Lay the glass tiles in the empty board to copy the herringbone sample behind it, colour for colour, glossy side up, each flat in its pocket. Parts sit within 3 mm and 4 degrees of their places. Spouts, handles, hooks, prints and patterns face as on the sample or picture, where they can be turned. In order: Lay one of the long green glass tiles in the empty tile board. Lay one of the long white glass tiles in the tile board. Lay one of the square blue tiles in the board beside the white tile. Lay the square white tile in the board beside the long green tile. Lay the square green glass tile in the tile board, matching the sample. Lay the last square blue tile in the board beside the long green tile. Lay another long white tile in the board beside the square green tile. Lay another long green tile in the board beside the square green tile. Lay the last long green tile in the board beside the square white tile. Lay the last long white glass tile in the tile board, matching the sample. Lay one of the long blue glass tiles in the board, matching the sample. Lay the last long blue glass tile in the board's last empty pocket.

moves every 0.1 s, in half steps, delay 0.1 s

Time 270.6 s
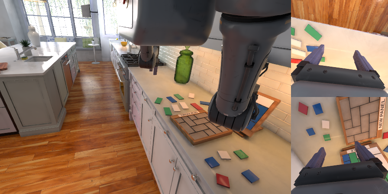C527 R618584395500600500470500596094e562548327 L522593546500600500470500596094e507546457

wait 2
Re510498496
hold
Re514496495
Re520496495
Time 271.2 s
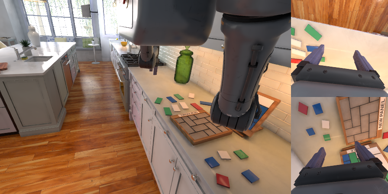C527 R619584395500600500471500596094e563548326 L522593546500600500470500596094e507546457

hold
hold
hold
B500502502
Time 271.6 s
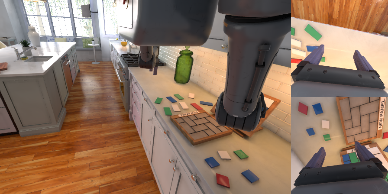C527 R619584395500600500470500596094e566547325 L522593546500600500470500596094e507546457

B499507509
B498514520
B497522532
B496530542
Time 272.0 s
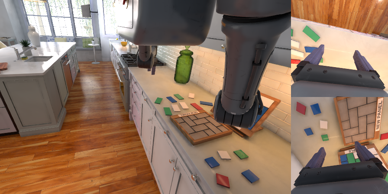C527 R616584400500600500468500595094e565547330 L515593548500600500468500595094e502546459

B495537551
B494542559
B493546566
B492550571
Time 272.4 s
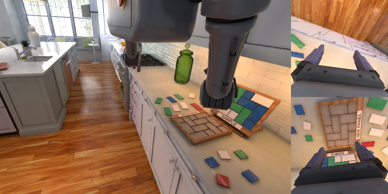C527 R601584431500600500453500589094e561547353 L479593561500600500453500588094e479546471

B492552574
B491553575
B491553575
B491552574
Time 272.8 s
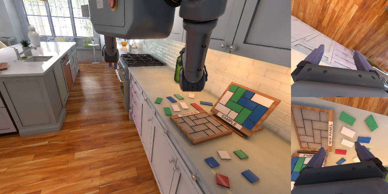C527 R570584470500600500435500576094e550547385 L422593570500600500435500576094e443546482

B492550571
B493546566
B494541559
B495536551
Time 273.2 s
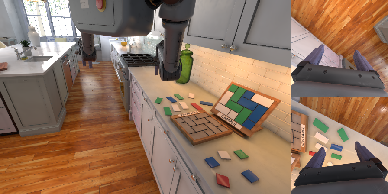C527 R533584501500600500420500559094e531547413 L365593565500600500420500559094e406546484

B496530542
B497522532
B498515521
B499507510
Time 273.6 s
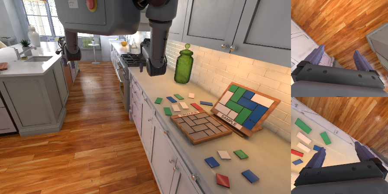C527 R506584515500600500412500548094e517547428 L332593556500600500412500548094e383546481

hold
hold
hold
hold
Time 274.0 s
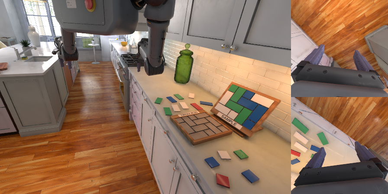C527 R504584516500600500411500546094e515547430 L329593554500600500411500546094e381546481

hold
hold
E497500
E482499
E457498
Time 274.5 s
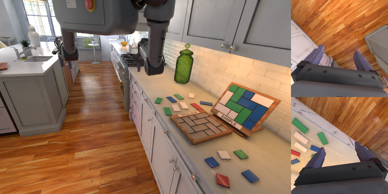C527 R503584516500600500411500546094e515547430 L328593554500600500411500546094e381546481

E426496
E396495
E372494
E355493
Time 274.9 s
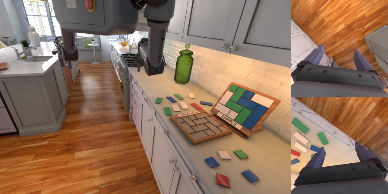C527 R503584516500600500411500546094e515547430 L328593554500600500411500546094e381546481

E346492
E346492
E356493
E374494
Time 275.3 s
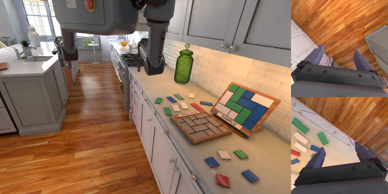C527 R503584516500600500411500546094e515547430 L328593554500600500411500546094e381546481

E399495
E430496
hold
hold
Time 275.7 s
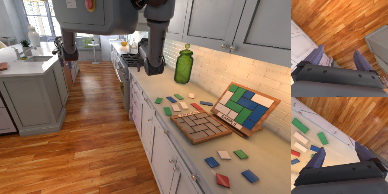C527 R503584516500600500411500546094e515547430 L328593554500600500411500546094e381546481

hold
hold
hold
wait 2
R506508499500500500476
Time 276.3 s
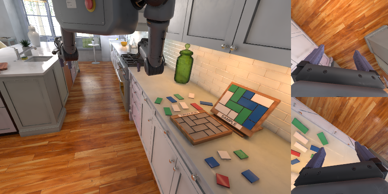C527 R503584516500600500411500546094e515547430 L328593554500600500411500546094e381546481

R515518496500498500500
R525534491500496500500
R538548488500494500500
R550562486500494500500
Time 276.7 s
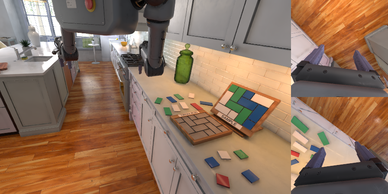C527 R508590515500600500410500544087e515548428 L328593554500600500411500546094e381546481

R556572484500494500500
R558578482500492500500
R560580483500492500500
R560584483502492498500
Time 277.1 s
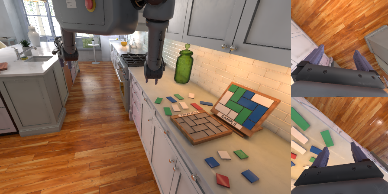C527 R520607511499600499408500539070e514550423 L328593554500600500411500546094e381546481

R558586482502492498500
R552580484500492500500
R542568489500494500500
R529548493502496498500
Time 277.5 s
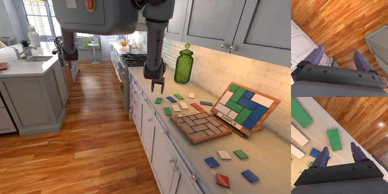C527 R532625508499600499406500534070e514551422 L328593554500600500411500546094e381546481

R517532496
R508518499
R502508500500500500500
hold
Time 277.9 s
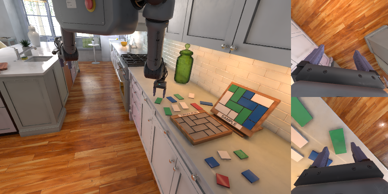C527 R536631507500600500405500532070e515550423 L328593554500600500411500546094e381546481

hold
R500500500
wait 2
R500516498500498500490
R502534496
R502536496
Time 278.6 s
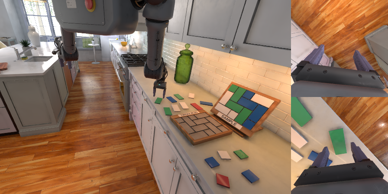C527 R536633507500600500405500532070e515550423 L328593554500600500411500546094e381546481

R502528498
R500522500500498500500
R500514500
R500508500
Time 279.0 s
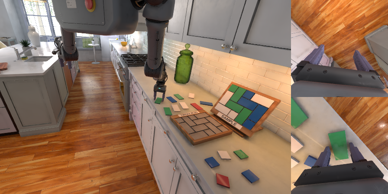C527 R536640506500600500405500531060e516549426 L328593554500600500411500546094e381546481

hold
hold
R502500500500500500485
R500500500
hold
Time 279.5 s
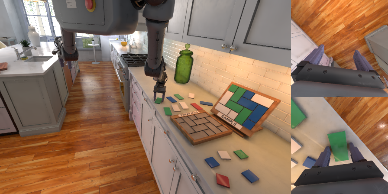C527 R536641506500600500405500531060e516549426 L328593554500600500411500546094e381546481

hold
R500500500500500500496
hold
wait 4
R500486500
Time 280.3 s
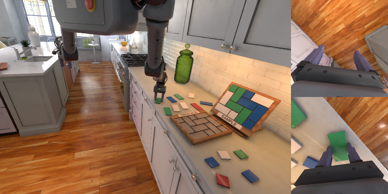C527 R536641506500600500405500531048e516549427 L328593554500600500411500546094e381546481

R502470498
R507460491500498500500
R512456479500494500500
R523460458500490500500
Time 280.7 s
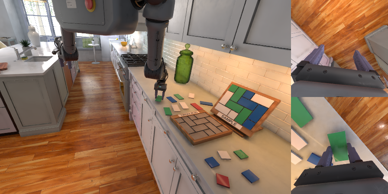C527 R537634505500600500404500530048e516550423 L328593554500600500411500546094e381546481

R535468440498484500500
R547478421498478500500
R554484412500476500500
R557492404500474500500
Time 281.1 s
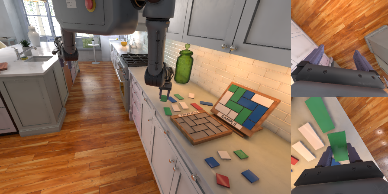C527 R546628490500600500401500516048e517554409 L328593554500600500411500546094e381546481

R557498404500474500500
R557500404500474500500
R557500406500474500500
R557500406498474500500
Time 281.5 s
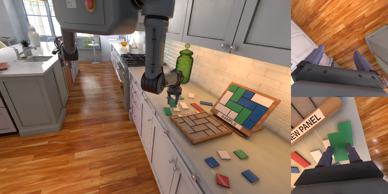C527 R559627468500600500400500495048e514556393 L328593554500600500411500546094e381546481

R557500406498474500500
R557504404500474500500
R555510406500476500500
R548512417500478500500
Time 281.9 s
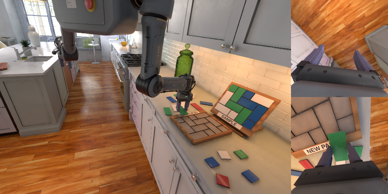C527 R571628447500600500403500475048e509556385 L328593554500600500411500546094e381546481

R540512432500482500500
R527512455498488500500
R517512474498492500500
R510510487
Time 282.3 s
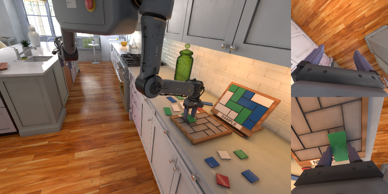C527 R579631434500600500407500464048e509555384 L328593554500600500411500546094e381546481

R502508496
R500506502
R500504502
R500502500
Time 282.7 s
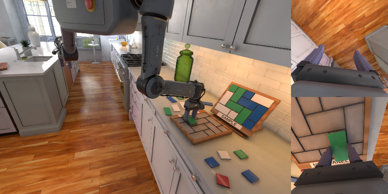C527 R580632433500600500407500463048e510555383 L328593554500600500411500546094e381546481

hold
hold
R498502500
R496504498
R496504498
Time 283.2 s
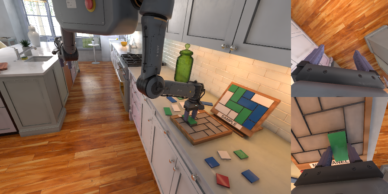C527 R579633433500600500407499463048e510555383 L328593554500600500411500546094e381546481

R498506500
R500506502
R502506500
R502504500
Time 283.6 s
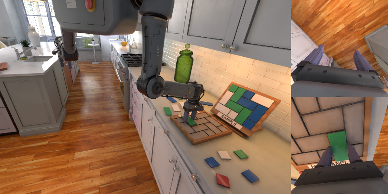C527 R579635433500600500407500463048e510555382 L328593554500600500411500546094e381546481

R500504500
hold
hold
R500502500500502500512
R500504500
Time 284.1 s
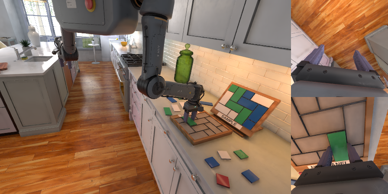C527 R579635433500600500407500463048e511555382 L328593554500600500411500546094e381546481

hold
R500504500500500500500
hold
hold
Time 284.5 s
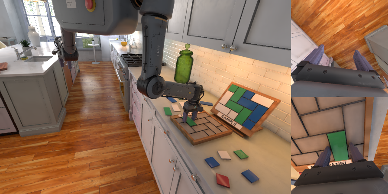C527 R579635433500600500407500463060e510555381 L328593554500600500411500546094e381546481

R500504500
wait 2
R500494500
R500484500
R497474512500502500500
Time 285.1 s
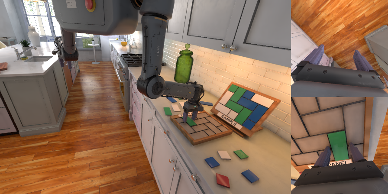C527 R579634433500600500407500463060e510555382 L328593554500600500411500546094e381546481

R493470525500504500500
R489474547500508500500
R484480567500512500500
R478492586500516500500
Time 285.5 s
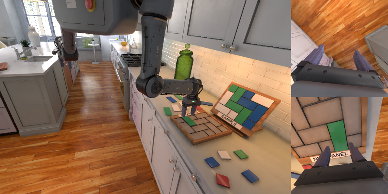C527 R577629440500600500405500468060e509556384 L328593554500600500411500546094e381546481

R474502602500518500500
R474510608500518500500
R474514606500518500500
R475516592500518500500
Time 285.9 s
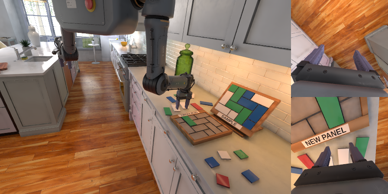C527 R571630463500600500402500481060e516556392 L328593554500600500411500546094e381546481

R481514576502514500500
R486514553502508500500
R490512531500506500500
R496510514
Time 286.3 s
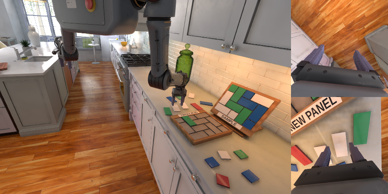C527 R568633478500600500400500490060e522555402 L328593554500600500411500546094e381546481

R500508504
hold
hold
hold
R500510502
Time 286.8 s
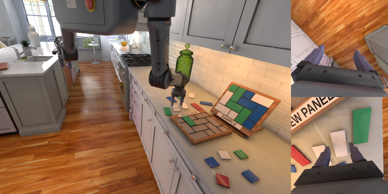C527 R567634479500600500400500491060e523554404 L328593554500600500411500546094e381546481

R500522502
R498524500
R498520500
R500514500
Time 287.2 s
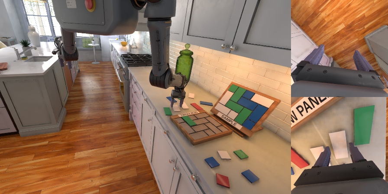C527 R567638479500600500400500491060e523554405 L328593554500600500411500546094e381546481

R502510502
hold
R500502500500502500500
R498500500500502500485
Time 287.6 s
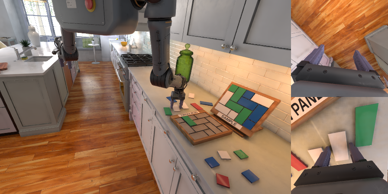C527 R567640479500600500400500491060e524554406 L328593554500600500411500546094e381546481

R498500500
hold
hold
hold
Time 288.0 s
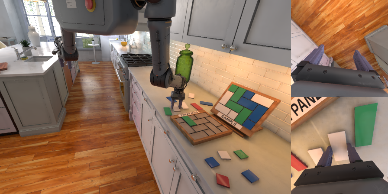C527 R567640479500600500400500492048e524554406 L328593554500600500411500546094e381546481

hold
R500500500500500500496
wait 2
R500486500
R500470498
R503460490500504500500
R507458477500510500500
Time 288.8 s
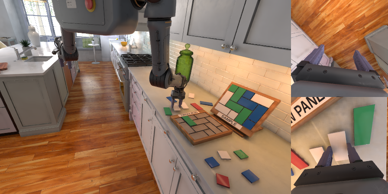C527 R567637479500600500400500492048e523554405 L328593554500600500411500546094e381546481

R511462455500520500500
R513468435500530500500
R518478415500540500500
R523484402500546500500
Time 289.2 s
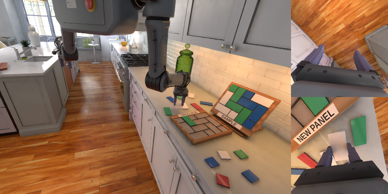C527 R569629470500600500400500507048e518556397 L328593554500600500411500546094e381546481

R524492396500546500500
R524498398500548500500
R524500398498548500500
R524500398498548500500
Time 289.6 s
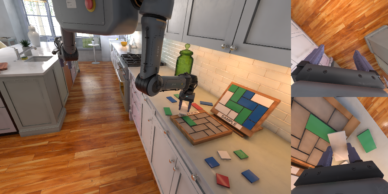C527 R574626447500600501409500542048e507556388 L328593554500600500411500546094e381546481

R526500396500548500500
R524502398500548500500
R524504398498546500500
R523508400498546500500
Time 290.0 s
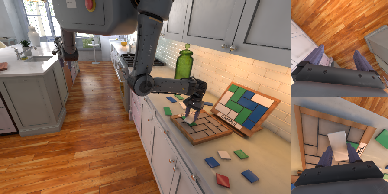C527 R580627424500600501431499573048e499555387 L328593554500600500411500546094e381546481

R520512412500542500500
R516512429500534500500
R514512451498522500500
R509512471498512500500
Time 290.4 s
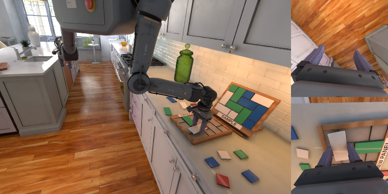C527 R584629404500600501457499590048e497554391 L328593554500600500411500546094e381546481

R504510486500506498500
R500510498
R500508502500500500500
hold
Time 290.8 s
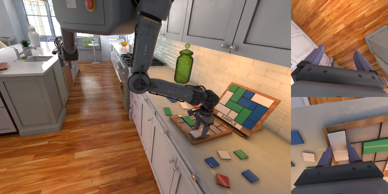C527 R585632400500600500463500593048e497555392 L328593554500600500411500546094e381546481

R502500500
hold
hold
hold
R500504500
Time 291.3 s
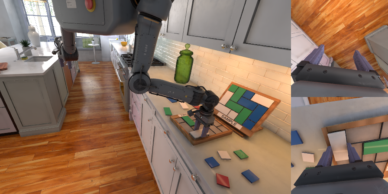C527 R585632400500600500463500593048e498555392 L328593554500600500411500546094e381546481

R498506500
R498508500
R500508500
R502506500
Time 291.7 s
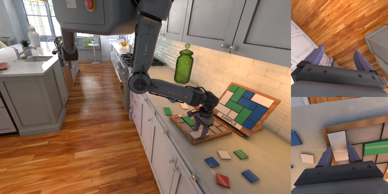C527 R585634400500600500463500593048e498555392 L328593554500600500411500546094e381546481

hold
R500500500
hold
R500500500500500502500
hold
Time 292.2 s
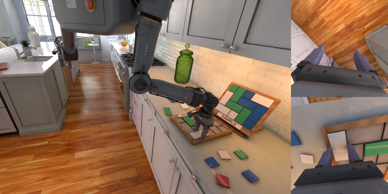C527 R585635400500600500463500593048e498555392 L328593554500600500411500546094e381546481

hold
R498502500500500500512
R500504500e499500506
R500504500e499500506
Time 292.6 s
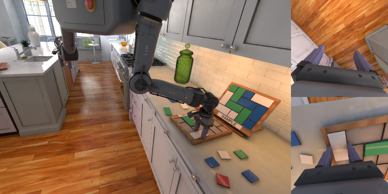C527 R585635400499600500463500593048e499555392 L328593554500600500411500546094e381546481

Re500500502
hold
hold
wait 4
Re499500488
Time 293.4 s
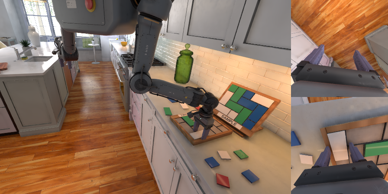C527 R585635400500600500463500593060e499555393 L329593554500600500411500546094e381546481

R498498500
R498488500500500500500
R502478498
R504474486
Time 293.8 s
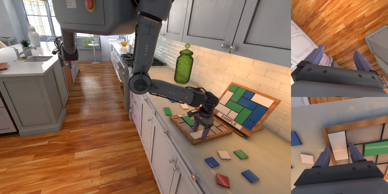C527 R585633400500600500463500593060e498555391 L328593554500600500411500546094e381547481

R501474470500502500500
R503476452500504500500
R505484434500504500500
R509496419500504500500
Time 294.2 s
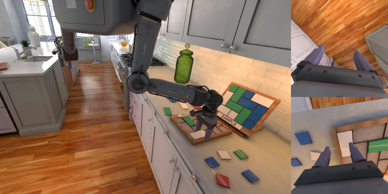C527 R586628392500600500465500594060e497555392 L328593554500600500411500546094e381547481

R508506408500504500500
R509512406500506500500
R508514412
R507516424498504500500e526502483
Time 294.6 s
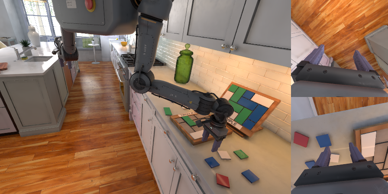C527 R587630372500600501468499595060e501555394 L328593554500600500411500546094e381546481

R505516440498504500500e522502480
R503514460e515502488
R502512480500502498500e509500493
R501508494
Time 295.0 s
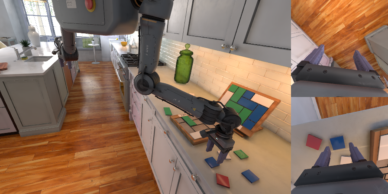C527 R589633360500600500470500595060e507556391 L329593554500600500411500546094e381546481

R500506498
hold
R500500500
hold
hold
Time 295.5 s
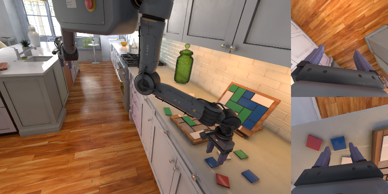C527 R588634360500600500471500596060e507556391 L328593554500600500411500546094e381546481

R498510498500496500500
R496522496500492502500
R496524496500494502500
R498520498500496500500
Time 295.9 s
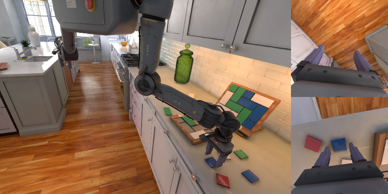C527 R588637359500600500467500594060e507556390 L328593554500600500411500546094e381546481

R498516500
R498510500
R500504500
hold
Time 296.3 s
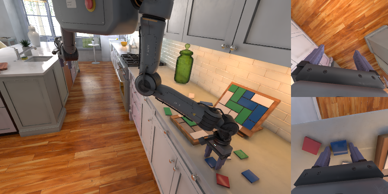C527 R588640359500600500466500594060e508556388 L328593554500600500411500546094e381546481

R502500500500500500485
hold
hold
hold
hold
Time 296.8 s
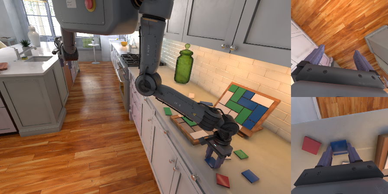C527 R588640359500600500466500594048e508556388 L328593554500600500411500546094e381546481

hold
R500500500500500500496
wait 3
R500486500
R500470502
R503462512
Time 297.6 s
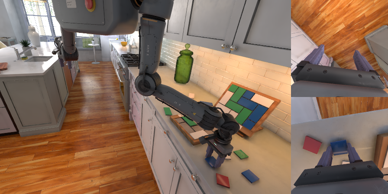C527 R588638359500600500466500594048e508556389 L328593554500600500411500546094e381546481

R507458525
R515462548500498500500
R522468569
R530478592
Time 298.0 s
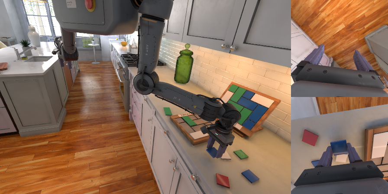C527 R590630367500600500465500594048e506556392 L328593554500600500411500546094e381546481

R534486607500498500500
R536496613
R536506611
R533510596502498500500
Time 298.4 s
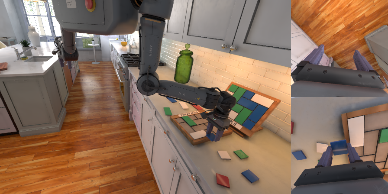C527 R598627391500600499464501593048e508556391 L328593554500600500411500546094e381546481

R527512580
R516514554
R508512533
R506510515500498498500
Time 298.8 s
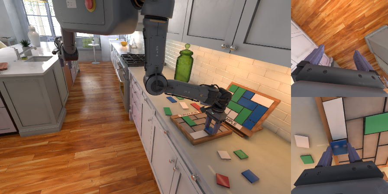C527 R603630406499600500464500593048e515556392 L328593554500600500411500546094e381546481

R504508504
R500506498500500500500
R498504498
R500502500
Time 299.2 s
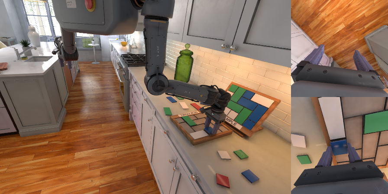C527 R603632407500600500463500593048e516556392 L328593554500600500411500546094e381546481

hold
R500500500
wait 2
R500504500
R500506500
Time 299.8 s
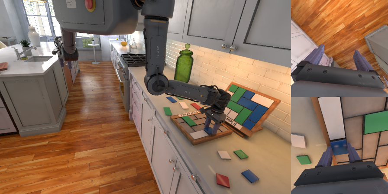C527 R603633407500600500463500593048e516556392 L328593554500600500411500546094e381546481

R500506500
R500506500
R500506500
R500504500
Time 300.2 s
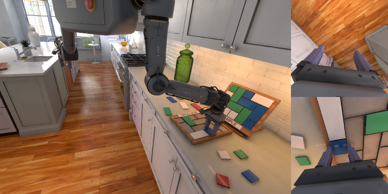C527 R603634407500600500463500593048e517556392 L328593554500600500411500546094e381546481

R500502500
hold
hold
R500502500500500500513
R500506500
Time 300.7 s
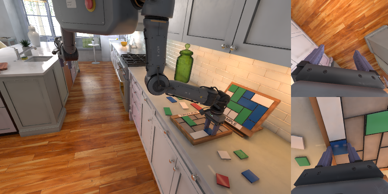C527 R603635407500600500463500593048e517556392 L328593554500600500411500546094e381546481

hold
hold
hold
hold
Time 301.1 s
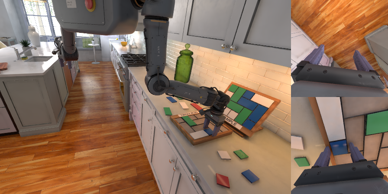C527 R603635407500600500463500593061e517556392 L328593554500600500411500546094e381546481

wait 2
R500492498
R500482496
R501476488500504500500
R503474476500508500500
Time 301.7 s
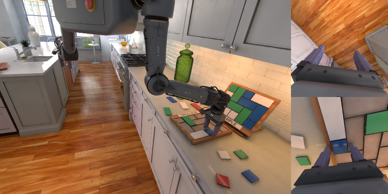C527 R603633407500600500463500593061e517556392 L328593554500600500411500546094e381546481

R506478450500514500500
R510486427500522500500
R513500405500530500500
R514510393500534500500
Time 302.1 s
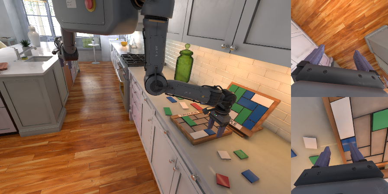C527 R604629396500600500474500596061e516556392 L328593554500600500411500546094e381546481

R512514399500530500500
R509514417500524500500
R508514445498518500500
R504514466498512500500
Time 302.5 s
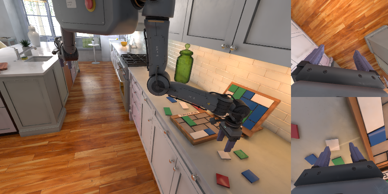C527 R607632375500600501496499600061e520555391 L328593554500600500411500546094e381546481

R502512484
R500506496
hold
hold
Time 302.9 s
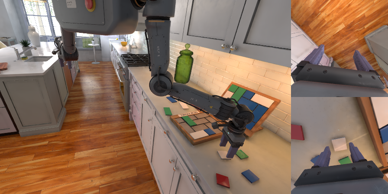C527 R608634370500600500502500600061e522555390 L328593554500600500411500546094e381546481

R500502500
hold
R500502500
R500510500500498500500
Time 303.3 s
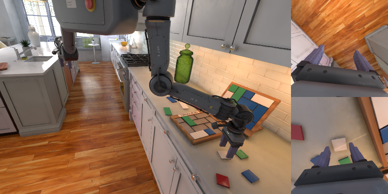C527 R608634370500600500501500600061e522555389 L328593554500600500411500546094e381546481

R500520500500496500500
R500522500
R500520500500498500500
R500516500
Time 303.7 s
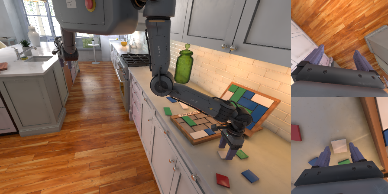C527 R608638370500600500500500600061e523555389 L328593554500600500411500546094e381546481

R500510500
hold
R502502500
R502500500500500500484
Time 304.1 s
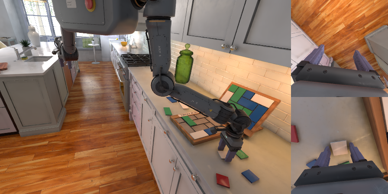C527 R608640370500600500499500600061e524555389 L328593554500600500411500546094e381546481

R500500500
hold
hold
hold
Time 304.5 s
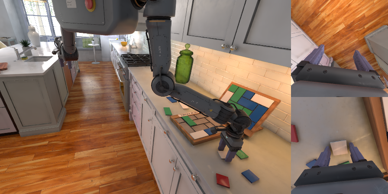C527 R608640370500600500499500600054e524555389 L328593554500600500411500546094e381546481

hold
hold
R500500500500500500496
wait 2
R500486500
R500470502
R497460510500498500500
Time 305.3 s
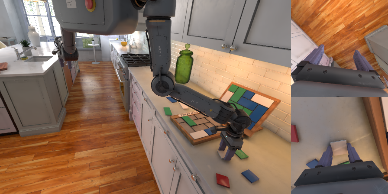C527 R608639370500600500499500600047e524555389 L328593554500600500411500546094e381546481

R493458523500496500500
R486464549500494500500
R482470570500490500500
R477478592500486500500
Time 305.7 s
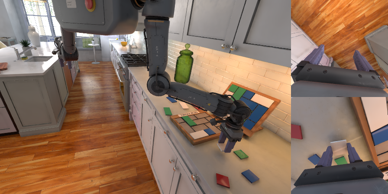C527 R606630376500600500496500600047e519556391 L329593554500600500411500546094e381546481

R474484606502484500500
R471492611502484502500
R471498613500484502500
R471500613500484500500
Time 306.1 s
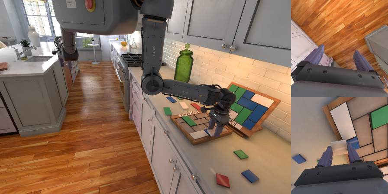C527 R600627399500600500485500599047e511556392 L328593554500600500411500546094e381546481

R469502611502484500500
R471506611502484500500
R473510610500484500500
R477512598500486500500
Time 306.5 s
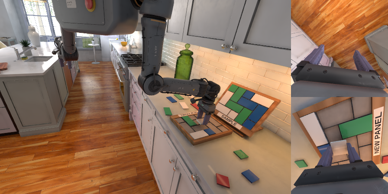C527 R594627424500600500472500596047e511556392 L328593554500600500411500546094e381546481

R481512580502488500500
R486512555502492500500
R490512531
R496510514500498500500
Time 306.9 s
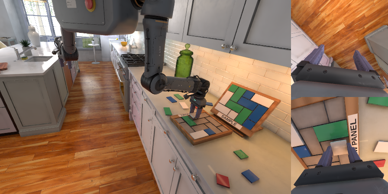C527 R589630442500600500464500593047e514556395 L328593554500600500411500546094e381546481

R500508504
R502506500
R500504498
hold
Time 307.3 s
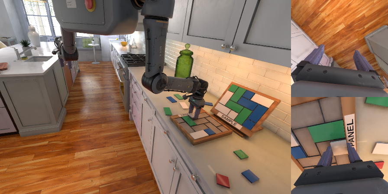C527 R589632444500600500463500593047e515556396 L328593554500600500411500546094e381546481

hold
R500500500
hold
R500502500
R500504500
R500506500
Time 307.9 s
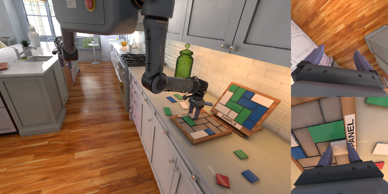C527 R589633443500600500463500593047e515556396 L328593554500600500411500546094e381546481

R500508500
R500508500
R500506500
R500504500
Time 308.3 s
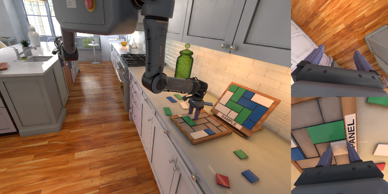C527 R589634443500600500463500593047e515556396 L328593554500600500411500546094e381546481

hold
hold
hold
R500502500500500500513
R500504500
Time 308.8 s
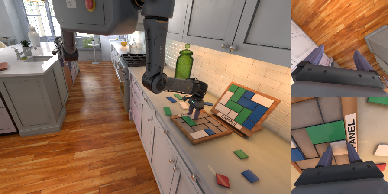C527 R589635443500600500463500593047e515556396 L328593554500600500411500546094e381546481

hold
R500502500
hold
hold
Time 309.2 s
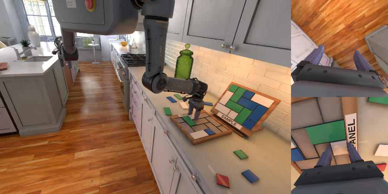C527 R589635443500600500463500593059e515556396 L329593554500600500411500546094e381546481

hold
hold
R498492502
R498482500
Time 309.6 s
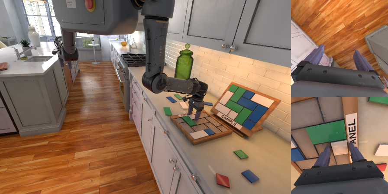C527 R589635443500600500463500593060e515556396 L329593554500600500411500546094e381546481

R505476493500506500500
R512474481500512500500
R520476466500522500500
R528480449500534500500
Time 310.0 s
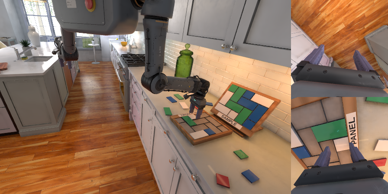C527 R590630441500600500469500595060e514556395 L328593554500600500411500546094e381546481

R538484434500544500500
R545488425500552500500
R547494419500554500500
R547500419498554500500
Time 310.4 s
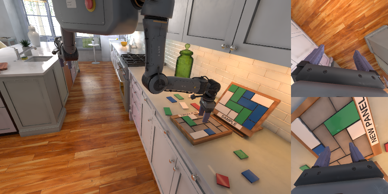C527 R599627425500600501505499600060e515556396 L328593554500600500411500546094e381546481

R547500419498554500500
R547500419500554500500
R547502419500554500500
R547504419498554500500
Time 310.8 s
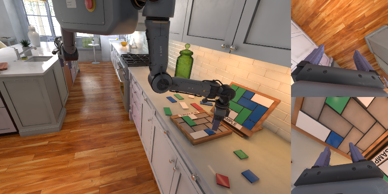C527 R610627407500600501546500589060e521555397 L328593554500600500411500546094e381546481

R547506419498552500500
R545510419500552500500
R547512421500554500500
R545514423498554500500
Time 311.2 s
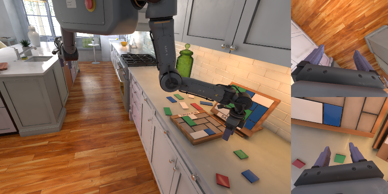C527 R620629389499600501578500563060e532553398 L328593554500600500411500546094e381546481

R540514430498546498500
R533514441500538500500
R522514462500526500500
R515512478498514500500
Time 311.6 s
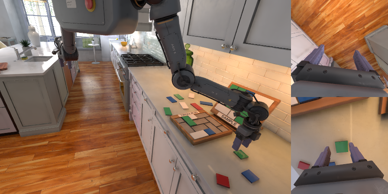C527 R629632374500600501594500534060e546549396 L328593554500600500411500546094e381546481

R505512491498506500500
R502508496
hold
hold
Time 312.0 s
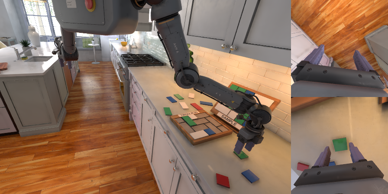C527 R630634372500600500596500530060e550547395 L328593554500600500411500546094e381546481

hold
R500512498
R502522498
R504522498
R504520500500502500500
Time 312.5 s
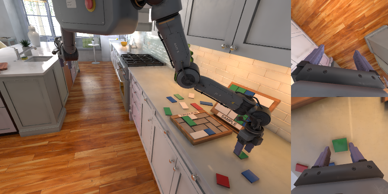C527 R630637372500600500595500530060e552546395 L328593554500600500411500546094e381546481

R502516500
R502510500
hold
hold
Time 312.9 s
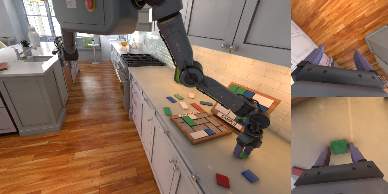C527 R631640372500600500596500529060e554545394 L328593554500600500411500546094e381546481

R498500500500500500484
hold
hold
hold
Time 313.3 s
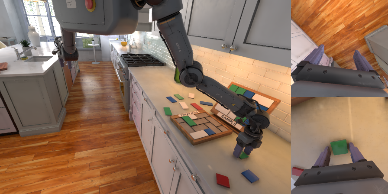C527 R630640372500600500596500529053e554545394 L328593554500600500411500546094e381546481

hold
hold
R500500500500500500496
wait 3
R500486500
R500472502
R501462510
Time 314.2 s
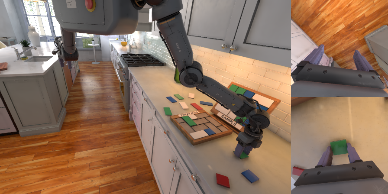C527 R630639372500600500596500529047e553545394 L328593554500600500411500546094e381546481

R500456522500498500500
R497460546
R495470566500496500500
R494478586500494500500
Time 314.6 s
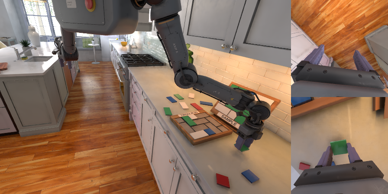C527 R630630377500600500595500530047e548548397 L328593554500600500411500546094e381546481

R493486600500494500500
R494496606502496500500
R492506604502496500500
R494512590500496500500
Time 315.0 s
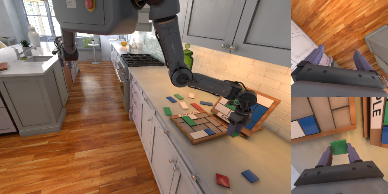C527 R629627399500600500594500534047e545549404 L328593554500600500411500546094e381546481

R496514574500494500500
R496512550
R497512530
R499512512
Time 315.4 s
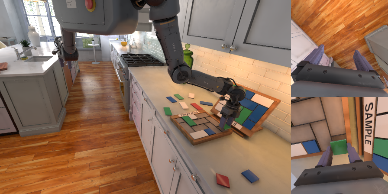C527 R627630415500600500593500537047e545547411 L328593554500600500411500546094e381546481

R502510504
R502506498
R500504498
hold
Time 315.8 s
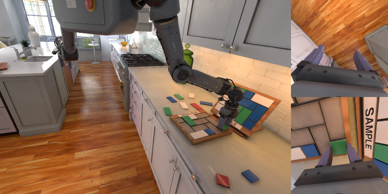C527 R627632417500600500593500537047e546547412 L328593554500600500411500546094e381546481

hold
hold
R500504498
R500508498
R500508498
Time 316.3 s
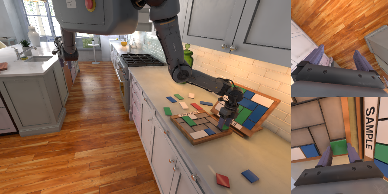C527 R627633417500600500593500537047e546547412 L328593554500600500411500546094e381546481

R500506500
R500504500
R502504500
hold
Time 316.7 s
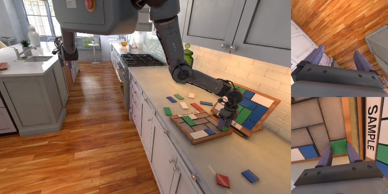C527 R627634416500600500593500537047e546546412 L328593554500600500411500546094e381546481

R500500500
hold
hold
R500502500500500502513
R500504500
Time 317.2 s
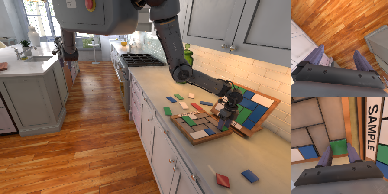C527 R627635416500600500593500537047e546546412 L328593554500600500411500546094e381546481

R500504500
hold
hold
hold
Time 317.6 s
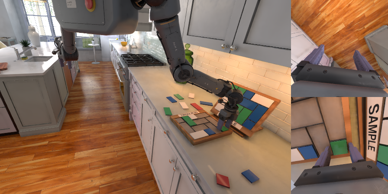C527 R627635416499600500593501537060e547546412 L328593554500600500411500546094e381546481

hold
hold
R500492500
R500482498
R499474490
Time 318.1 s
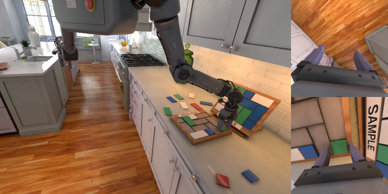C527 R627634416499600500593501537060e547546412 L328593554500600500411500546094e381546481

R499472476
R497478451
R496482429500498500500
R492486407
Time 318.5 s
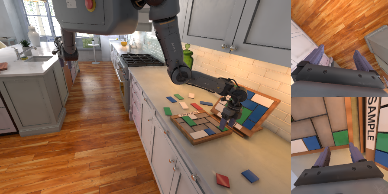C527 R627629409499600500593500537060e544548409 L328593554500600500411500546094e381546481

R492490394
R493496388
R493502386500498500500
R493508388
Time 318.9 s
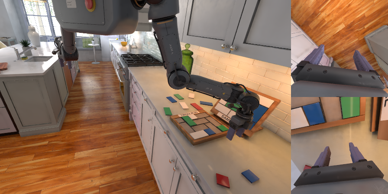C527 R625627385499600500593500538060e541550400 L328593554500600500411500546094e381546481

R493512388
R493512388
R492514390498498498500
R493516405
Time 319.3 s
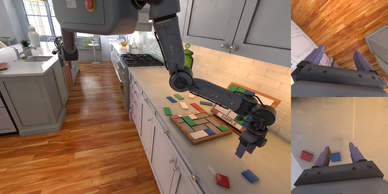C527 R623629360500600500592500539060e544550392 L329593554500600500411500546094e381546481

R495516423
R498512445500500500500
R498512468
R497512488
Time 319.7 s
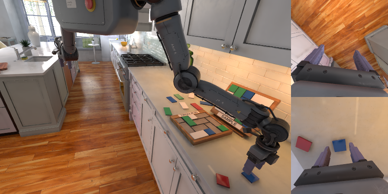C527 R623633344500600500592500539060e548548385 L329593554500600500411500546094e381546481

R500508498
hold
R500500500
hold
hold
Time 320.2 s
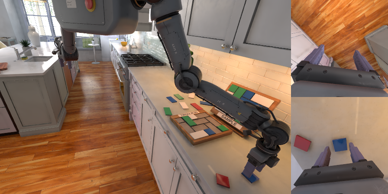C527 R622634343500600500592500539060e549547384 L328593554500600500411500546094e381546481

R502512498
R504522496500502500500
R504522496
R504520498500502500500
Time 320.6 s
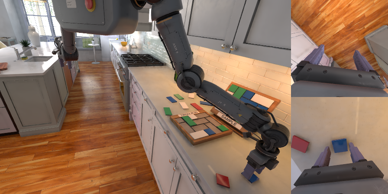C527 R623637343500600500592500538060e551546383 L328593554500600500411500546094e381546481

R502516500
R500508500
R498504500
R498504500
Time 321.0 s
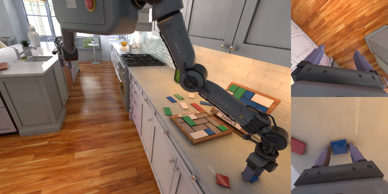C527 R623640343500600500593500538060e553545382 L328593554500600500411500546094e381546481

hold
hold
R500500500500500500484
R500500500
hold
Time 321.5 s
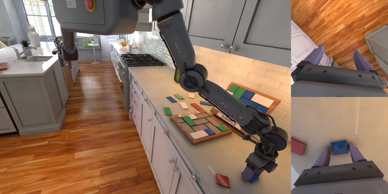C527 R623640343500600500593500538060e553545382 L328593554500600500411500546094e381546481

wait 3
R500500500500500500496
hold
hold
Re493504495
Re485508488
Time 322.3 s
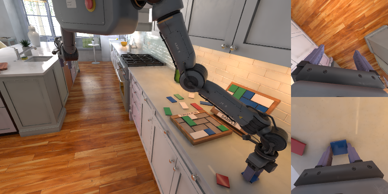C527 R623640343500600500593500538048e553545382 L328593554500600500411500546094e381546481

Re483506486
Re486504484
R502492500
R500480500
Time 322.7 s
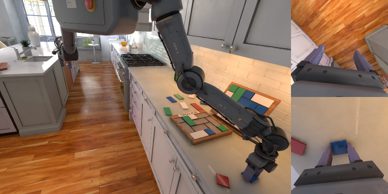C527 R623640343500600500593500538048e550546379 L328593554500600500411500546094e381546481

R498468504500498500500
R491460511500494500500
R483458528500488500500
R470464549500478500500
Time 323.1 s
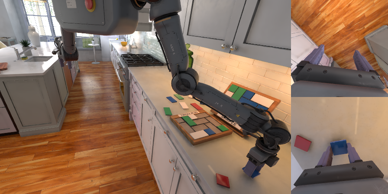C527 R622632345500600500591500541048e545549380 L328593554500600500411500546094e381546481

R458474566500468500500
R447482580500460502500
R441488590500454502500
R441496592502454500500
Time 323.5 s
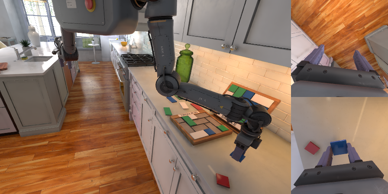C527 R612627360500600499577500563048e530554387 L328593554500600500411500546094e381546481

R441500592502454500500
R441500592500454500500
R441500592500456500500
R441502592500456500500
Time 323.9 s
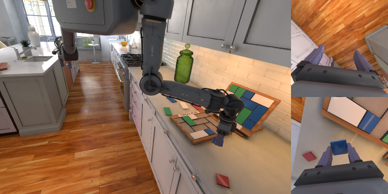C527 R598626381500600499550500587048e512556392 L328593554500600500411500546094e381546481

R441502592502454500500
R441500592502454502500
R441500592500456502500
R441502590500456500500e472492463
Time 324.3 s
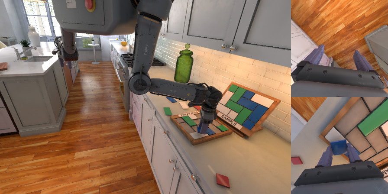C527 R585626402500600500517500599048e498555390 L328593554500600500411500546094e381546481

R441504590502454500500
R443506590502454500500
R448510589502458500500
R453514573500464500500
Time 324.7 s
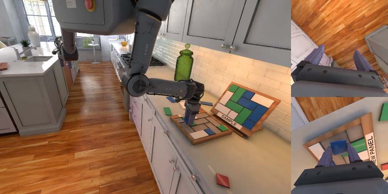C527 R572628422500600500482500598048e494553381 L328593554500600500411500546094e381546481

R464514554500472500500
R478514536500482502500
R488512521502490502500
R497510508
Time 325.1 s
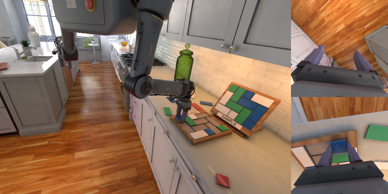C527 R565631433500600500464500593048e498553377 L328593554500600500411500546094e381546481

R500508500
R502504500
R502502500
hold
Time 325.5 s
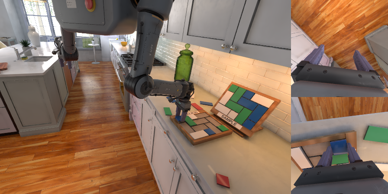C527 R564632434500600500463499593048e498553377 L328593554500600500411500546094e381546481

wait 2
R500504500
R502508500
R502508500
R500506500
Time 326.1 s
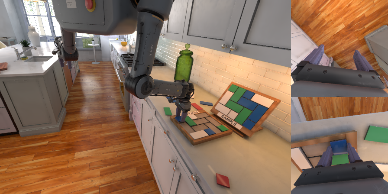C527 R565633434500600500463499593048e499553378 L328593554500600500411500546094e381546481

R498506500
R500504500
R500502500
hold
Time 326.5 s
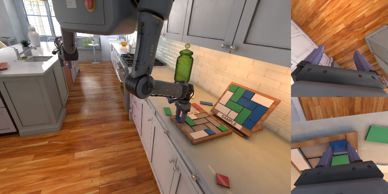C527 R565635434500600500463500593048e499554378 L328593554500600500411500546094e381546481

hold
R500502500500500500513
R500504500
hold
R500502500
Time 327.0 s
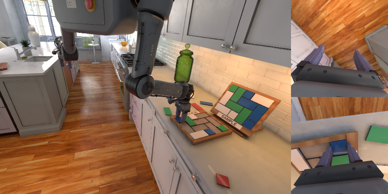C527 R565635434500600500463500593048e499554378 L328593554500600500411500546094e381546481

hold
hold
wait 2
R500492500
R500482502
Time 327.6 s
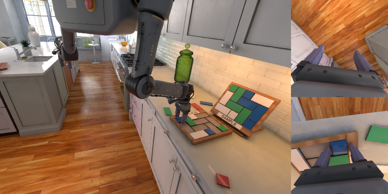C527 R565635434500600501463499593061e499554378 L328593554500600500411500546094e381546481

R503476508498494500500
R508472517498486500500
R514474536500476500500
R520480555500466500500
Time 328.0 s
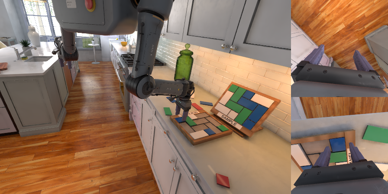C527 R566630436500600500458500591061e500554378 L328593554500600500411500546094e381546481

R528484574500454500500
R531490582500446500500
R532496586500442500500
R532502586502442500500
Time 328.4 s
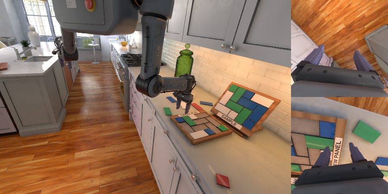C527 R571627451500600500431500572061e511556386 L328593554500600500411500546094e381546481

R532506586502444500500
R530510586500444500500
R532512588500442500500
R530514586500444500500
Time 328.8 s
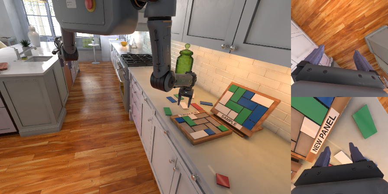C527 R578628470500600500406500534061e527554400 L328593554500600500411500546094e381546481

R528514574502452500500
R522514559502460500500
R514514540500472500500
R509512525500484500500
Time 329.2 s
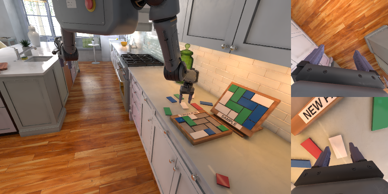C527 R584632487500600500400500497061e542547415 L329593554500600500411500546094e381546481

R505512511500492500500
R502508502
hold
hold
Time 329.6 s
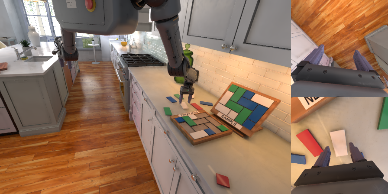C527 R586634490500600499401500489061e546544420 L328593554500600500411500546094e381546481

R498512500
R498522500
R500524500
R500520500
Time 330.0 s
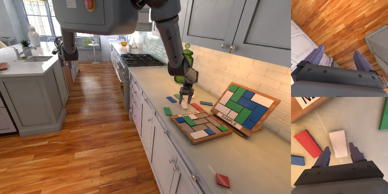C527 R586637490500600500401500489061e546544421 L328593554500600500411500546094e381546481

R500514500
R500510500
hold
R500502500
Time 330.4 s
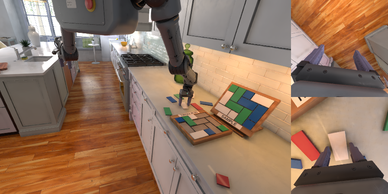C527 R586640490500600500401500489061e547542423 L328593554500600500411500546094e381546481

R500500500500498500484
hold
hold
hold
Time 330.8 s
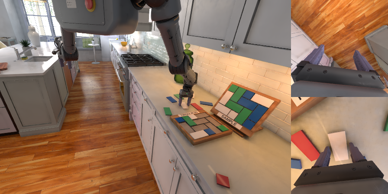C527 R586640490500600500401500488058e547542423 L328593554500600500411500546094e381546481

hold
hold
R500500498500500500496
hold
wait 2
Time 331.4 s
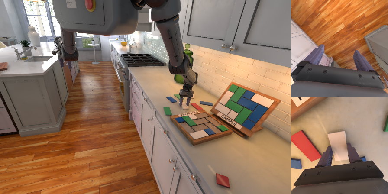C527 R586640490500600500401500488048e547543422 L328593554500600500411500546094e381546481

R500486500
R500472498
R507462491
R514456479500498500500
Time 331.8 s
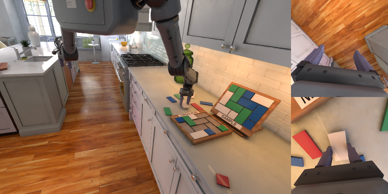C527 R586636490500600500401500488048e546544420 L328593554500600500411500546094e381546481

R527460457500494500500
R541468436500492500500
R554478416500488500500
R561484402500486500500
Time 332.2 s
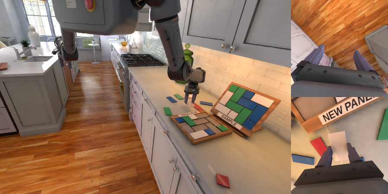C527 R593628478500600500401500483048e545547412 L328593554500600500411500546094e381546481

R564492397500486500500
R564498399500486500500
R564504399500486500500
R564508401498488500500
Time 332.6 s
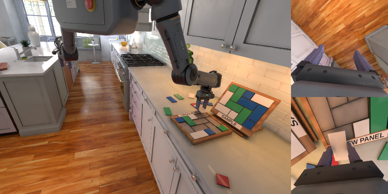C527 R607627455500600500404500472048e549547400 L328593554500600500411500546094e381546481

R556512412498490500500
R544512429500490500500
R530512451500492500500
R517512472
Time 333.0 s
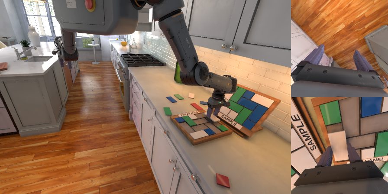C527 R618630437500600500407500464048e556544391 L328593554500600500411500546094e381546481

R509510489
R502510496
R500506500
hold
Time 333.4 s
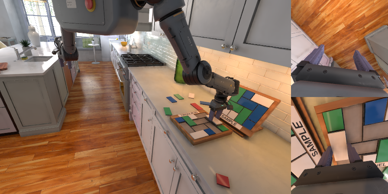C527 R620632435500600500407500464048e558543389 L328593554500600500411500546094e381546481

R500502500
hold
hold
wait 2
R500502502500498500500
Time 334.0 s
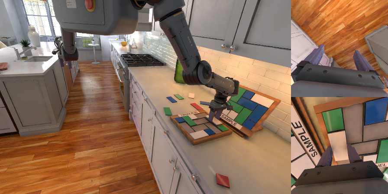C527 R620632435500600500407500464048e558543389 L328593554500600500411500546094e381546481

R500506502
R502508500
R502506500
R500504500
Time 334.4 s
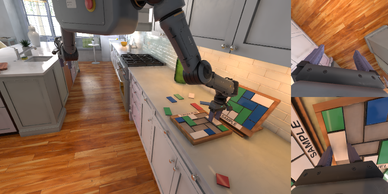C527 R620634435500600500407500463048e559542389 L328593554500600500411500546094e381546481

R500504500
hold
hold
hold
hold
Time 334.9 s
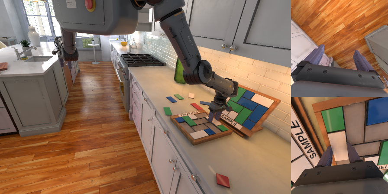C527 R620635435500600500407500463048e559542390 L328593554500600500411500546094e381546481

R500502500500500500512
R500504500
hold
hold
R500502500
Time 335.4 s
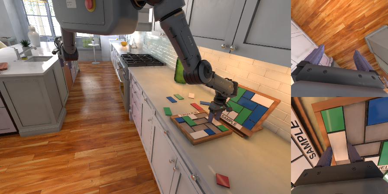C527 R620635435500600500407500463058e559542390 L328593554500600500411500546094e381546481

hold
hold
hold
R500492500
R498482502
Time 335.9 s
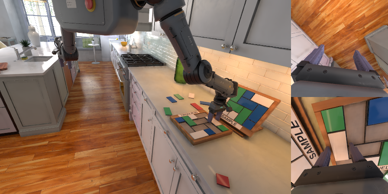C527 R620635435500600500407500463060e559542390 L328593554500600500411500546094e381546481

R489474505500502500500
R475474509
R453478521500506502500
R432482531500510502500
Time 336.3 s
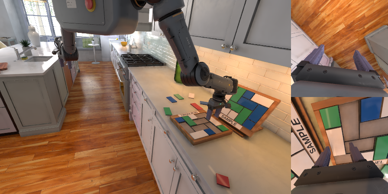C527 R616630437500600500407500464060e556544388 L329593554500600500411500546094e381546481

R411486540500512500500
R396490545500514500500
R392498548500514500500
R392504548500514500500
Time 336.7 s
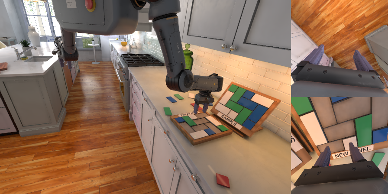C527 R596627446500600500404500474060e541551389 L328593554500600500411500546094e381546481

R392508548500514502500
R392512548500514502500
R392514550500514500500
R394516546500514500500
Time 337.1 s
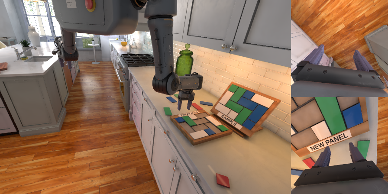C527 R572629457500600500401500485060e527555389 L328593554500600500411500546094e381546481

R407516542500512500500
R423516536502510500500
R449514522502506500500
R470512513500504500500
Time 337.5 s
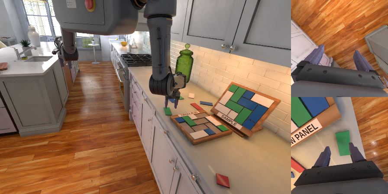C527 R552632465500600500400500493060e523555387 L328593554500600500411500546094e381546481

R487510507
R496508502
hold
hold
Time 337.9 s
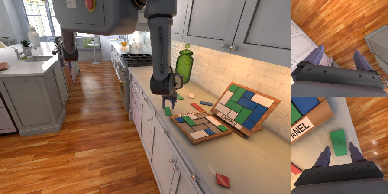C527 R549634466501600500400500495060e523555387 L328593554500600500411500546094e381546481

hold
R500510502
R500522502
R502524500
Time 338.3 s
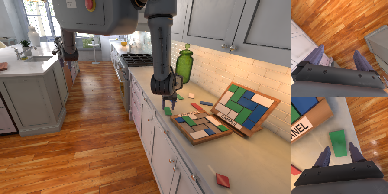C527 R549636466500600500400500495060e524555387 L328593554500600500411500546094e381546481

R500520500
R500514500
R500508502
R502504500
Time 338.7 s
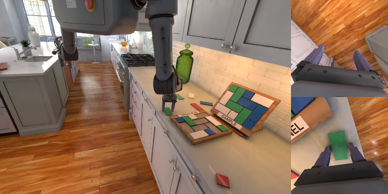C527 R549640466500600500400500495060e526555387 L328593554500600500411500546094e381546481

R500502500
hold
hold
R500500500500500500485
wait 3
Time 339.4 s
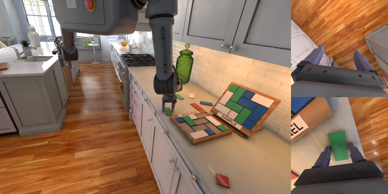C527 R549640467500600500400500494060e527555387 L328593554500600500411500546094e381546481

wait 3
R500500500500500500496
hold
hold
R500486500
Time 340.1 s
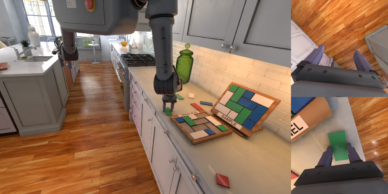C527 R549640467501600500400501494048e527555387 L328593554500600500411500546094e381546481

R502470498
R509460493
R522456484500498500500
R542462469500494502500
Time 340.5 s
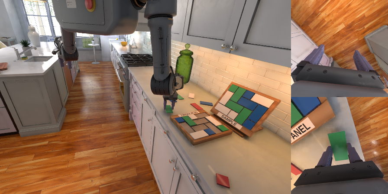C527 R551633465500600500400500494048e524555386 L328593554500600500411500546094e381546481

R562470455500490500500
R579476441500488500500
R593484428498486500500
R597492426500486500500
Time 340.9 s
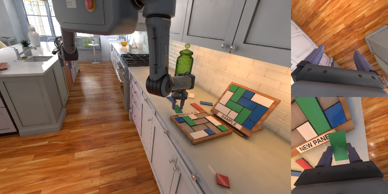C527 R566627454500600500401500486048e520555385 L328593554500600500411500546094e381546481

R599496427500486500500
R597498426500486500500
R599500425498486498500
R597504424498486498500
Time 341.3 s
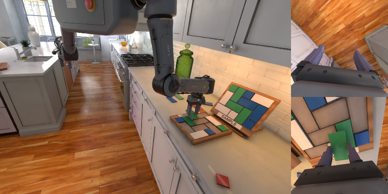C527 R588627437500600500403500475048e527554385 L328593554500600500411500546094e381546481

R595508428500486500500
R584510437500488500500
R570510448500490500500
R546512463
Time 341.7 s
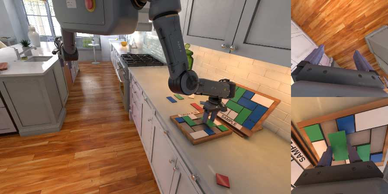C527 R607629422500600500406500466048e542549379 L329593554500600500411500546094e381546481

R527512479500496498500
R511512491
R504508498
R500506500
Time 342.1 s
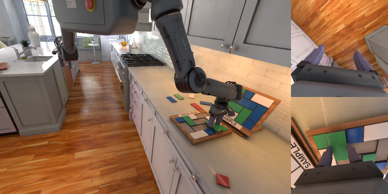C527 R613632418500600500407500463048e549546376 L328593554500600500411500546094e381546481

hold
R500502500
hold
hold
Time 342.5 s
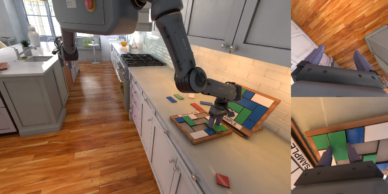C527 R613633418500600500407500463048e549546376 L328593554500600500411500546094e381546481

hold
R500498502496500500500
R498500502494500497500
R500500504496500498500
R498502502
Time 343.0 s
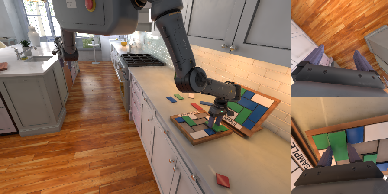C527 R613632418501600498407500463048e549546376 L328593554500600500411500546094e381546481

R500504502
R500506500
R500506500
R502504500
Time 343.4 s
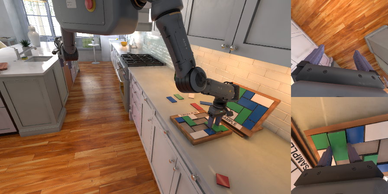C527 R612634419501600497407500463048e549546376 L328593554500600500411500546094e381546481

R500504500
R500504502
R498504502
hold
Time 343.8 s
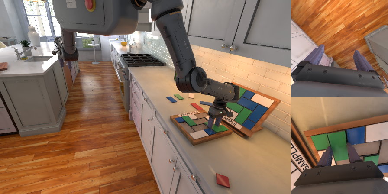C527 R613634418502600498407501463048e549546376 L329593554500600500411500546094e381546481

hold
R498502502
R498500502
R498500502498500500500
R498502504
hold
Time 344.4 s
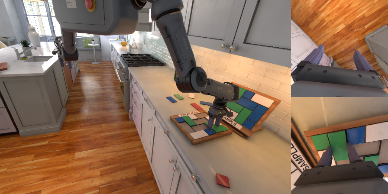C527 R613634418502600497407500463048e549546376 L329593554500600500411500546094e381546481

R498504502
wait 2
R498502504
R498500504
hold
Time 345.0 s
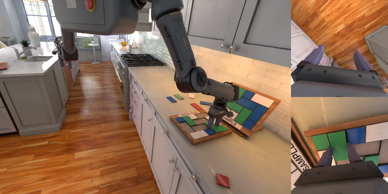C527 R613634418502600497407500463048e549546376 L329593554500600500411500546094e381546481

R498502504
R498504504
hold
hold
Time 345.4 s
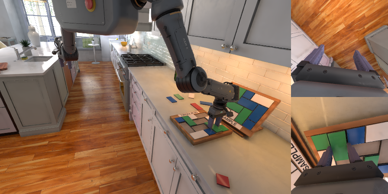C527 R613634418502600497407500463048e549546376 L329593554500600500411500546094e381546481

R498500504
R498496502
R498494504
R500492502
R502492500
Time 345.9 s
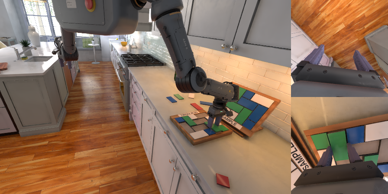C527 R612634419502600497407500463048e549546376 L328593554500600500411500546094e381546481

hold
R500498500
hold
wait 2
R500502500
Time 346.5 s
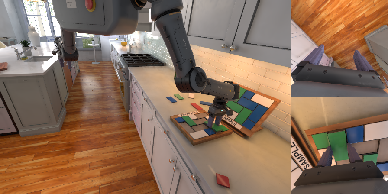C527 R613633419502600497407500463048e549546376 L328593554500600500411500546094e381546481

R500506500498500500500
R500508498
R500506500
R500506500
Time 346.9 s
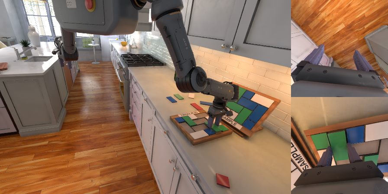C527 R612634419502600496407500463048e549546376 L328593554500600500411500546094e381546481

R500506500
R500506500
hold
R500506500498500500500
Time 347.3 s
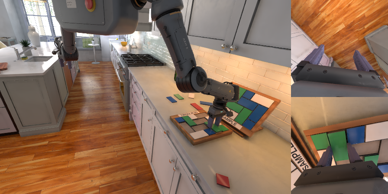C527 R613634419501600497407500463048e549546376 L329593554500600500411500546094e381546481

hold
hold
R500502500
R500500500496500500500
R500502500
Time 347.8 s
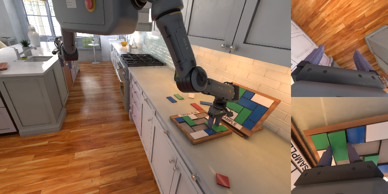C527 R613634419501600497407500462048e550546376 L328593554500600500411500546094e381546481

hold
R498504500
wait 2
R498504500496502500500
R498502500
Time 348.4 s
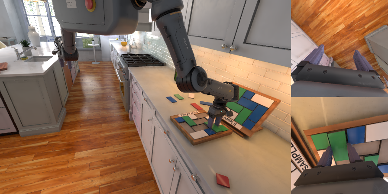C527 R613634419501600496407500462048e550546377 L329593554500600500411500546094e381546481

hold
R500504500
hold
R500506500
hold
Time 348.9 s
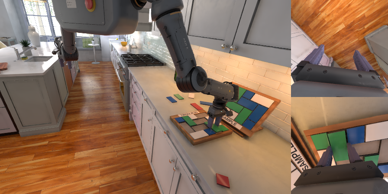C527 R613634419502600496407500463048e550546377 L328593554500600500411500546094e381546481

hold
R500500500
R500496500
R500492500498500500500
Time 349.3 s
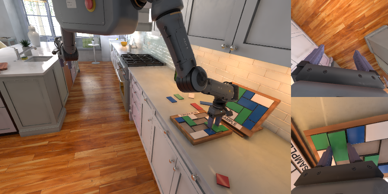C527 R613634419502600495407499463048e550546377 L328593554500600500411500546094e381546481

R500490498
R500492500
R500496500
hold
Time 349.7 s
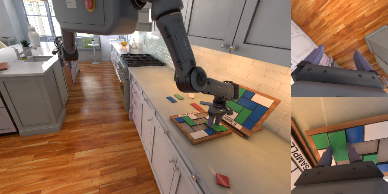C527 R612633419502600494407499463048e549546377 L328593554500600500411500546094e381546481

hold
R502500498502500500500
R502502496504500498500
R500504496
R500506498
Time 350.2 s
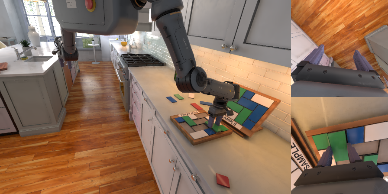C527 R613633418502600496407500463048e549546376 L328593554500600500411500546094e381546481

R502506500
R502504500
R500502500
R500502500
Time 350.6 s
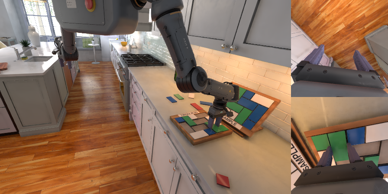C527 R613634418502600496407501463048e549546376 L328593554500600500411500546094e381546481

hold
hold
R500502500500500500512
hold
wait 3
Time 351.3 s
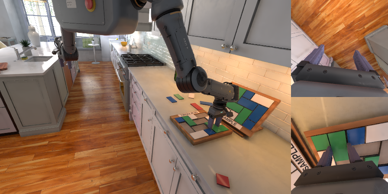C527 R613634418502600496407501463055e549546376 L328593554500600500411500546094e381546481

hold
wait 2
R502494500
R500484502e491506507
R488478513502506502500
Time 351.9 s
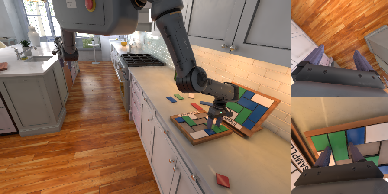C527 R613634418502600496407501463060e549546376 L328593554500600500411500546094e381546481

R475478523504510502500
R473486525504510502500
R475496523504510502500
R484500514
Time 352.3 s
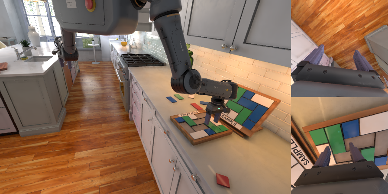C527 R609630422501600498405500468060e544549379 L328593554500600500411500546094e381546481

R495500506502502500500
hold
hold
hold
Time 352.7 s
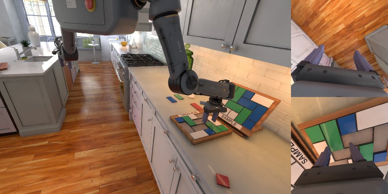C527 R607630424500600500404500471060e543549379 L328593554500600500411500546094e381546481

B507502505
B519506513
B531512522
B541516530
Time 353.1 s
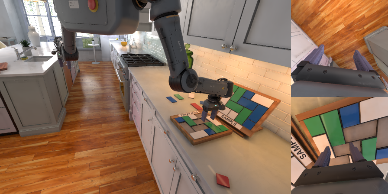C527 R608630433500600500405500469060e544549385 L326593556500600500410500544094e380546483

B549519536
B555521539
B556522540
B554521539
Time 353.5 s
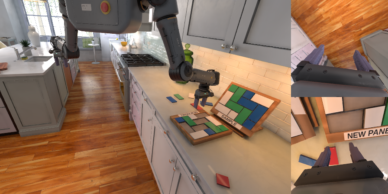C527 R606629475500600500409500458060e548549417 L312593565500600500406500534094e375546497

B549520536
B542517531
B532512523
B520507514
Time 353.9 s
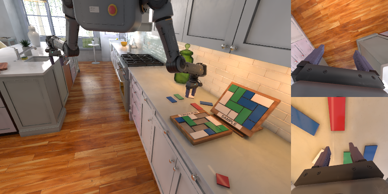C527 R600630514500600500414500449060e549549451 L298593572500600500403500523094e368546512

B508503506
hold
hold
hold
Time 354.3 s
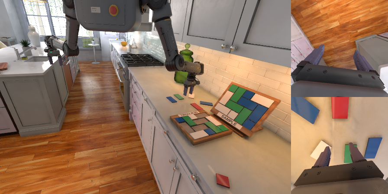C527 R599630519500600500415500447060e549549460 L296593573500600500402500522094e366546515

hold
hold
hold
R487502506500504500500
R470504516500510500500
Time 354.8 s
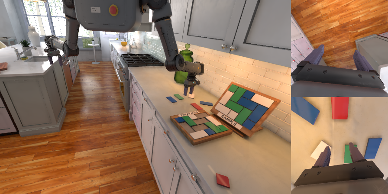C527 R599630519500600500415500447060e549549459 L296593573500600500402500522094e366546515

R445510530500520500500
R429514539500526500500
R438516531500522500500
R462514519500514500500
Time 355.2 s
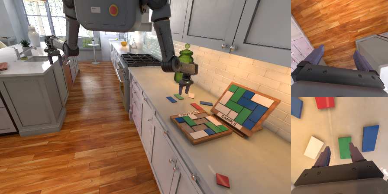C527 R588632525500600500409500459060e541552460 L296593573500600500402500522094e366546515

R486510509500506500500
R497506503
R500504500
hold
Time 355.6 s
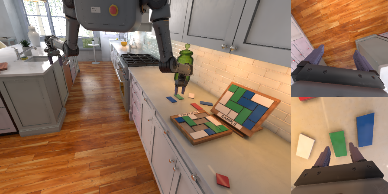C527 R583634528500600500406500466060e539553460 L296593573500600500402500522094e366546515

hold
hold
R501510503
R502520505
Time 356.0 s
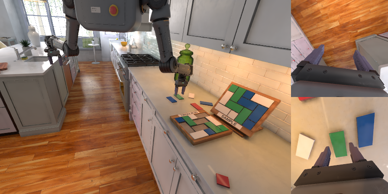C527 R583634528500600500406500465060e539553460 L296593573500600500402500522094e366546515

R500522504
R499520502
R500516500
R502510501
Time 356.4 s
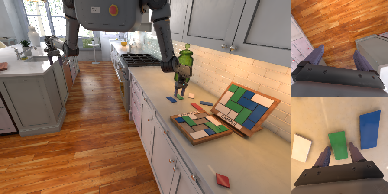C527 R583639529500600500406500465060e542552461 L296593573500600500402500522094e366546515

hold
hold
R498500499500498500485
hold
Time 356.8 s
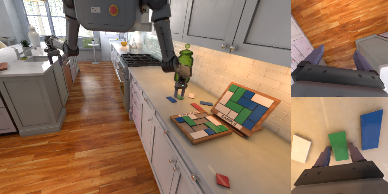C527 R583640529500600500406500465060e543552461 L296593573500600500402500522094e366546515

R500500500500500500500
hold
hold
hold
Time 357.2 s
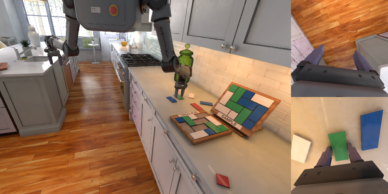C527 R583640529500600500406500465048e543552461 L296593573500600500402500522094e366546515

hold
hold
R500500500500500500496
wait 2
R500486500
R501472498
R502462490500506500500
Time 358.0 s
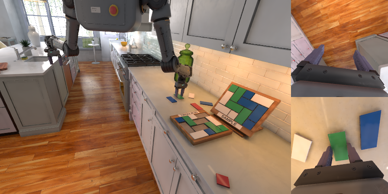C527 R583638529500600500406500465048e542552461 L296593573500600500402500522094e366546515

R505456476500512500500
R508460454500522500500
R513468434500532500500
R516478412499540502500
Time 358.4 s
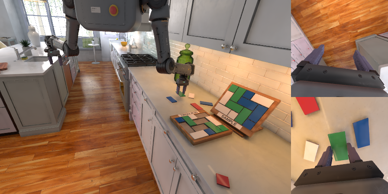C527 R585629521500600501403500477048e535554459 L296593573500600500402500522094e366546515

R519484398499548502500
R519494391498550499500
R519498391498550499500
R519500391498552499500
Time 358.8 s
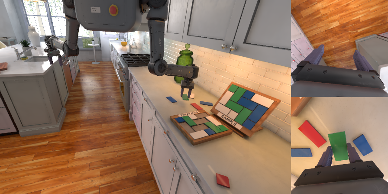C527 R589627498500600500401500513048e523555454 L296593573500600500402500522094e366546515

R518500393500552500500
R519498391500550500500
R521498392498550499500
R520500394498550499500
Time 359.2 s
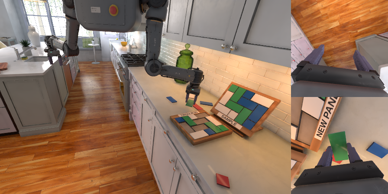C527 R593626474500600500414500551048e516555452 L296593573500600500402500522094e366546515

R518500393500550500500
R519502391500550500500
R520508394498550499500
R518510406498544499500
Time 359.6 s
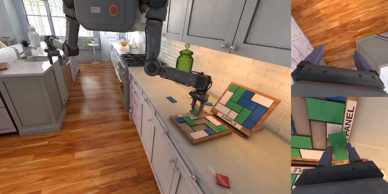C527 R597627450500600501440499580048e516555452 L296593573500600500402500522094e366546515

R513510423500536500500
R510512448500524500500
R506512468498514499500
R503510486498506499500
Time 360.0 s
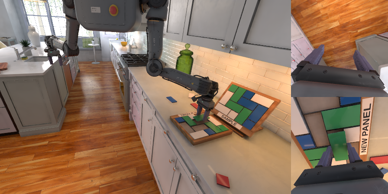C527 R600630435500600500461500592048e519554448 L297593573500600500402500522094e366546515

R501508498
R499506502
R500504500
hold
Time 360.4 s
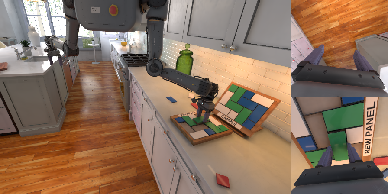C527 R600632434500600500463500593048e519554446 L296593573500600500402500522094e366546515

hold
hold
R500502500
R500506500
R498508499
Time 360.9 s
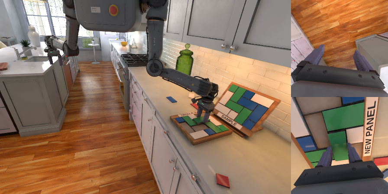C527 R600632434500600500463500593048e519554446 L296593573500600500402500522094e366546515

R500508500
R500506500
R500502500
hold
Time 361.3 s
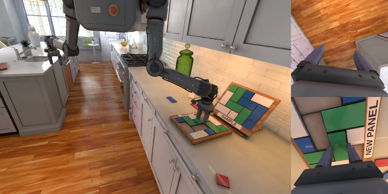C527 R600634434500600500463500593048e519554445 L296593573500600500402500522094e366546515

R500500500
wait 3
R500500500500500500512
hold
hold
R500502500
hold
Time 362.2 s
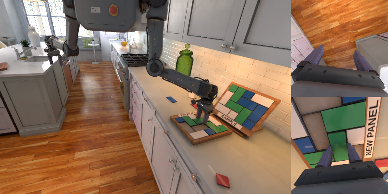C527 R600635434500600500463500593048e519554445 L296593573500600500402500522094e366546515

hold
hold
hold
R500492500
R499484502
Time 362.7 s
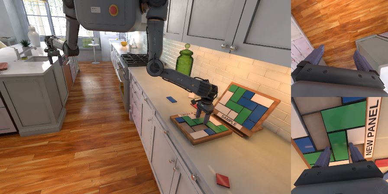C527 R600635434500600500463500593060e519554444 L297593573500600500402500522094e366546515

R502478512501498498500
R505476526500494500500
R508478550500488500500
R512480573500482500500
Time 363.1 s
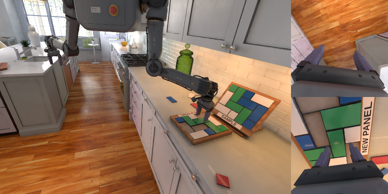C527 R600630437500600500461500592060e519554448 L296593573500600500402500522094e366546515

R513486598500476500500
R516492612500472500500
R516496618500472500500
R518498619500472500500
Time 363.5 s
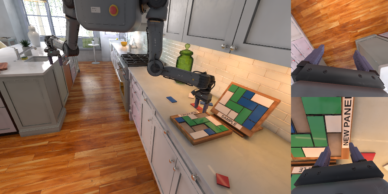C527 R603627457501600500445500584060e520555453 L296593573500600500402500522094e366546515

R518500617500472500500
R516500616502472501500
R516502618502472501500
R518504619500472500500
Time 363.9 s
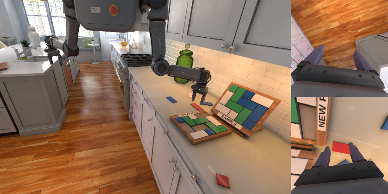C527 R607627483500600500428500570060e527555457 L296593573500600500402500522094e366546515

R518506619500472500500
R516508618502472501500
R516512618502472501500
R516514616500472500500
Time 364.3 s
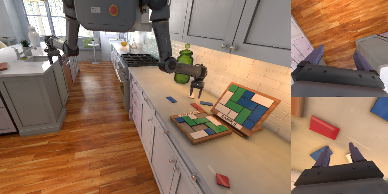C527 R610628510500600500415500553060e541552464 L296593573500600500402500522094e366546515

R515514603500476500500
R513514582503480499500
R507514554503486499500
R503512531500492500500
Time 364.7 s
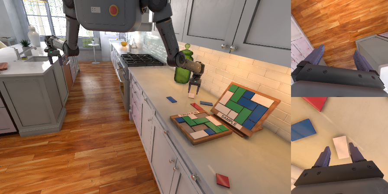C527 R614632533500600500407500536060e554546477 L297593573500600500402500522094e366546515

R502510516
R502508505
R500504500
hold
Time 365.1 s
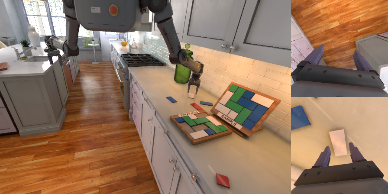C527 R615634537500600500405500532060e557544481 L296593573500600500402500522094e366546515

hold
hold
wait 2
R501510498
R501522498
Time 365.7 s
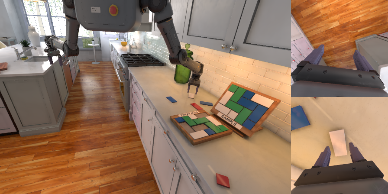C527 R614634537500600500405500532060e557544481 L296593573500600500402500522094e366546515

R501524498
R501520498500502500500
R500514500
R500510500
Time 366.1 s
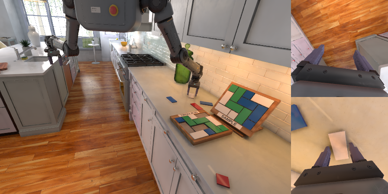C527 R615639537500600500406500533060e559542482 L296593573500600500402500522094e366546515

hold
R500502500
R500500500500500500485
R500500500
hold
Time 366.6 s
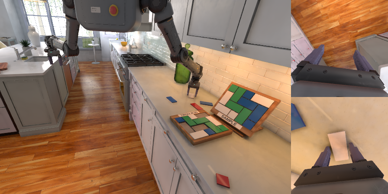C527 R615640537500600500406500533060e559542483 L296593573500600500402500522094e366546515

hold
hold
hold
hold
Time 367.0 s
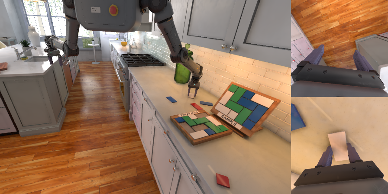C527 R615640537500600500406500533048e559542483 L296593573500600500402500522094e366546515

R500500500500500500496
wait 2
R500486500
R498470499
R495460491500502500500
R490458477500506500500
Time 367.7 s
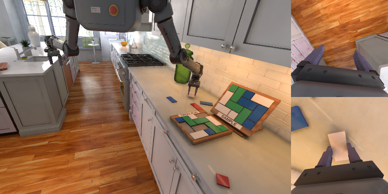C527 R614636536500600500406500533048e558543481 L296593573500600500402500522094e366546515

R482462452500514500500
R473468431500520500500
R469478410500526500500
R471486394499530502500
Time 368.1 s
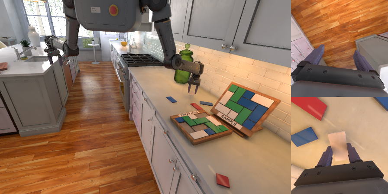C527 R610628524500600500410500544048e548550471 L296593573500600500402500522094e366546515

R474494386499532502500
R478498388500534500500
R481500389500532500500
R488500388500532500500
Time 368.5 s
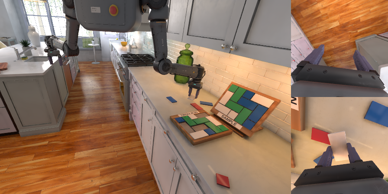C527 R604626499500600501425500566048e531555461 L296593573500600500402500522094e366546515

R497500387498532499500
R502502387497532501500
R508504387499532502500
R511508390500532500500
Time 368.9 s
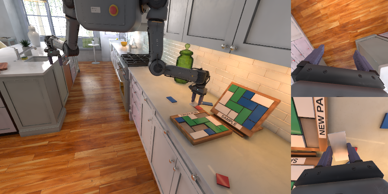C527 R603627474500600500443500582048e522555457 L296593573500600500402500522094e366546515

R515510403498528499500
R515512418498522499500
R513512445500514500500
R507512466500510500500
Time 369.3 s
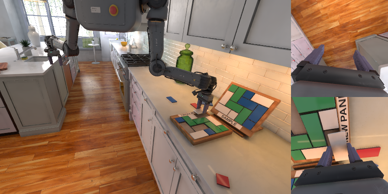C527 R606629454500600500460500592048e522555453 L296593573500600500402500522094e366546515

R504510484
R501508496
R501506503
hold
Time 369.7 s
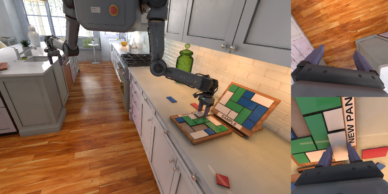C527 R607632451500600500463500593048e524555451 L296593573500600500402500522094e366546515

R500502500
hold
hold
hold
R500502500
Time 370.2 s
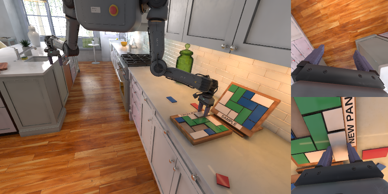C527 R607632451500600500463500593048e524555451 L296593573500600500402500522094e366546515

R500506500
R500508500
R500506500
R500504500
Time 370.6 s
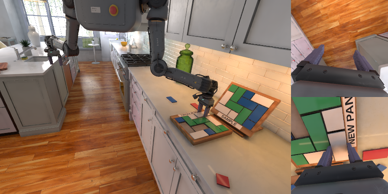C527 R607634451500600500463500593048e524554450 L296593573500600500402500522094e366546515

R500504500
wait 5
R500500500500500500512
hold
R500502500
hold
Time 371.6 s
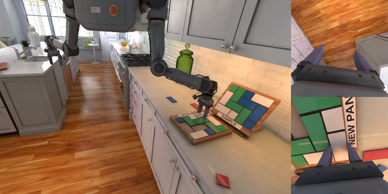C527 R607635451500600500463500593048e524554449 L296593573500600500402500522094e366546515

hold
hold
hold
hold
R498492499
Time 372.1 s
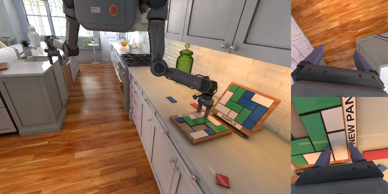C527 R607635451500600500463500593060e524554449 L297593573500600500402500522094e366546515

R500484500
R502478512500504500500
R502474527500508500500
R505476552500514500500
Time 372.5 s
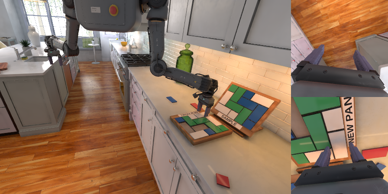C527 R607631451500600500464500593060e523555451 L297593573500600500402500522094e366546515

R513482572500522500500
R520488590500528500500
R529494600500532500500
R543502603500534500500
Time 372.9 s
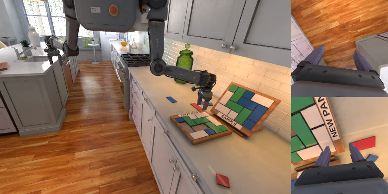C527 R610627467500600500480500598060e524555458 L296593573500600500402500522094e366546515

R552508596500536500500
R564512590500534500500
R568514583501534498500
R569514570501530498500
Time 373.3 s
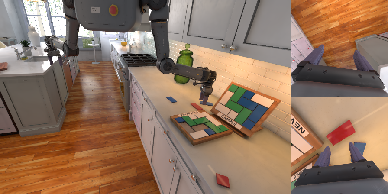C527 R621629488499600500506500600060e538553464 L296593573500600500402500522094e366546515

R560516554500524500500
R544512535500516500500
R527510519501510498500
R510512506
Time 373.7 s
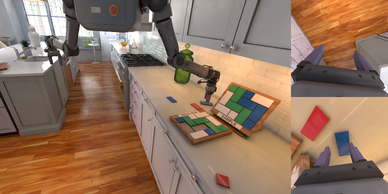C527 R634632501499600500525501597060e554547473 L297593573500600500402500522094e366546515

R503508503
hold
R500502500
hold
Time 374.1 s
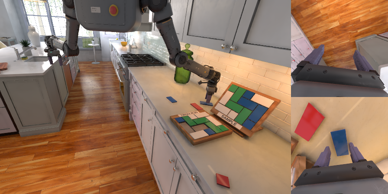C527 R636634502500600500527500596060e557545474 L296593573500600500402500522094e366546515

hold
hold
hold
R499510504
R500522506500498500500
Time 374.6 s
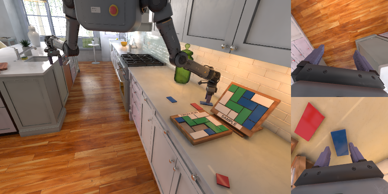C527 R636634502500600500527500596060e557545474 L296593573500600500402500522094e366546515

R502524505
R503520503
R501514503
R499508502
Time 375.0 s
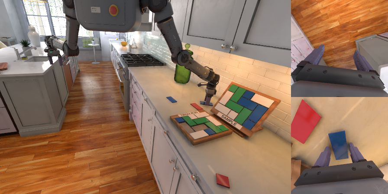C527 R636639503500600500526500596060e560543475 L297593573500600500402500522094e366546515

R500504500
hold
hold
R500500500500500500485
hold
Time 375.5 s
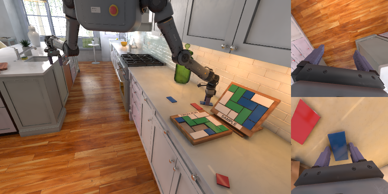C527 R636640503500600500526500596060e561543476 L296593573500600500402500522094e366546515

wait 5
R500500500500500500496
hold
hold
R501486498
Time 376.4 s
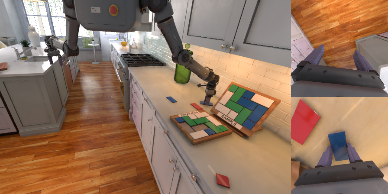C527 R636640503500600500526500596048e561543476 L296593573500600500402500522094e366546515

R499472497
R490462494500498500500e469520479
R475458488500494500500
R456462470499490502500
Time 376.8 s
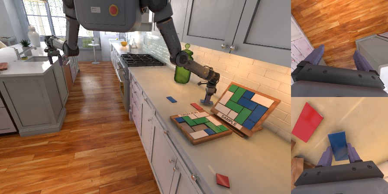C527 R635635503501600500526500597048e556545473 L297593573500600500402500522094e366546515

R436470455501486503500
R422478437500484500500
R414486423500480500500
R417492416499478502500
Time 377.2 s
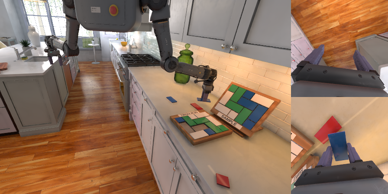C527 R622627493501600500516500599048e538553466 L297593573500600500402500522094e366546515

R426498415499480502500
R434500412500480500500
R441502406500478500500
R449502400499478502500
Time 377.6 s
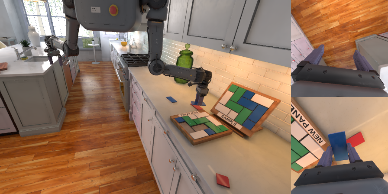C527 R605626474500600500500500600048e519556460 L296593573500600500402500522094e366546515

R458500400499480502500
R466500396500480500500
R472500392500480500500
R480504387500480500500e512500475
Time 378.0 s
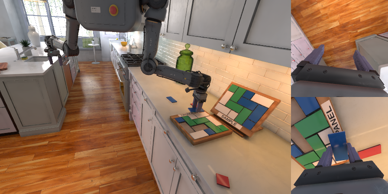C527 R595627451500600500483500599048e510555459 L296593573500600500402500522094e366546515

R489508386500480500500
R497510393497482501500
R501512415500484500500
R502512441500490500500
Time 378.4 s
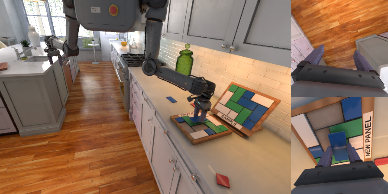C527 R592628426500600500468500595048e514555451 L296593573500600500402500522094e366546515

R501510464498494499500
R501510486
R500508494500500500500
R502506501
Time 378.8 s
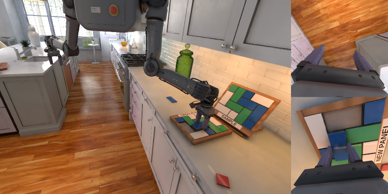C527 R592631417500600500463500593048e516554444 L296593573500600500402500522094e366546515

hold
R500502500
hold
hold
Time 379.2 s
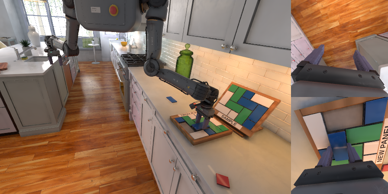C527 R592632417500600500463500593048e516553444 L296593573500600500402500522094e366546515

hold
R500502500
R498506499
R498508499
R500508500
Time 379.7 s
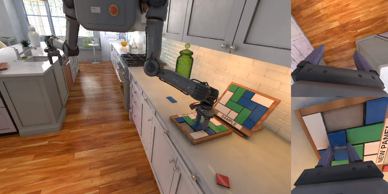C527 R592633417500600500463500593048e516553443 L296593573500600500402500522094e366546515

hold
R500502500
R500502500
hold
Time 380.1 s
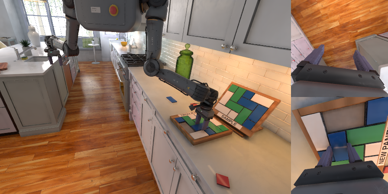C527 R592634417500600500463500593048e516553442 L296593573500600500402500522094e366546515

hold
hold
R500500500501500498512
hold
R500502500500500500500
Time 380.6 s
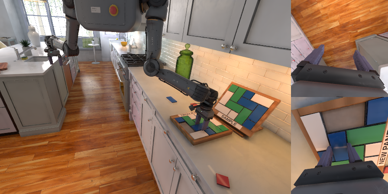C527 R592634417501600500463500593048e516553442 L296593573500600500402500522094e366546515

hold
hold
hold
hold
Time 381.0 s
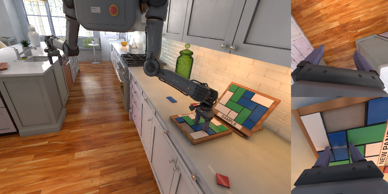C527 R592635417501600500463500593060e516553442 L297593573500600500402500522094e366546515

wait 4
Re503494477
Re503488460
Re504486457
R500498500e502488467
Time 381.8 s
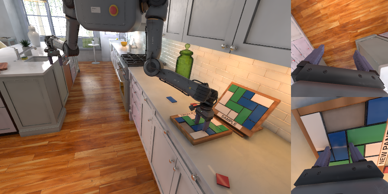C527 R592635417501600500463500593060e516552438 L297593573500600500402500522094e366546515

R498490499e501496487
R500480504500502500500e502502507
R500474517500506500500
R501476537500514500500
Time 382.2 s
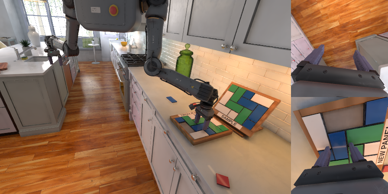C527 R592632417501600500464500593060e516551435 L296593573500600500402500522094e366546515

R498480559500526500500
R497484585500536500500
R493490605502544501500
R487494613501550503500e467508562
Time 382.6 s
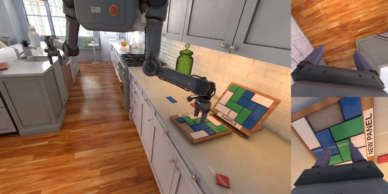C527 R592627430501600500482500598060e514554447 L297593573500600500402500522094e366546515

R482496616499550502500e459502540
R479500612500550500500
R477502613500550500500
R473500612500550500500e472494489
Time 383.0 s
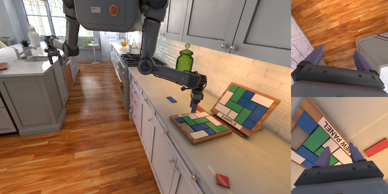C527 R588627455500600500520500598060e505555457 L297593573500600500402500522094e366546515

R468502608500550500500e485494473
R463506606500550500500e495496470
R457510608502552501500e500498472
R456512607503552499500e504498480
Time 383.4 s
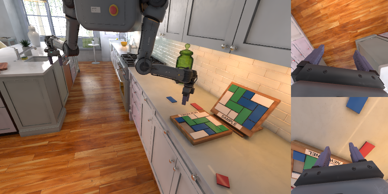C527 R581627480500600499556501583060e501554452 L296593573500600500402500522094e366546515

R452514606500550500500
R450516599500546500500
R454516585503540499500
R462516563502532501500
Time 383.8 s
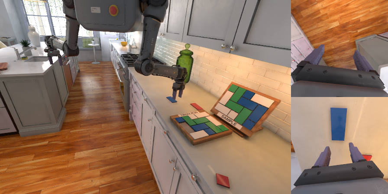C527 R571630503500600499583500555060e503554448 L296593573500600500402500522094e366547515

R475514542500522500500
R487510523500512500500
R495508507
R499506502
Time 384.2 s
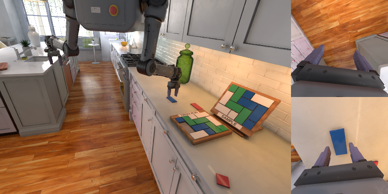C527 R565633513500600499592500539060e506554449 L296593573500600500402500522094e366547515

hold
R500500500
hold
hold
R500512500
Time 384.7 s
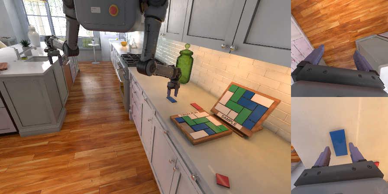C527 R564634514500600500592500539060e506554449 L296593573500600500402500522094e366547515

R500522500
R500524500500498500500
R502520501
R502514501
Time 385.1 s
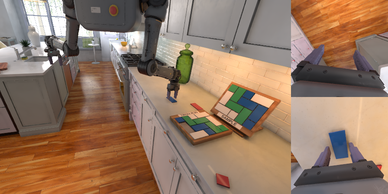C527 R564638514500600500592500540060e507554450 L296593573500600500402500522094e366547515

R500510500
hold
R500502500
R500500500500500500485
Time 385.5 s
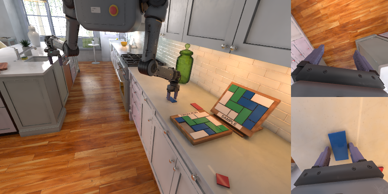C527 R564640514500600500592500540060e508554450 L296593573500600500402500522094e366547515

R500500500
hold
hold
hold
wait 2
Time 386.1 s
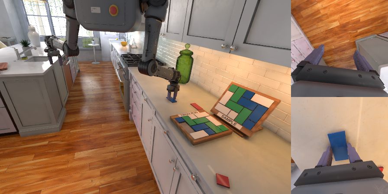C527 R564640514500600500592500540048e508554450 L296593573500600500402500522094e366547515

R500500500500500500496
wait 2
R500486500
R501470498503500499500
R506460491510500491500
R506458479516500482500
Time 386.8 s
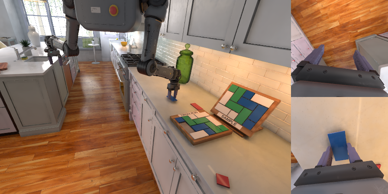C527 R565636514501600502592498540048e506554450 L297593573500600500402500522094e366547515

R507462455514500482500e466476435
R507468434508502486500e460472437
R510476409502502490500e467470437
R510484392496502494500e482468432
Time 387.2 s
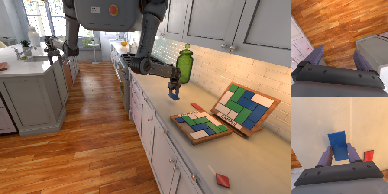C527 R566628502514599510591484539048e498549437 L296593573500600500402500522094e366546515

R511492384493502495500e489468435
R511498386491502496500e497466437
R508500387490502498500e496466445
R511498386490502498500e502464447
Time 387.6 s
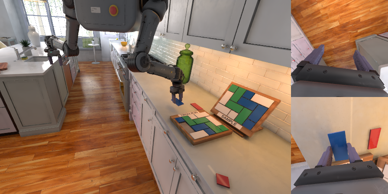C527 R569626476517598504591483538048e495542422 L296593573500600500402500522094e366547515

R508500387489502500500e506462446
R509500385488502502500e502466458
R509500385490502503500e495472468
R506502386492502503500e496476473
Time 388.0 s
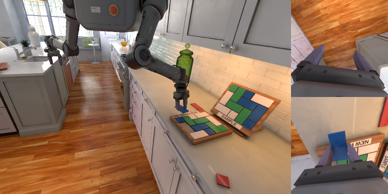C527 R571626451517599496591486538048e496534411 L296593573500600500402500522094e366546515

R506504386494502509500e499488487
R505508390499502513500
R503512406505502515500
R503512422505500515500
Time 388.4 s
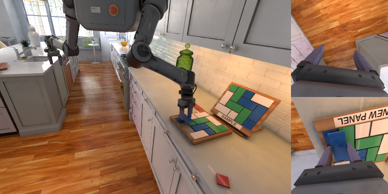C527 R572628426510599494593493537048e496530407 L296593573500600500402500522094e366546515

R502512447507500514500
R500512472509500510500
R500512489504500506500
R500510496
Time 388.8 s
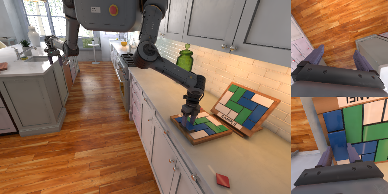C527 R572631416501600500593500537048e503530404 L297593573500600500402500522094e366546515

R500506500
R500504500
hold
hold
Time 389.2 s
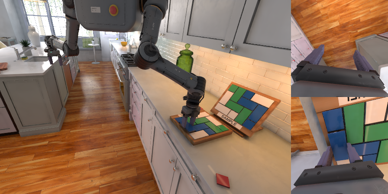C527 R572632416500600499593500537048e504530404 L296593573500600500402500522094e366546515

hold
R500504500
R501506498
R500508500
R500508500
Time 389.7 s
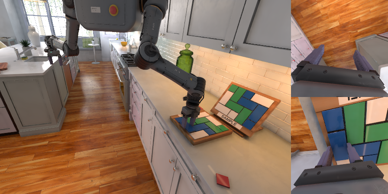C527 R572633415500600499593500537048e505531405 L296593573500600500402500522094e366546515

R502506501
R502502501
hold
hold
R500502500500500500512
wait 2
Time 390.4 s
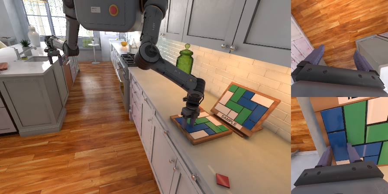C527 R572635416500600500593500537048e505531405 L296593573500600500402500522094e366546515

hold
hold
hold
hold
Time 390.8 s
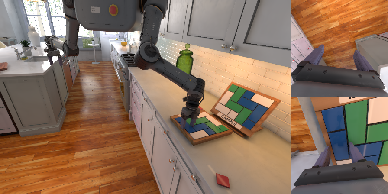C527 R572635415500600500593500537059e505531405 L296593573500600500402500522094e366546515

hold
R503490503
R504482501
R501486498e507484483
Re517476474
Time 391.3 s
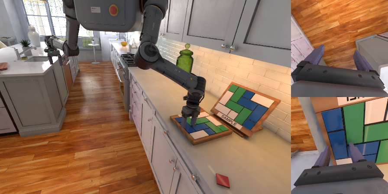C527 R572632416500600500593500537060e505530405 L297593573500600500402500522094e366546515

R500498500500500500534e518476475
R496482499e499484487
R489462496e475494499
R475452492e460490497
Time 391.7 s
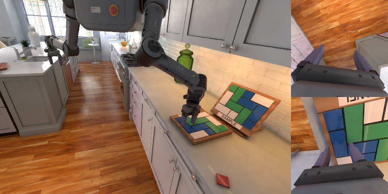C527 R571629415500600499593500537064e506526400 L297593573500600500402500522094e366546515

R461448489e454476491
R450454485
R443464482
R448474484
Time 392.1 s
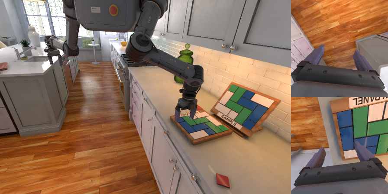C527 R562618413500600499593500537094e496521399 L297593573500600500402500522094e366546515

R460482486e466470493
R475490492e484472487
R487496495e496480488
Re501490492
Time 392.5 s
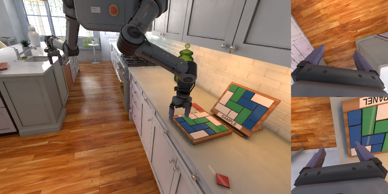C527 R554615410500600499593500537094e488515397 L296593573500600500402500522094e366546515

hold
hold
R500500500
hold
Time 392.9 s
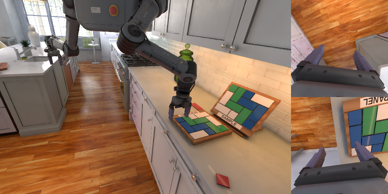C527 R554615410500600500593500537094e488513396 L296593573500600500402500522094e366547515

hold
hold
hold
hold
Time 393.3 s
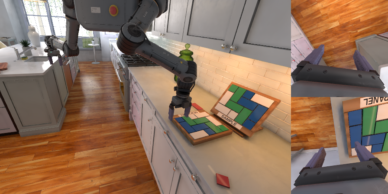C527 R554615410500600499593500537094e488513396 L296593573500600500402500522094e366547515

hold
hold
hold
hold
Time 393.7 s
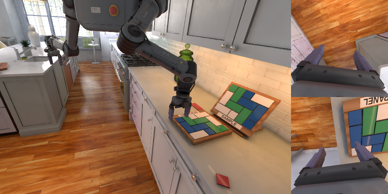C527 R554615410500600499593500537094e488513396 L296593573500600500402500522094e366547515

done
